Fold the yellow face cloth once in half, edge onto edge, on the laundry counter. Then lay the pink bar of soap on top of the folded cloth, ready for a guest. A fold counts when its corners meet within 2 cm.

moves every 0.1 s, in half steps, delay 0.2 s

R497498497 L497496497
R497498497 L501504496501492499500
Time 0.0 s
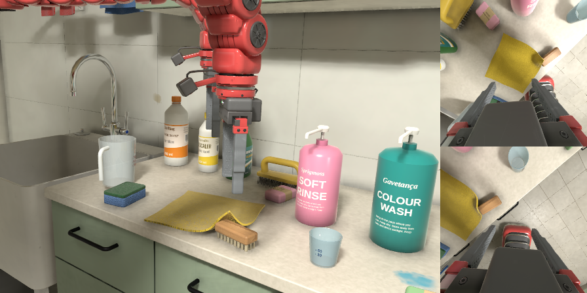C513 R507554412500600500517500401080e477464377 L497545474500600500517500401080e449467463

L510514490503480497500
L521526484507462496500
L531538479508446494500
L539546476511434491500
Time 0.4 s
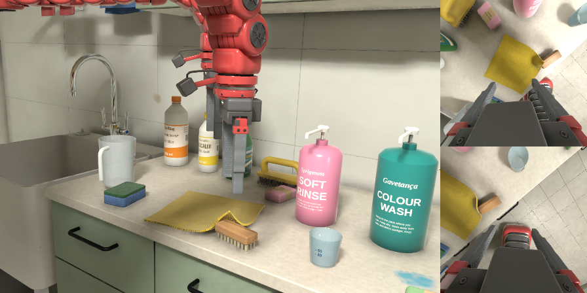C513 R507554412500600500517500401080e477464377 L498547473501600501526501404080e450468462

L543550475511428491500
L542552474511426491500
L543552472512426490500
L543554472512426490500
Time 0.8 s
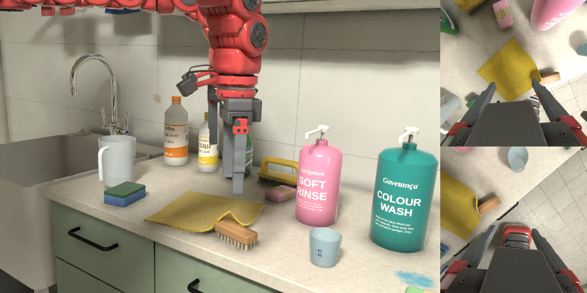C513 R507554411500600500517500401080e477464377 L505556470503600508561504421080e456472457

L543560472512426490500
L533574477511438491500
L525590482508458494500
L512592490506478494500
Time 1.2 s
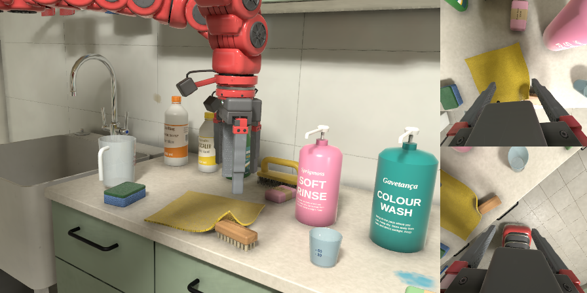C513 R507554412500600500517500401080e477464377 L512566466503599515588505452080e465477449

L501584496
L497558497
L497530500
L497510500
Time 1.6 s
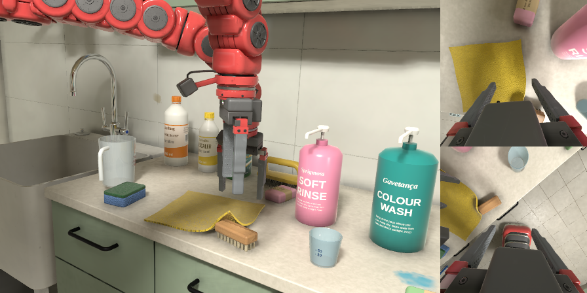C513 R507554412500600500517500401080e477464377 L514580465503598517592504461080e468488446

hold
hold
hold
hold
L497496497
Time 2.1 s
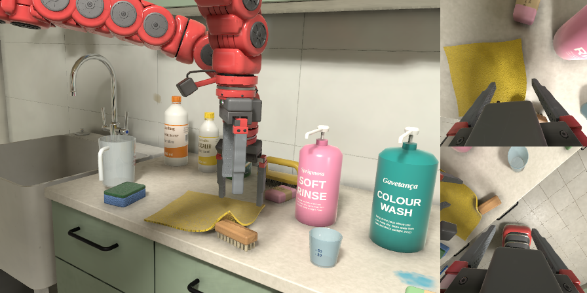C513 R507554411500600500517500401080e477464377 L514582465503598518592504461080e468489445

L496494496
L494492494
hold
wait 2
L498514496
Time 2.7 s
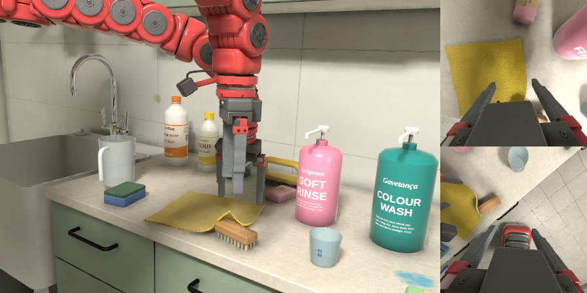C513 R507554412500600500517500401080e477464377 L514581465503598518592504461080e468488446

L501530496
L500542494500500503500
L500542497
L496536499
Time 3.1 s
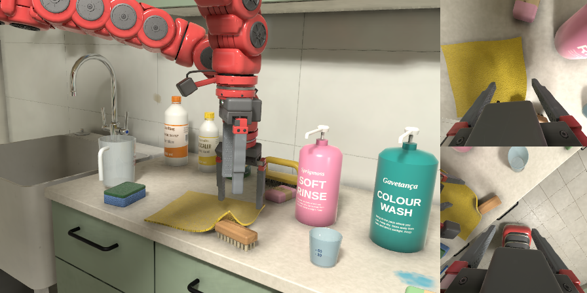C513 R507554412500600500517500401080e477464377 L514586464503598517592504461080e469493444

L496530499
L496524499
L497520497501500499500
L497512497
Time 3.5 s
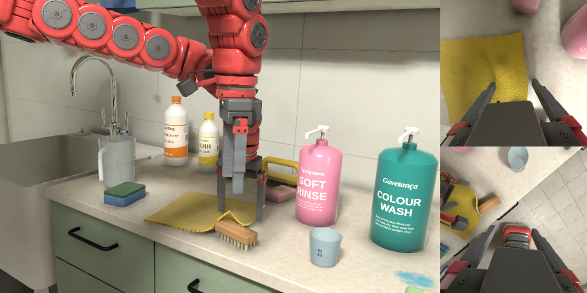C513 R507554412500600500517500401080e477464378 L514592464502598517592505461080e469501442

hold
hold
hold
L493502499500498500490
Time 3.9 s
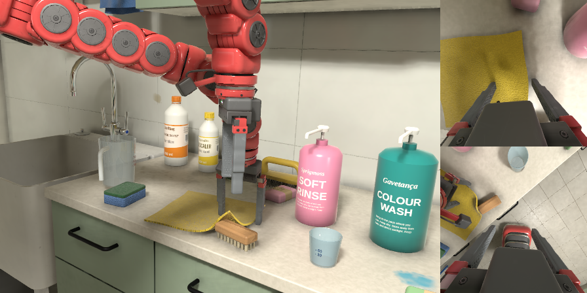C513 R507554411500600500517500401080e477464377 L514593464503598517592505461079e469502441

L490500499500498500480
L484500502
L482500505500500500490
L480500503500500500490
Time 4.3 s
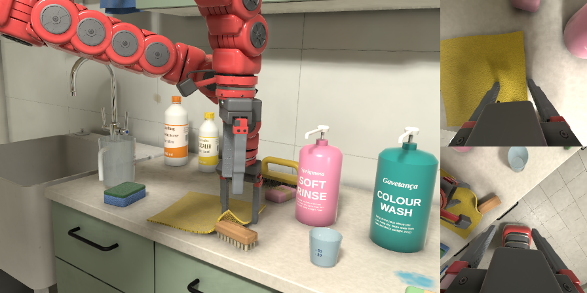C513 R507554411500600500517500401080e477464377 L514593465502598517592505461059e468503442

L482500505501500499490
L480500503501500499490
L482500505500500500490
L482500505500500500490
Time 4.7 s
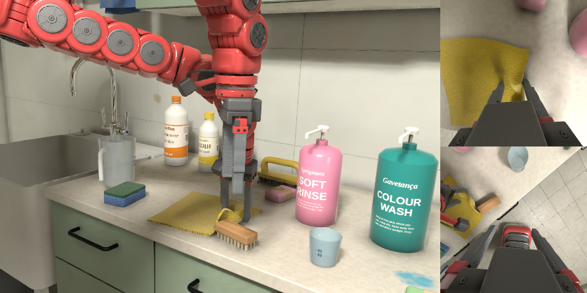C513 R507554411500600500517500401080e477464377 L511593466502598518592505461039e466503443

L482500505500500500490
L483500503500500500490e493492510
L482502505499500499490
L480502503
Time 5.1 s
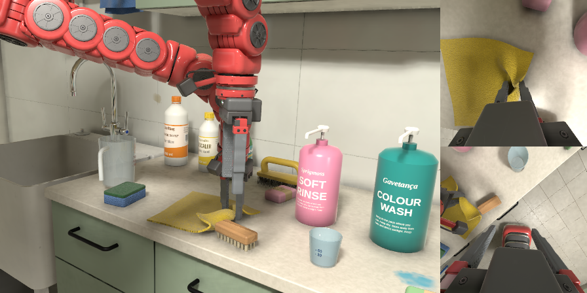C513 R507554411500600500517500401080e477464377 L509593467502598518592505461015e464501445

L482502502500500500493
L483502503
L484502502499500501497
L487502502
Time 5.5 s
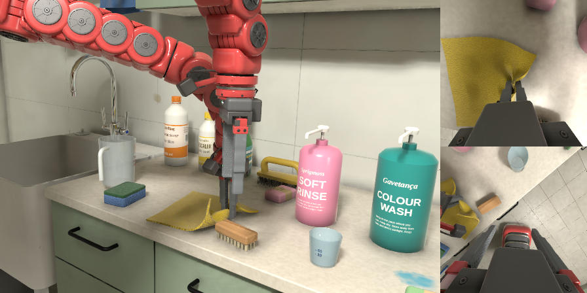C513 R507554411500600500517500401080e477464377 L507593467503598518592504461009e463499447

L489502503
L490502502
L489500503
L485488505
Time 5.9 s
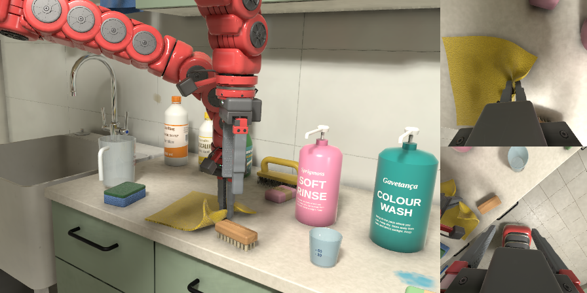C513 R507554411500600500517500401080e477464377 L506593468503598517592505461007e462498448

L476474508
L473464511
L469460509
R497496497 L478468506
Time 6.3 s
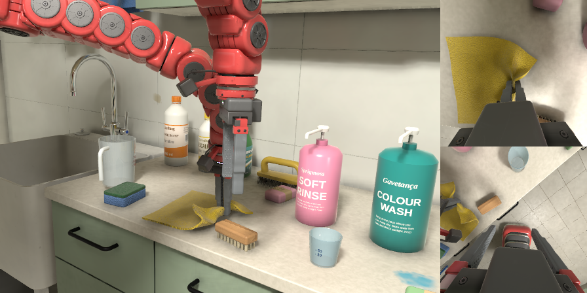C513 R507554412500600500517500401080e477464378 L504590469503598518592505461006e461494450

hold
hold
hold
L497496497
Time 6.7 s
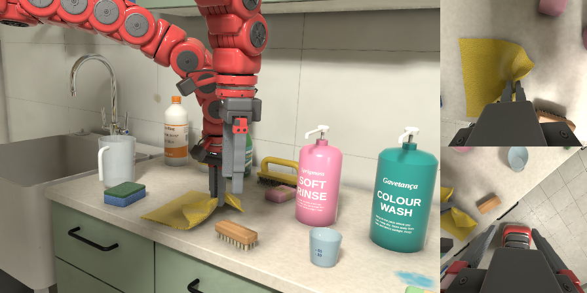C513 R507554411500600500517500401080e477464377 L501587470503598518592505461006e459489452

hold
hold
hold
hold
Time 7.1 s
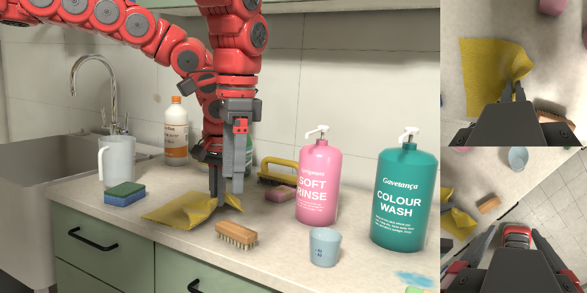C513 R507554412500600500517500401080e477464378 L501587470502598517592505461006e459489452

hold
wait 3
Le494520500
Le486532498
Le483540495
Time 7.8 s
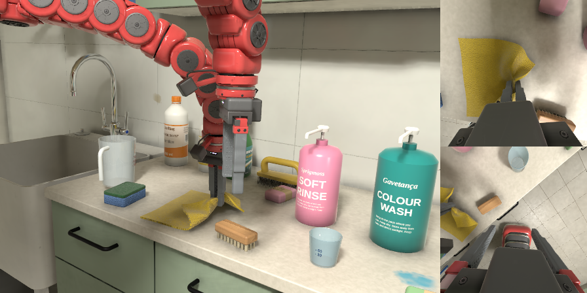C513 R507554412500600500517500401080e477464378 L501587470502598517592505461006e459490452

Le484546490
Le486544486
Le487548479
Le491546475
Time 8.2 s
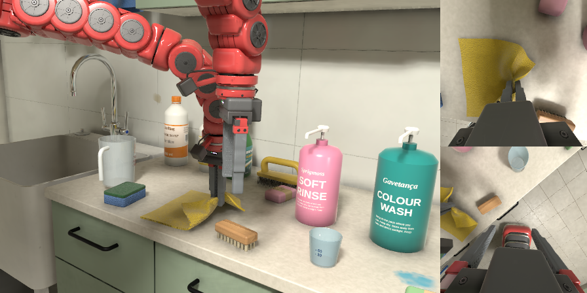C513 R507554412500600500517500401080e477464378 L501586470502598517592505461006e455496451

L499496499e495544470
Le499540469
Le502540463
Le503538462
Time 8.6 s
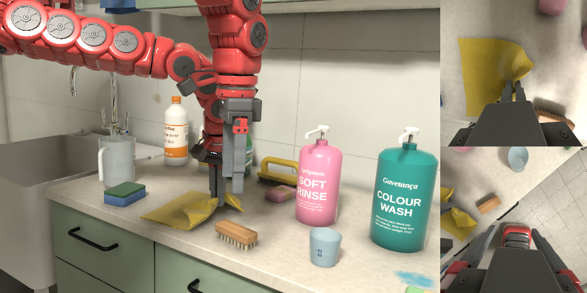C513 R507554412500600500517500401080e477464378 L501586470502599517592505461006e453503447

Le506536462
L489496500498502493500e489542456
L482488508495504482500e472544448
Re504506498 L466484509488508472500e456548444
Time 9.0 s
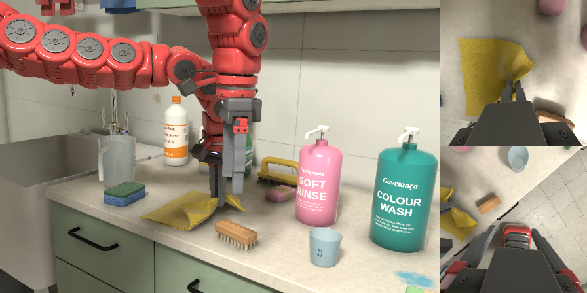C513 R507554412500600500517500401080e477464378 L501586470503599517592504461006e453509440

L454480514485508466500
L447482518484508462500
Re503504500 L448484520482508461500e446536493
L452488521481506459500
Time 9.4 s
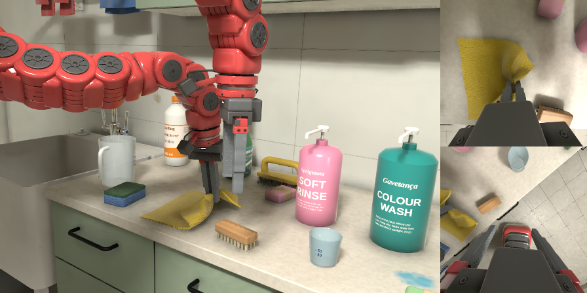C513 R507554412500600500517500401080e477464377 L496584471518598509590487457006e445516431

L457492522482504458500
L457498522481502459500
L458502521481502459500
L462502519482500461500
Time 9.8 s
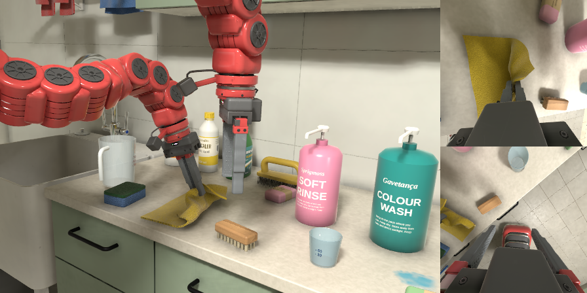C513 R507554412500600500517500401080e477464378 L489583475540591498582463458006e436521434

L468502516484500465500
L476500508488500475500
L486498503
hold
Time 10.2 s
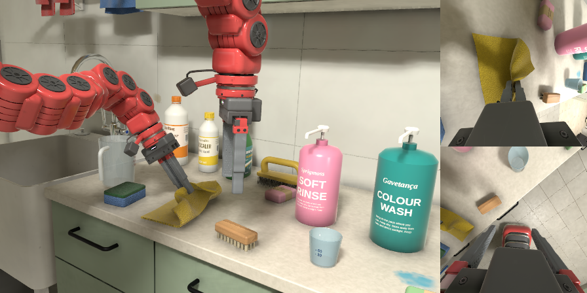C513 R507554412500600500517500401080e477464378 L483584478558580489572442462006e427526439

hold
hold
hold
hold
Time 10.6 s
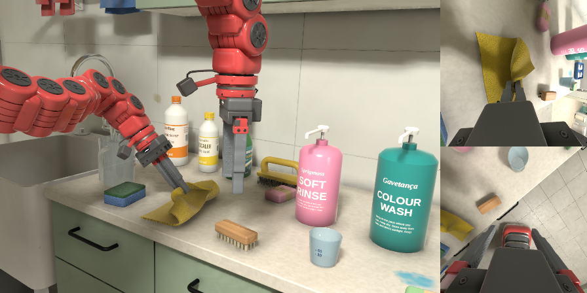C513 R507554412500600500517500401080e477464378 L482584479561578487570439463006e426527440

L501482499502500504500
L504468496504500510500
L507456496506500511500
L508456494506500511500
L506468497506500508500
L501482496
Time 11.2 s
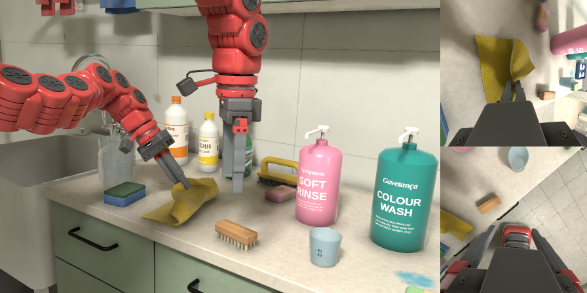C513 R507554412500600500517500401080e477464378 L483579479558581489573443462006e429523438

hold
hold
hold
hold
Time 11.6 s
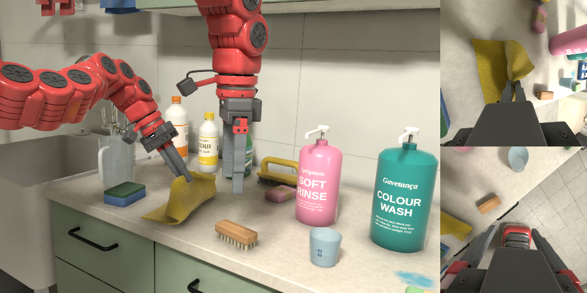C513 R507554412500600500517500401080e477464378 L483577479555583491574446461006e431521438

hold
L500498497
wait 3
R508490480500504500500e509510481 L503500494506500508500
R519480463500508500500e515514456 L508504491513498518500
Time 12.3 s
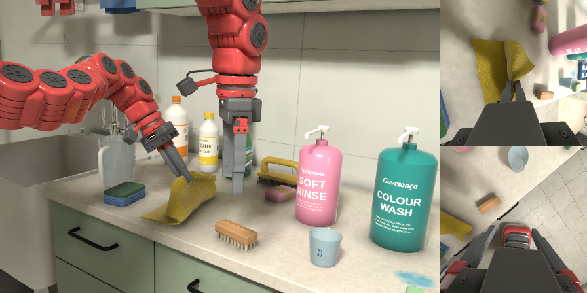C513 R507554412500600500517500401080e477464378 L483577478555583491574446461006e431522438

R531472444500512500500e521522437 L514504486520498528500
R538466431500514500500 L519504483528498535500
R544462428500516500500 L521502484531498537500
R542464427500518500500 L521504484531498540500
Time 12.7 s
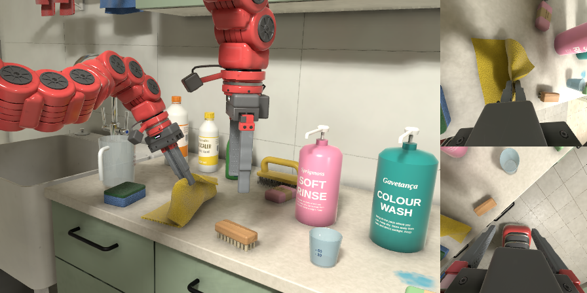C513 R512550403500600500510500401080e479466369 L486578476541591501582463456006e435520432

R541464428500518500500e526494444 L521504484529498539500
R541464431500516500500 L524502484531498537500
R537466435500514500500 L528500480531498537500
R528472444500512500500 L532504475532500539500
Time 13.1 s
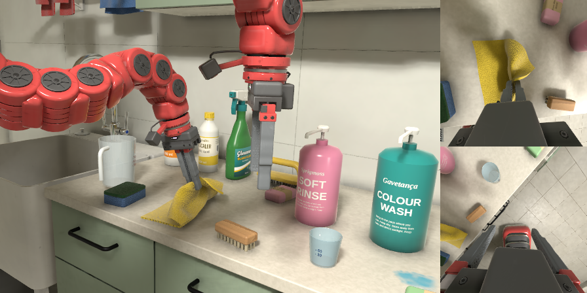C513 R520544392500600500501500400080e483464360 L490579474520597516588489453006e443519425

R517482461 L540502475533500537500
Re510512490 L545504471532502536500
L547504471531502535500e571468507
Re504512501 L545504471529504533500e581458516
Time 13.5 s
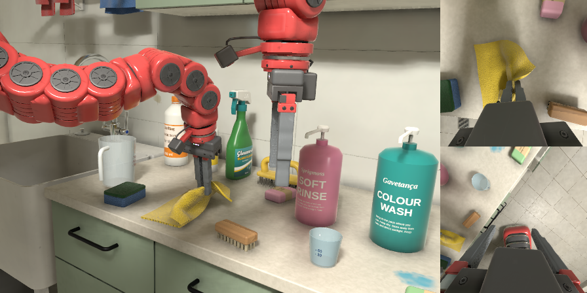C513 R523542386500600500497500400080e485463355 L496580470501595532587514453006e452517421

L538506475526502531500e585450518
L529500481525502526500e594434512
L514496486516498518500
hold
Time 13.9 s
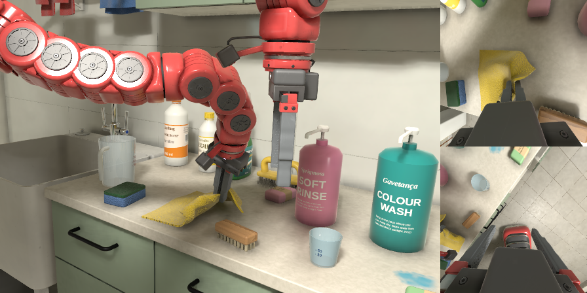C513 R523542386500600500496500400080e485464354 L504582466486587547581538456006e466509423

L496494493502498504500
R496496499
hold
L496498499
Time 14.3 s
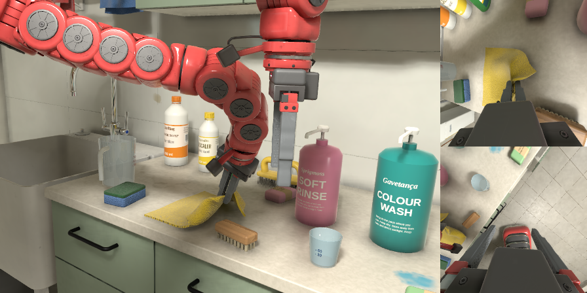C513 R523542386500600500496500400080e485464354 L504581465481585550580542458006e471505423

hold
hold
R496496499 L493498502
R494494497
L493498502
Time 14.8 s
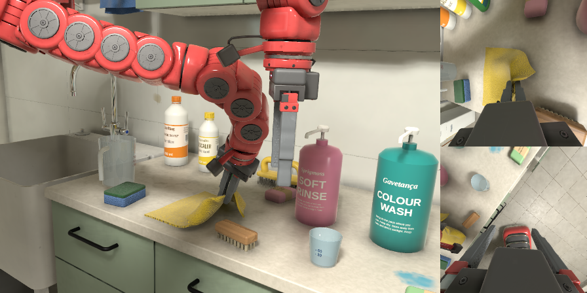C513 R523542386500600500496500400080e485464354 L505581465481585550580543458006e471504423

R497496497
hold
hold
L496508499490498493500
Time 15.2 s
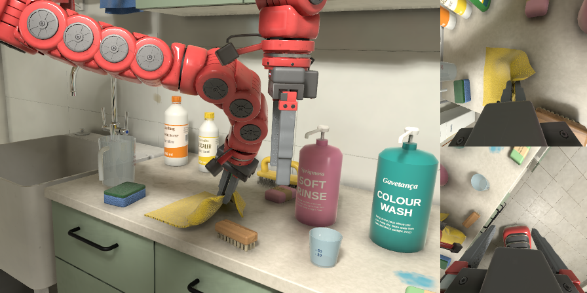C513 R523541386500600500496500400080e485464354 L504582465481585550580543458006e471505423

L496520499478496485500
L494532500467496477500
L499534501463494473500
L497534500463494473500
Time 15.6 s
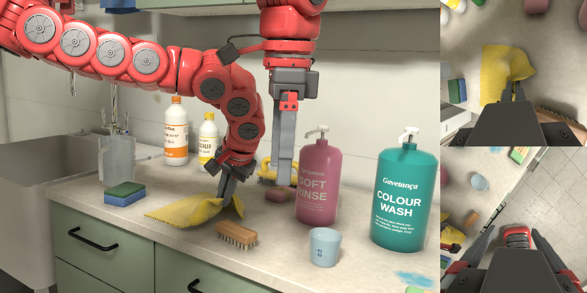C513 R523541386500600500496500400080e485464354 L504585465486590542583534456006e466508427

L500528500467494474510
L501520499475496479500
L507510496483498486530
L514502491490500490500
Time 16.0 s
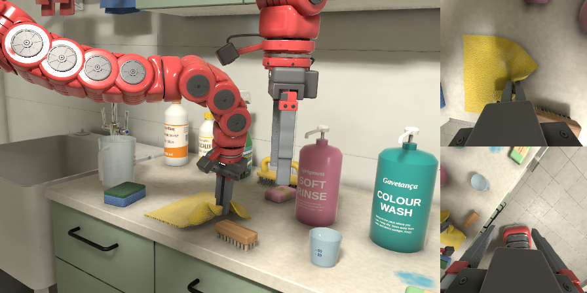C513 R523541386500600500496500400080e485464354 L504590465498597523588513454006e459514432

L518500487494500494536
L522498485
L524496484500500500527
L525492485
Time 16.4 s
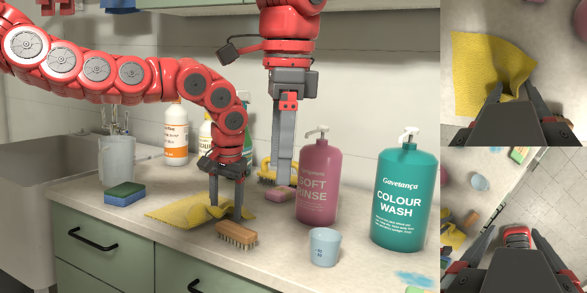C513 R523541386500600500496500400080e485464354 L507591463502598519588507454056e459513435

L524486487500500500507e529460516
L514474488499500499500e516470510
L506458494498500496500e500480503
L493446502
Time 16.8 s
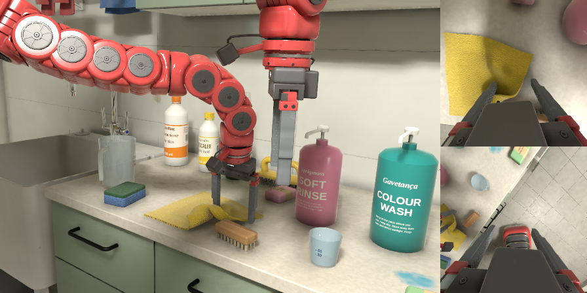C513 R523542386500600500496500400080e485464354 L511589461501598519588507454077e463508437

L483440509498500496500
L469442518
L458448524499500499500
L458456526
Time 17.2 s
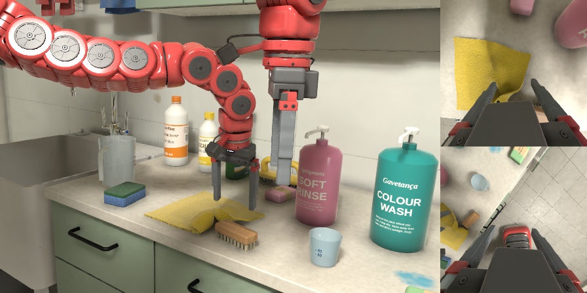C513 R523541386500600500496500400080e485464354 L510581463504598518588505453077e460508434

L461466521
L472478515
hold
hold
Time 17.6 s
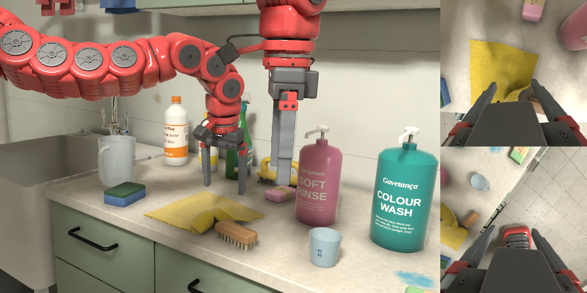C513 R523541386500600500496500400080e485464354 L504575467505598517588504454077e456508432

hold
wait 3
L501496496
hold
hold
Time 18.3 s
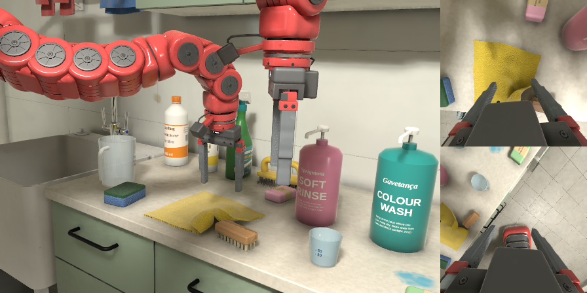C513 R523541386500600500496500400080e485464354 L503575467504598517588505454077e456508432

hold
hold
L483508509499504499497
L465520522499508499500
L446534537498514496500
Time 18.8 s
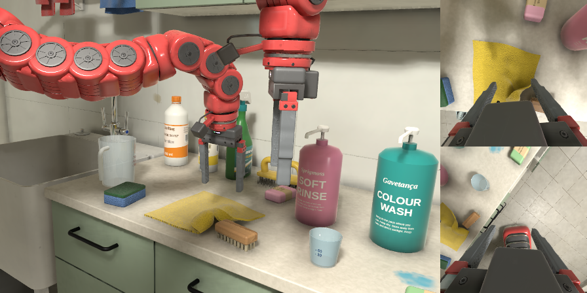C513 R523541386500600500496500400080e485464354 L504574467504598517588505453077e456508432

L432542545498516496488
L428546550498518496500
L429552546497516497500
L446548537500512497500
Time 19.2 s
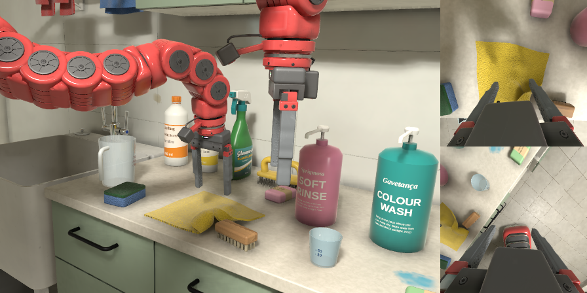C513 R523541386500600500496500400080e485464354 L495580473507599516585502447062e450516432

L462548525499508499500
L480540512
L490534507
L487522505
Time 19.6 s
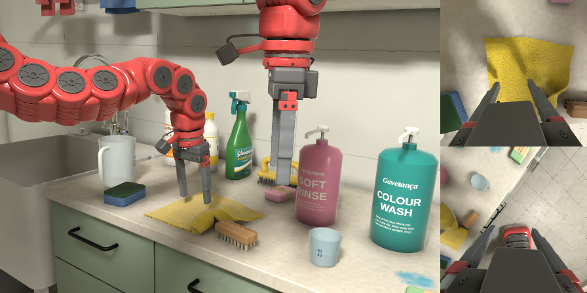C513 R523541386500600500496500400080e485464354 L487590479510599514581500441062e444521435

L480510509
L474502516501500499497
L467500521
L465500522
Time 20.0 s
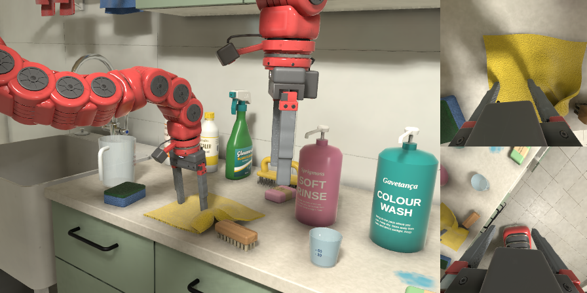C513 R523541386500600500496500400080e485464354 L485592480510599514581500441062e443523435

L464500523
L467500523
L469498521500500503500
L479480513
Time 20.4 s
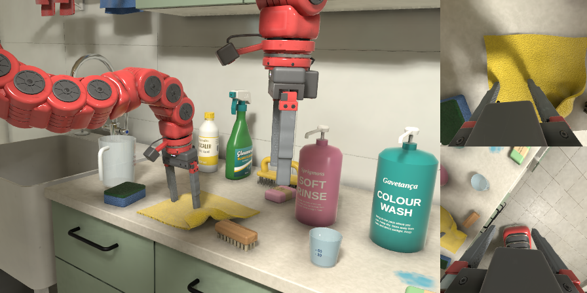C513 R523541386500600500496500400080e485464354 L480592484511598514580500441061e440525437

L492462503
L512442490
L528434477e531456482
L537438469e534458485
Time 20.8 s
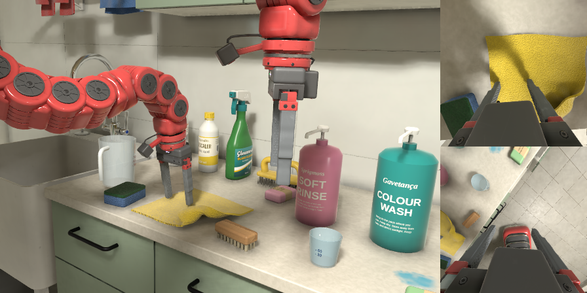C513 R523541386500600500496500400080e485464354 L478588486510599514580501441059e441523437

L536450471500500500500e529462484
L525466480e520476491
Le510488498
hold
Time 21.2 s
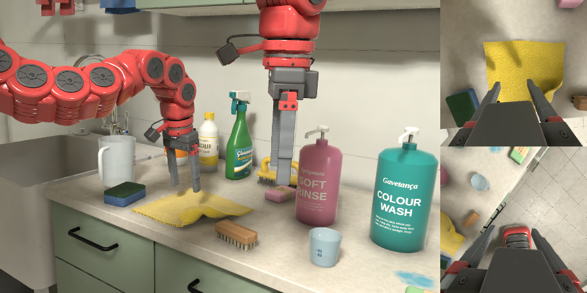C513 R523541386500600500496500400080e485464354 L483580482510599514580501441059e445517434

hold
L499496499
hold
L489502495
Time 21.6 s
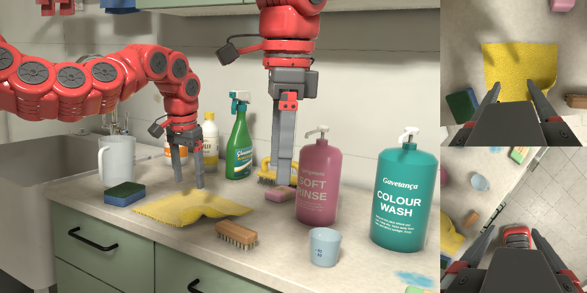C513 R523541386500600500496500400080e485464354 L484579481510599514580501441059e445517434

L470514485
L449528476
L428540465
L430548461
L448548456
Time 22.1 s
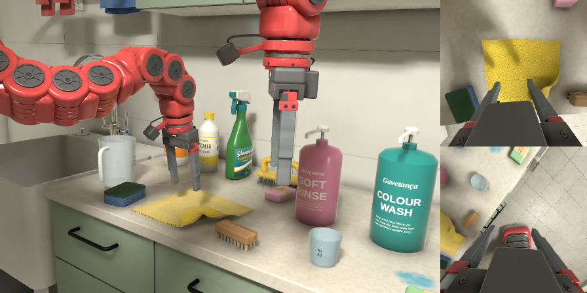C513 R523541386500600500496500400080e485464354 L479582479510599514580500440059e442521428

L476542452
L503526448
L520514444
L527502443
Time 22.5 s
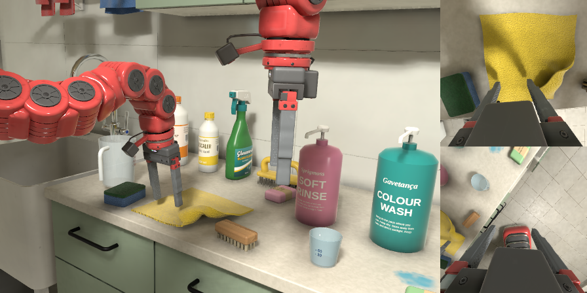C513 R523541386500600500496500400080e485464354 L472589472510599514580500441059e438526420

L530494443
L531490444
L533488443
L533488445
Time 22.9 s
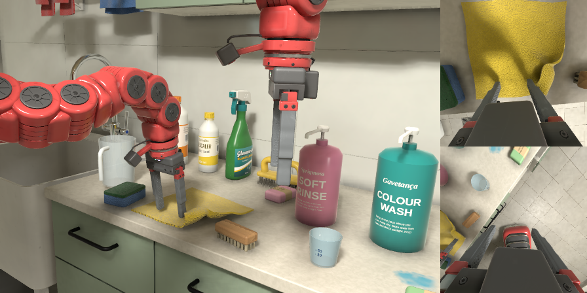C513 R523541386500600500496500400080e485464354 L476590463510599514580501441059e439525413

L534484447
L536478451
L539466465501500501500
L544450486
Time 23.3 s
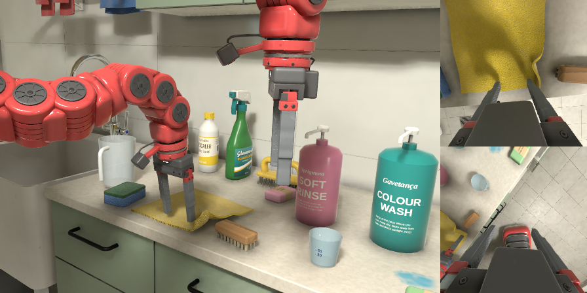C513 R523541386500600500496500400080e485464354 L482588454510599514580501440059e441523408

L553446517503500503511
L568452545503500503500
L574470562503500503519
L575484572503500503500
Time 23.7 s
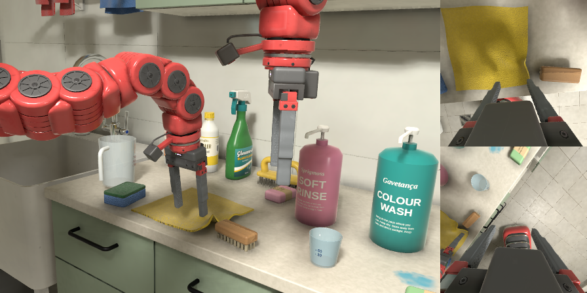C513 R523541386500600500496500400080e485464354 L490581452508598515580502440059e448518411

L561502566
L542518551
L523524533
hold
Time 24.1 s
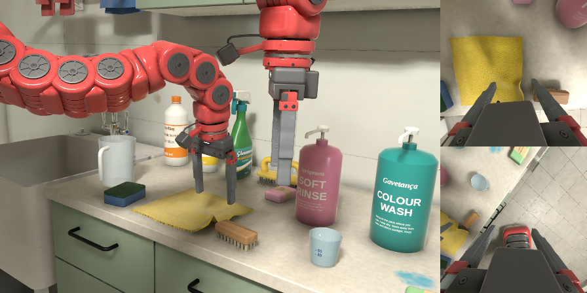C513 R523542386500600500496500400080e485464354 L502579463506598517580506441078e455513428

hold
hold
hold
L499498499
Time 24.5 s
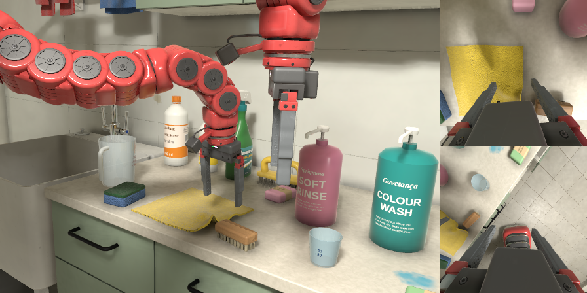C513 R523541386500600500496500400080e485464354 L504582466506598517580505441078e455513432

L499500499500500500464
L499516499497500497500
L500532497496500493460
L494544492496500493460
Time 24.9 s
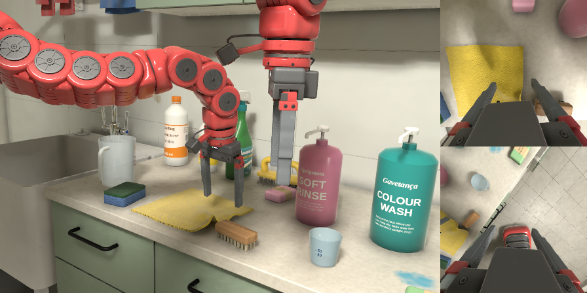C513 R523541386500600500496500400080e485464354 L504583466507598516580504441074e455513433

L491544483496500493464
L485534475
L479522469
L472510462
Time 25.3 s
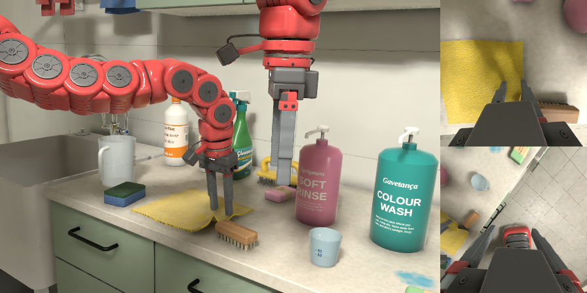C513 R523541386500600500496500400080e485464354 L503591464510599514580500441024e452518432

L471504458
L469500457
L468500455e485506444
L468498455e486500442
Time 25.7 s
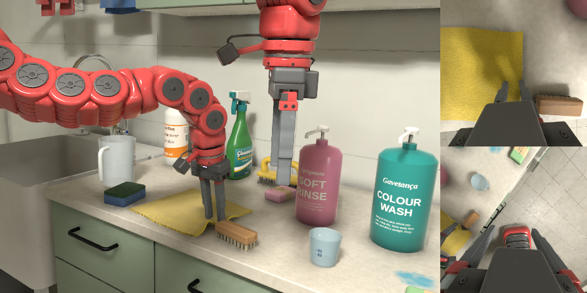C513 R523541386500600500496500400080e485464354 L499592458511598513580499441024e449522423

L469498457e486500445
L466500457
L469496460
L472484465501500501500
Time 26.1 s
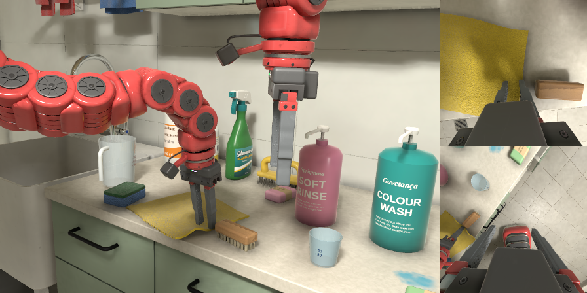C513 R523541386500600500496500400080e485464354 L494592451511598514580499440024e446522413

L480470475502500504514
L497452503
L516446526502500504536
L535448553503500503500
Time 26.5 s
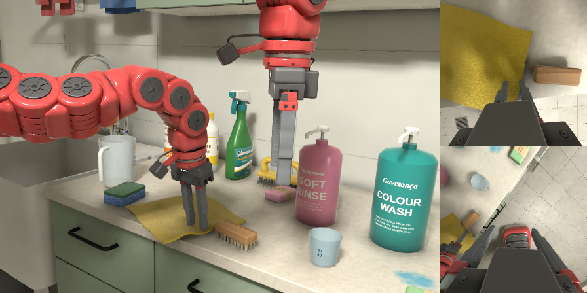C513 R523541386500600500496500400080e485464354 L491587447510598514580501441030e445521407

L544458570503500503539
L550466578503500503500
L547476578502500504512
L540494566
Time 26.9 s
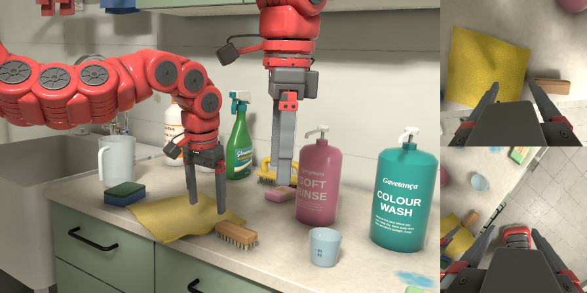C513 R523541386500600500496500400080e485464354 L498581457508598516580503440076e451516418

L527512547
L512518525
hold
L500502503
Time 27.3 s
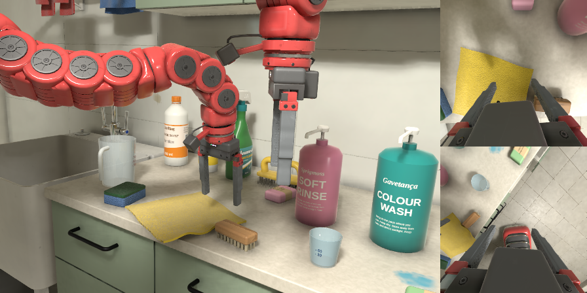C513 R523541386500600500496500400080e485464354 L504582466506598516580505440078e455512432

hold
hold
hold
L486500506500510497500
L471502513500520497500
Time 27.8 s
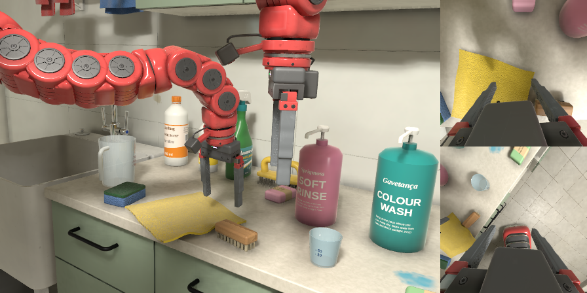C513 R523541386500600500496500400080e485464354 L504583466507598516580504441078e455513433

L452506524498532496500
L441508530497538497500
L439514533497542497500
L443518531497540497500
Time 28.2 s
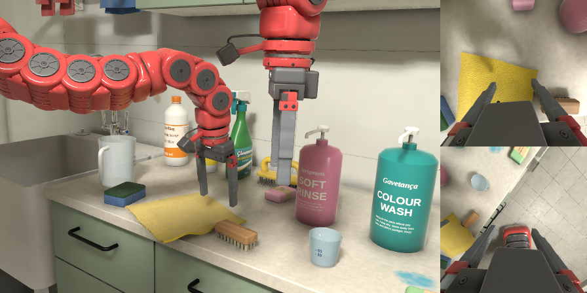C513 R523541386500600500496500400080e485464354 L499584469510598514573502431078e450516431

L455528524499532499500
L471532513499520499500
L485534507
L492534503
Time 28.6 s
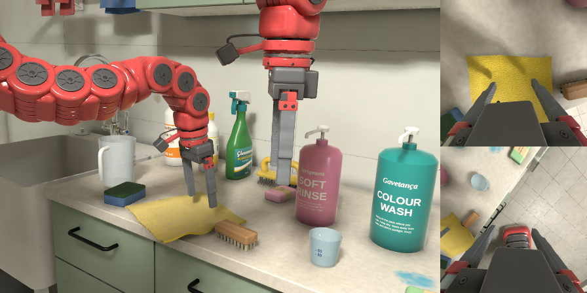C513 R523541386500600500496500400080e485464354 L491587474514598510557500418078e445521433

L502524510500496500500
L509512520500490500500
L518502531501484499500
L521500539501480499500
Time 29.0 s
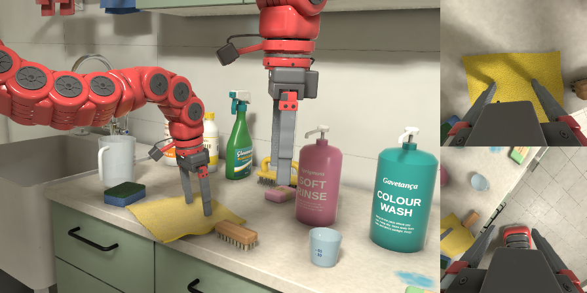C513 R523541386500600500496500400080e485464354 L490593475514598510556500417078e444522435

L524500542501480499500
L521500542500480500500
L519500541500480500500
L516498538500480500500
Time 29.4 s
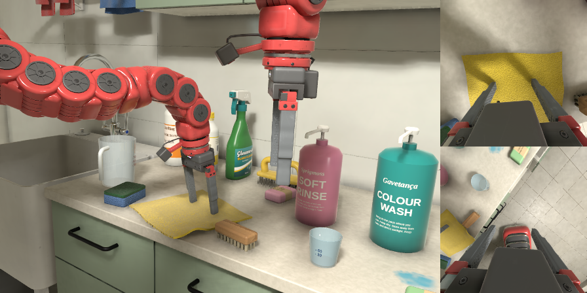C513 R523541386500600500496500400080e485464354 L494592481514598511564500423078e446520444

L511482527500486497500e507474539
L507464510e506478511
L508452480501498499500e511482477
L513444454503500500500
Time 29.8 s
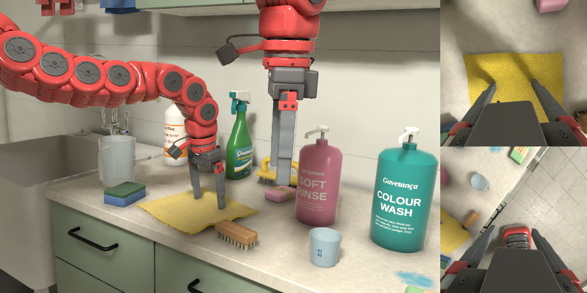C513 R523542386500600500496500400080e485464354 L497592487512598512571500430078e447516450

L520448433503500503500
L524454417504502504500
L526460417504502504500
L525470419504502504500
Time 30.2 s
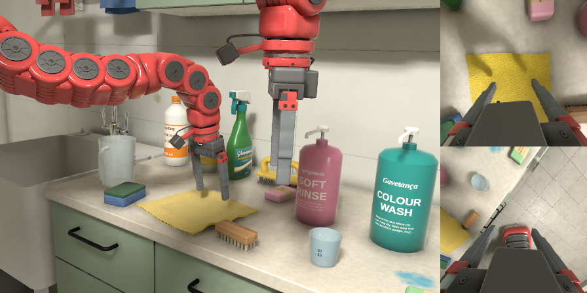C513 R523541386500600500496500400080e485464354 L499584479512598513571501430078e450514440

L516494437
L509516462
L502520483
hold
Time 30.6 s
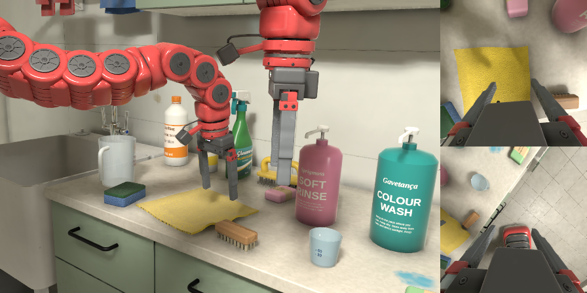C513 R523541386500600500496500400080e485464354 L503580468510598515571504429078e453513431

hold
hold
hold
L494518492500504503500
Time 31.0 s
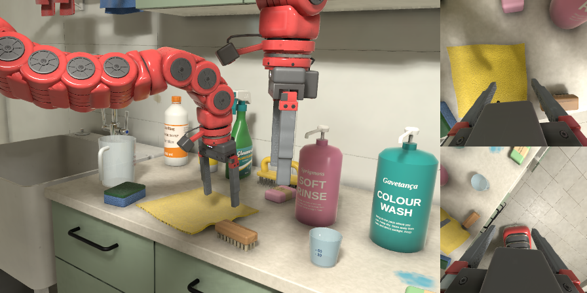C513 R523541386500600500496500400080e485464354 L503583467510598515571504429078e453514431

L491536486500506503500
L491546486500506503500
L496542490500504500500
L498536493
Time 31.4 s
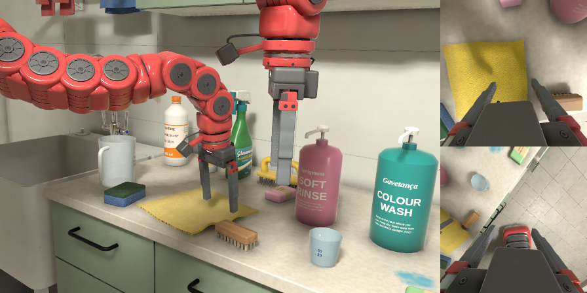C513 R523541386500600500496500400080e485464354 L502587465509598515569505428078e452516431

L498530496
L496520496
L496510499
hold
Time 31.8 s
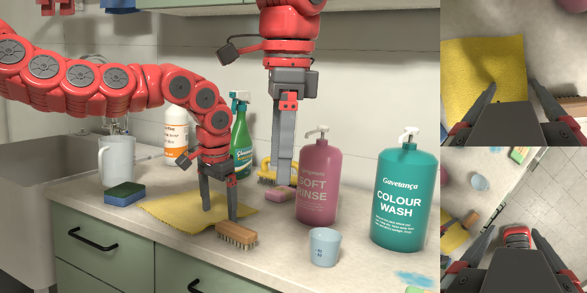C513 R523541386500600500496500400080e485464354 L502593464509598515568505427078e452518432

hold
hold
L494502503500500500491
L493502504501500501481
L489502509
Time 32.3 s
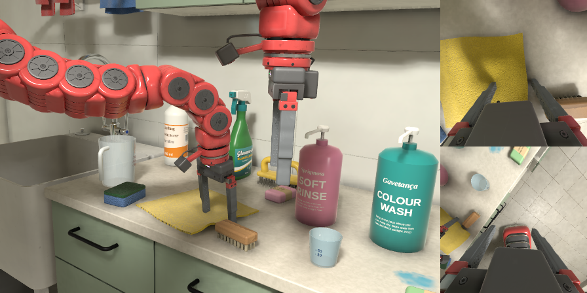C513 R523541386500600500496500400080e485464354 L502593464510598515568504427078e451519432

L489500509500500500490
L488500510500500500490
L488500510500500500490
L488502510500500500490
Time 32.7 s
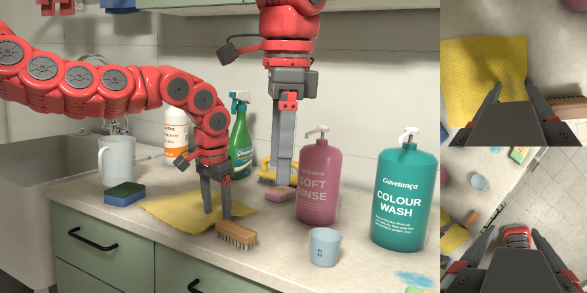C513 R523541386500600500496500400080e485464354 L501593466509598515568505427049e451519432

L486502512500500500490
L486502512500500500490
L486502512500500500490
L486502512500500500490
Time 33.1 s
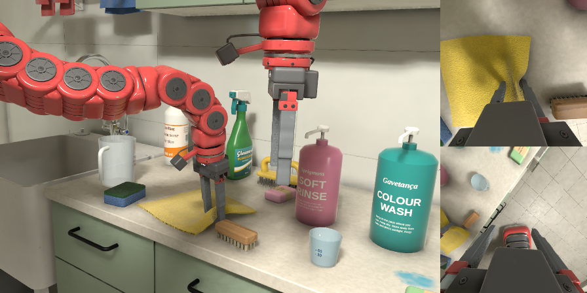C513 R523541386500600500496500400080e485464354 L499593468509598515568505427029e450520432

L488502510499500499490
L488502510499500499491
L488502510500500500492
L489502509
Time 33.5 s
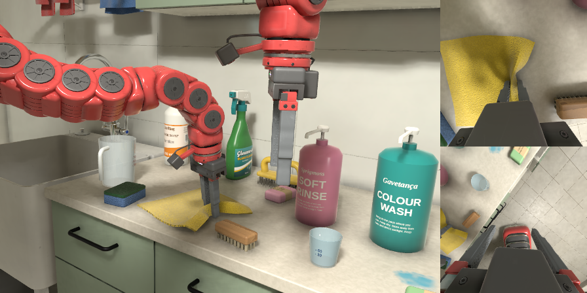C513 R523541386500600500496500400080e485464354 L498593469510598515568504427013e449520432

L490502507
L492502506
L492502506
L492502506
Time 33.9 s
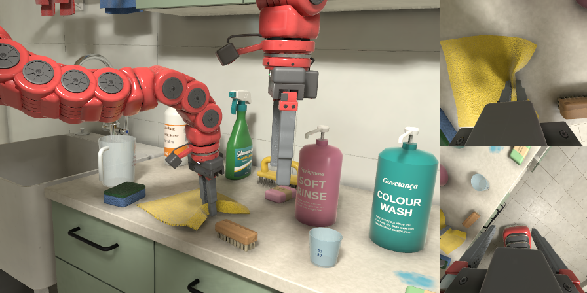C513 R523541386500600500496500400080e485464354 L497593471510598515568505427010e449521432

L492500506
L488490510
L483476515
L482464519500500500497
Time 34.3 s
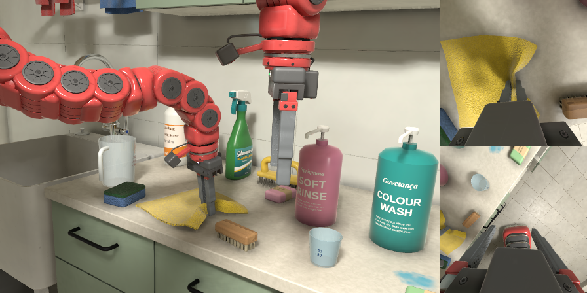C513 R523541386500600500496500400080e485464354 L496593472509598515568505427008e448521433

L482460519
L486470512
hold
hold
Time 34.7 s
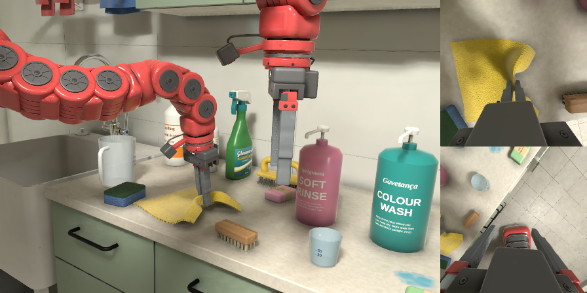C513 R523541386500600500496500400080e485464354 L493587475510598515568505427005e448519433

L497496500500500500507
L497496500
Le500492508
hold
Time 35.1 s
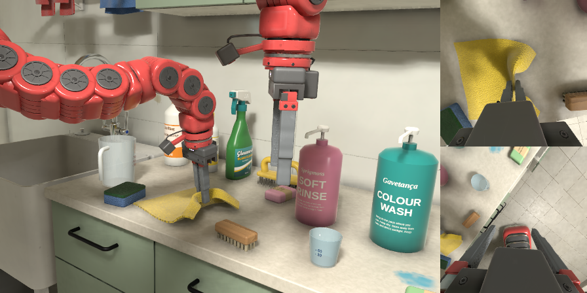C513 R523541386500600500496500400080e485464354 L493587475509598515568505427006e448519433

hold
hold
hold
hold
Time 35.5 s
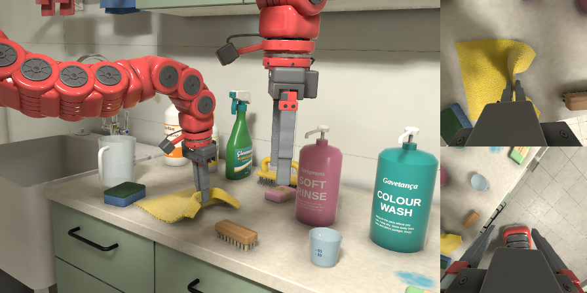C513 R523541386500600500496500400080e485464354 L493587475509598515568505427006e448518433

hold
hold
L497498500
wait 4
L492494506493500493500
L485492513484500485500
L476488519477500478500
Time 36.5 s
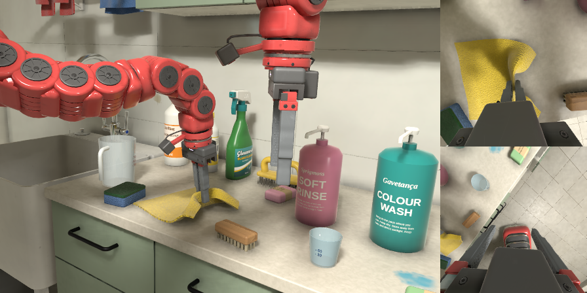C513 R523541386500600500496500400080e485464354 L492587476511599513568502427006e447518433

L474486525471502472500
L474484527470502471500
L472486529468502470500
L472488529467502468500
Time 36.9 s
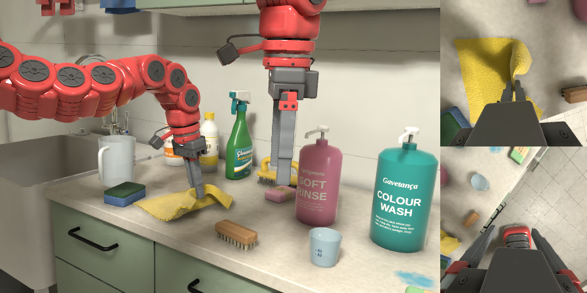C513 R523541386500600500496500400080e485464354 L489585479523597500567484427006e441519441

L470494529465502470500
L468500530465502470500
L467504529467500468500
L468506530467500468500
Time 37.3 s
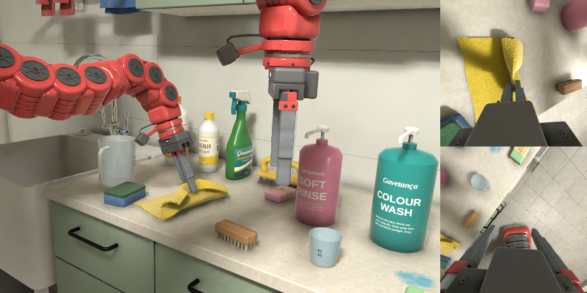C513 R523541386500600500496500400080e485464354 L484585484539590482561460432006e431520455

L467508529468500470500
L469512526473500474500
L472516520478498479510
L475510515486496489508
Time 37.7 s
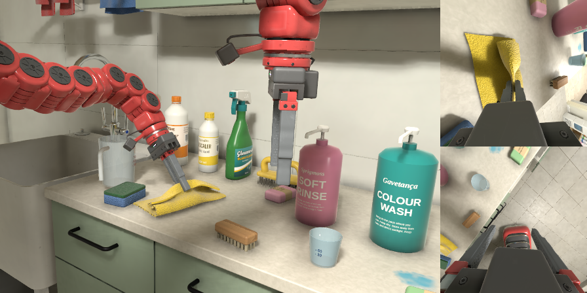C513 R523541386500600500496500400080e485464354 L480586489553578467552439440006e416522473

L483500509493498496517
L489492506
L492488506500500500520
L488484510
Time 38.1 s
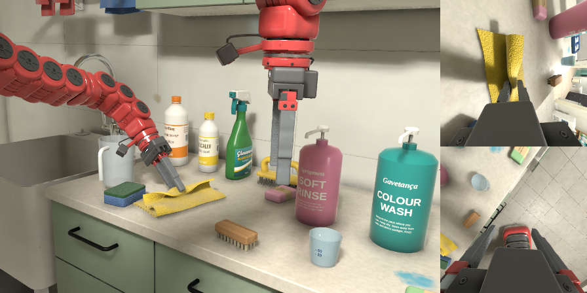C513 R523541386500600500496500400080e485464354 L477588492556573462550433445026e409520480

L485482513503500500500e493490507
L483474515510500507500e507486487
L482466516520502516504
L478460520526500525500
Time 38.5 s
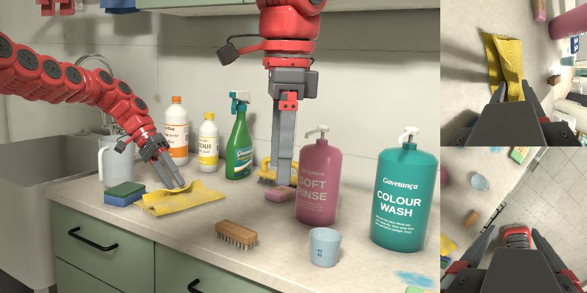C513 R523541386500600500496500400080e485464354 L475585494556575464550435444036e408519481

L477456525532498528500
L475456523530498529500
L476462519527498526500
L482472513520498519500
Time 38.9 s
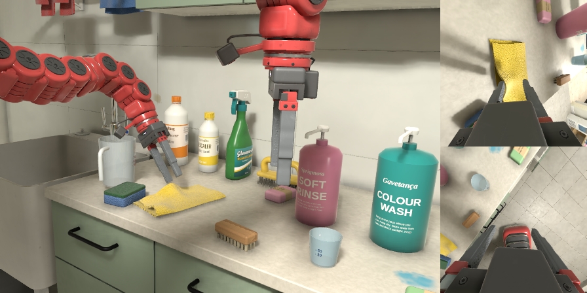C513 R523541386500600500496500400080e485464354 L472579498545586477558452434040e418516470

L489484503509500511503
hold
hold
L499498499
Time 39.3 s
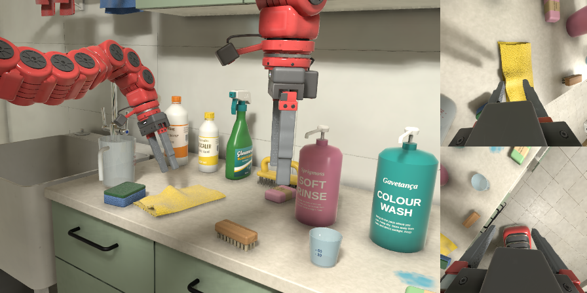C513 R523541386500600500497500400080e485464354 L470576500538591484562462431043e423513466

hold
hold
hold
hold
hold
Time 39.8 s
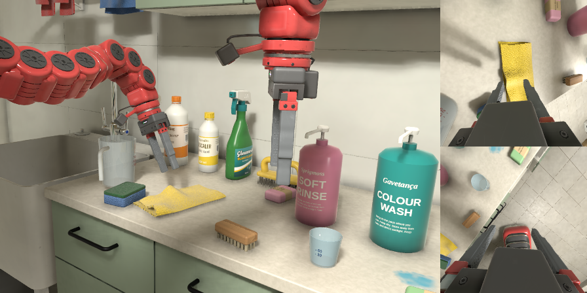C513 R523541386500600500496500400080e485464354 L470576500537591484562462431043e423513466

L498496496
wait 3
L520488497507498498508
L544480498513498498523
L576468495520496497500
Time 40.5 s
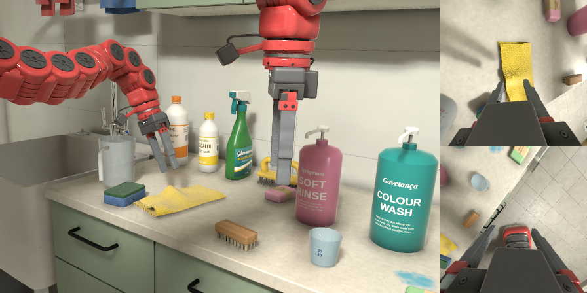C513 R523541386500600500496500400080e485464354 L470576500537591485562463431043e424513466

L598458496525494497524
L613452495528492497500
L622448497532492495500e571482457
L624446497532492495500e568484460
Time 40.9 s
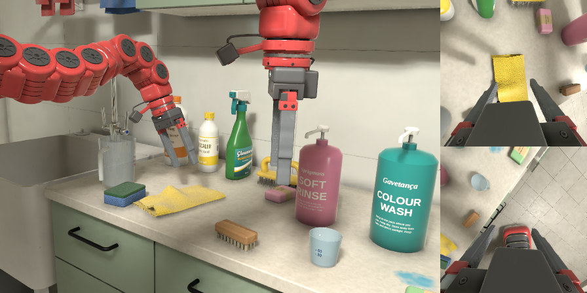C513 R523541386500600500496500400080e485464354 L485570499539592497564470429072e432510459

L626442498534492494500
L626442498534492494500
L627442494534492494500
L627442497534492494500
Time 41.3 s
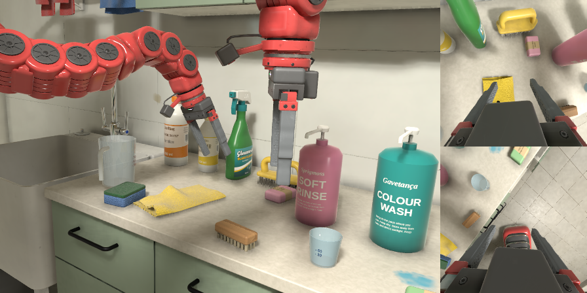C513 R523541386500600500496500400080e485464354 L505562499541590515566482427072e443507454

L624442497532492492500
L620442499532494492500
L614446496531494494500
L596454498525494494500
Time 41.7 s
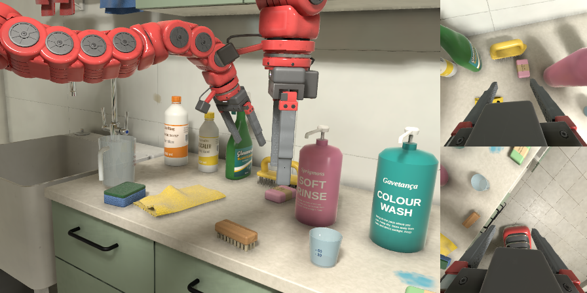C513 R523541386500600500496500400080e485464354 L526554499542585532569493428072e453499453

L574460498520494494500
L544470500
L520482500
hold
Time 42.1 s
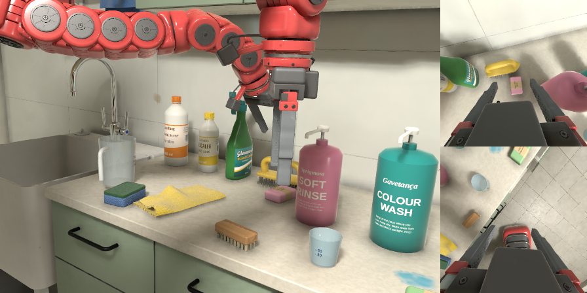C513 R523542386500600500496500400080e485464354 L541547499543579544571500430072e463491451

hold
hold
hold
R497506497 L497506497
R497520497e504522504 L497518497e503512503
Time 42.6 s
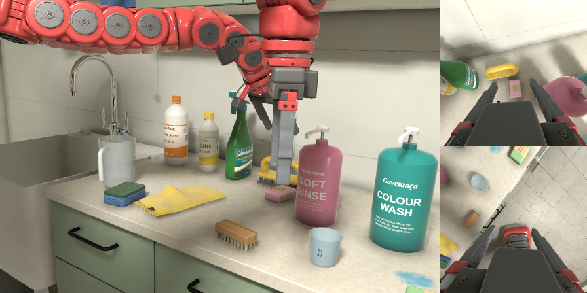C513 R523541386500600500496500400080e485464354 L541547499543579544571500430072e464491451

R497536497e504540504 L497536497e504528504
R497552497e504554504 L497552497e506544503
R499556499e504554504 L497556497e506548503
R499554499e504554504 L497554497e504550501
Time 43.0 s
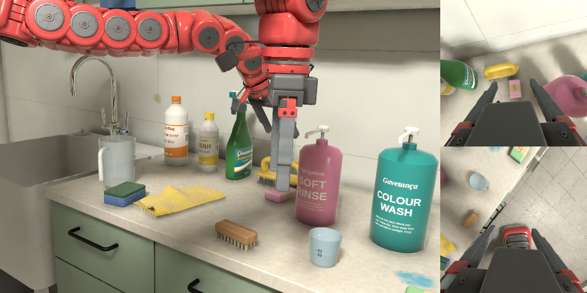C513 R523546386500600500496500400080e485469354 L541551499544578544571500430072e464495452

R497554497e504556504 L497554497e504550501
R497548497e503554503 L496550499e506548503
R497544497e504550501 L497546497e506542503
R499540499e506546503 L497540497e506540503
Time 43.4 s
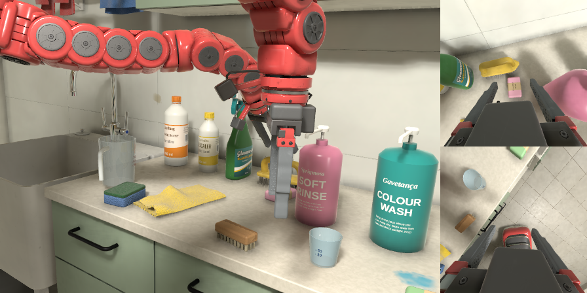C513 R523555386500600500496500400080e485478354 L541561499544579544571500430072e464504452

R499542499e504544504 L497540497e506538503
R497542497e504546504 L497542497e506540503
R497540497e506544503 L496540499e504540504
R497540497e504544501 L496540499e504540504
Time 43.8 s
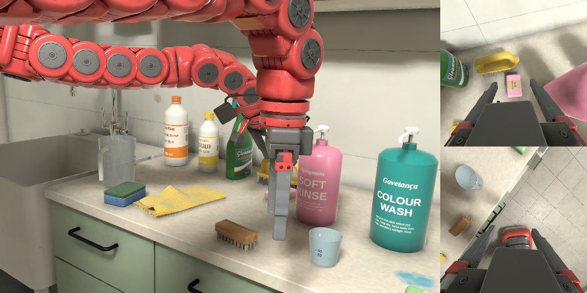C513 R523563386500600500496500400080e485485354 L541568499544579544571500430072e464511452

R497538497e506544503 L497538497e503540503
R497532497e503542503 L497530497e506536503
hold
hold
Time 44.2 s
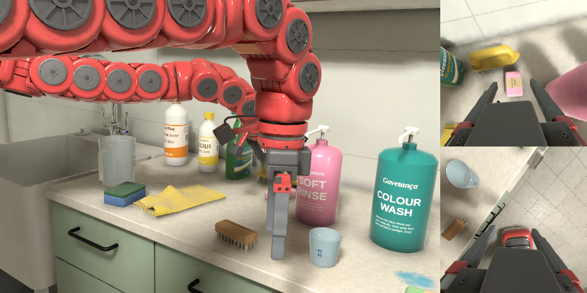C513 R523570386500600500496500400080e485492354 L541575499543579544571500430072e464519452

hold
hold
L502520504506500497500
L506540511508500494500
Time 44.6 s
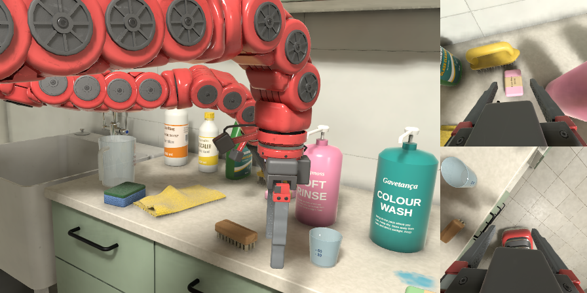C513 R523571386500600500496500400080e485494354 L541577499543579544571500430072e464520452

L509558517508498491500
L512560520507498493500
L513554518
L513540515
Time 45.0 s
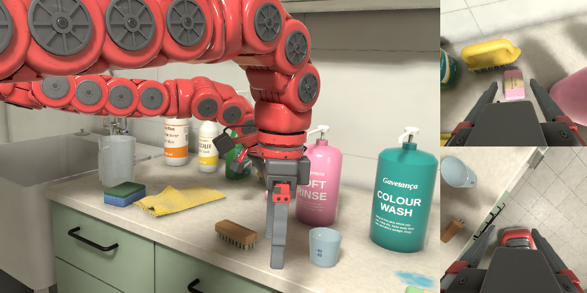C513 R523571386500600500496500400080e485494354 L543586502546575548572501430072e465525451

L507522510
L501508501500500497475
L494498497
hold
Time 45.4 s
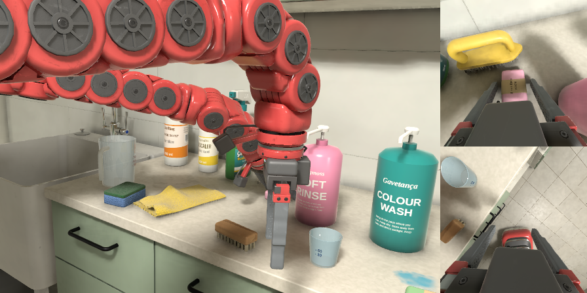C513 R523572386500600500497500400080e485494354 L545591504546575548572501430072e470522452

R499498499
R499498499 L494494494
hold
R497498497 L494492497
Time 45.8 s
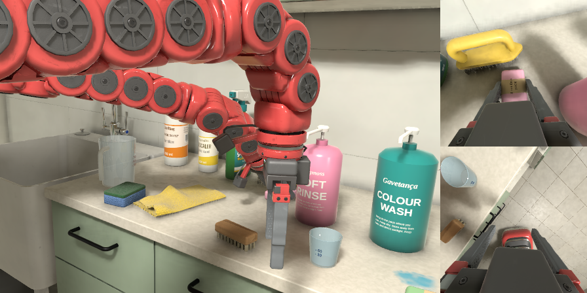C513 R523572386500600500496500400080e485494354 L545591503547574548571500430052e469521452

L494480497500500500494
L496462499e493488507
L497444497e489476509
L494438500e492466512
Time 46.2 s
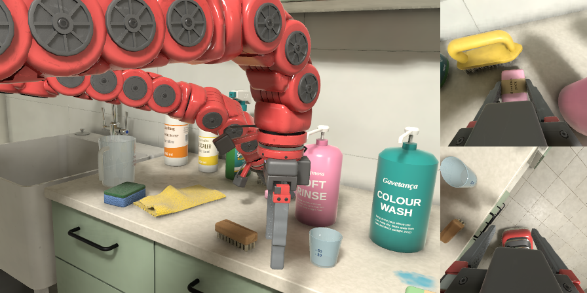C513 R523572386500600500496500400080e485494354 L545589504547574548571500430052e469520453

R499496499 L494450497e497468509
L494470497500500500500e502478504
Le504494501
R497498497
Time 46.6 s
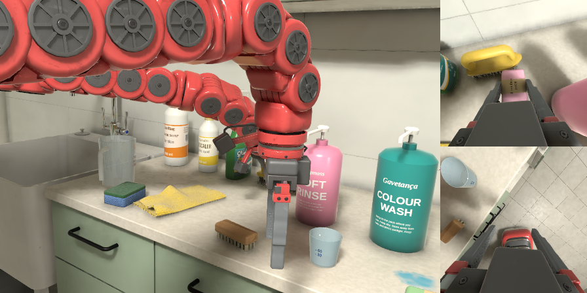C513 R523571386500600500496500400080e485494354 L545581504547574548571500430051e467516455

R497498497
hold
hold
hold
hold
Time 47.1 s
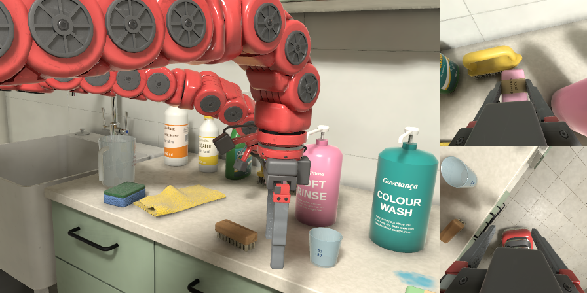C513 R523572386500600500496500400080e485494354 L545581504547574548572500430051e467516455

hold
L497496494
Le500516492
Le500530489
Le500538486
hold
L496496499e504530484
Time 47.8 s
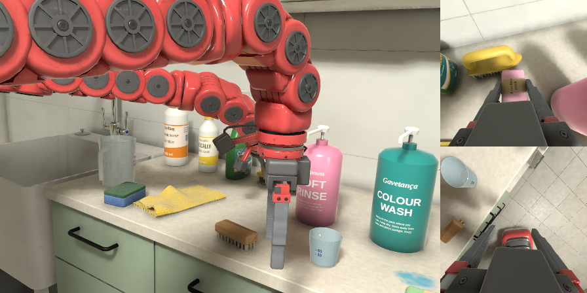C513 R523572386500600500496500400080e485494354 L544581503546575548572500430051e466520453

Le504526484
hold
L484494496
L460498490
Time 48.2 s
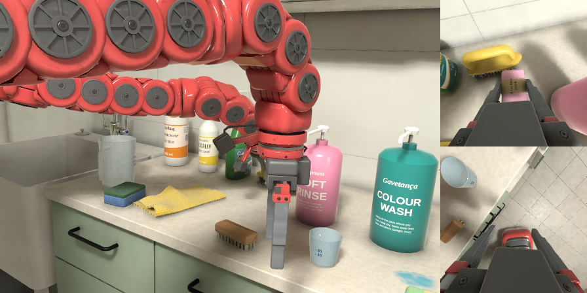C513 R523572386500600500496500400080e485494354 L545581503547575548571500430051e466525451

L429498485503502500500
L398494480503504500500e432574441
L374494476
L359490479499502499500e429546410
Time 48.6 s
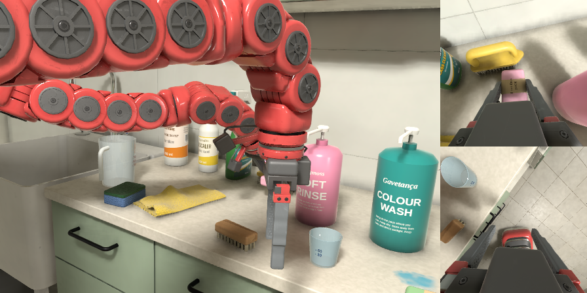C513 R523572386500600500496500400080e485494354 L538581502547574548571501429051e459536445

Re503502503 L352494481e440532407
L350498481499500501500
L348500480500500503500
L350500478500502503500
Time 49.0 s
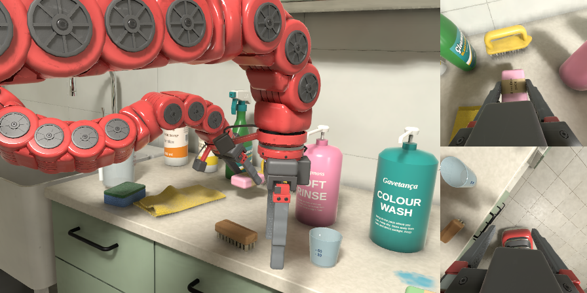C513 R523572386500600500496500400080e485494354 L516580498550573546569499427051e448543429

L354502477
L362502476500502503500
L388510481e457516464
L425524486501502501500e467516477
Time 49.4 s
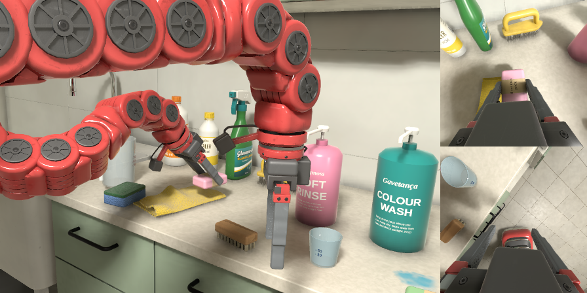C513 R523572386500600500497500400080e485494354 L492580495550574545568499427051e439546419

L459532494
R499498499 L483536498
L493530499
L496518499
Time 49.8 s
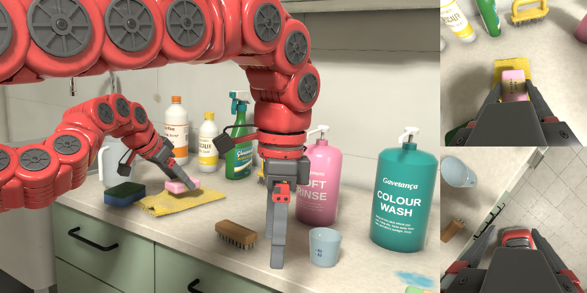C513 R523571386500600500496500400080e485494354 L480585493550574545567500426051e434549416

hold
L499500499
hold
hold
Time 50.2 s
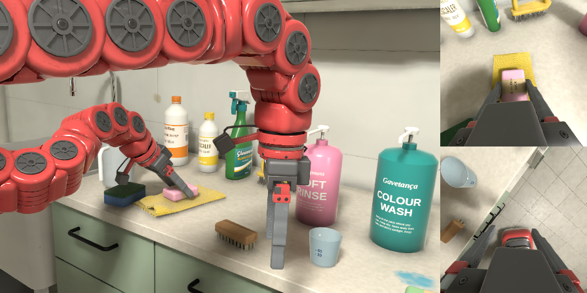C513 R523572386500600500496500400080e485494354 L479588493550574545567500426051e433550415

L499496499
hold
hold
L500496500
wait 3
L497496500500500500520
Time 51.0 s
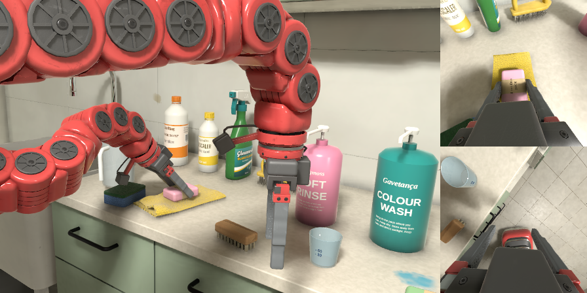C513 R523572386500600500496500400080e485494354 L479588493550574545567500426051e433550415

L499494499
hold
L499492499
L496480496
L491462492
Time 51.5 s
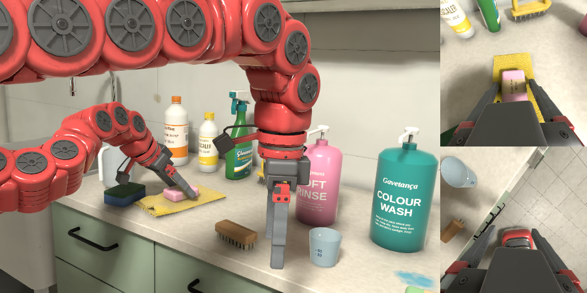C513 R523572386500600500496500400080e485494354 L479588493550574545567500426071e433550415

L487442488
L484426488
L484414488e523456502
L488412489e534438499
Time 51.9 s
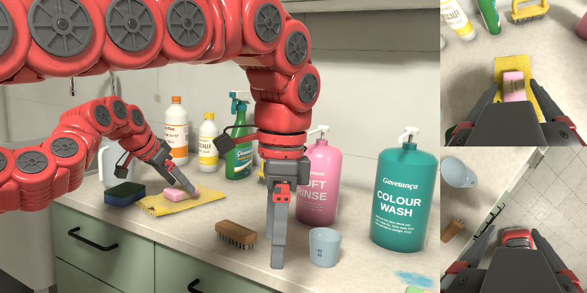C513 R523572386500600500496500400080e485494354 L478581492550574546567500426071e434547415

L493420493e537430496
L494438494e531436494
L497458494
hold
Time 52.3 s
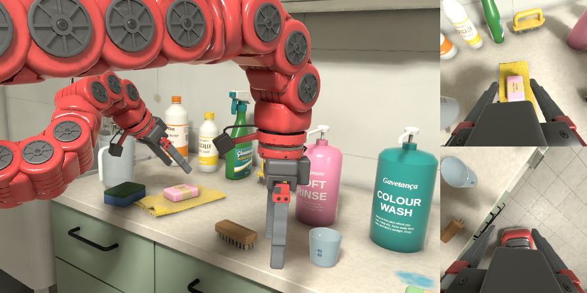C513 R523572386500600500496500400080e485494354 L477568490550574545567500426071e439537415

L497492497
hold
hold
hold
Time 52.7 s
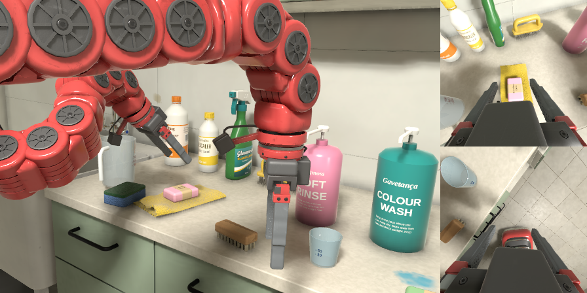C513 R523572386500600500496500400080e485494354 L476565490550574545567500426071e440534414

hold
hold
hold
hold
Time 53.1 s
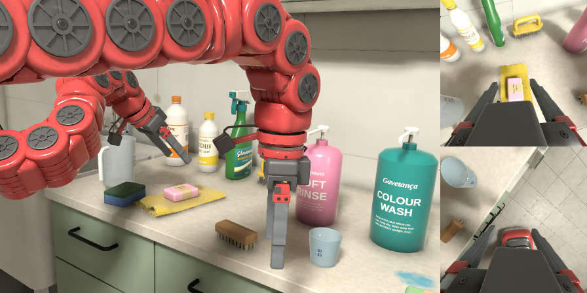C513 R523572386500600500496500400080e485494354 L476565490550574545567500426071e440534414

hold
hold
hold
hold
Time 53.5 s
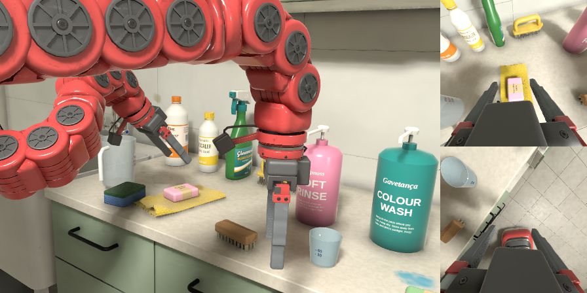C513 R523572386500600500496500400080e485494354 L476565490550574545567500426071e440534414

done
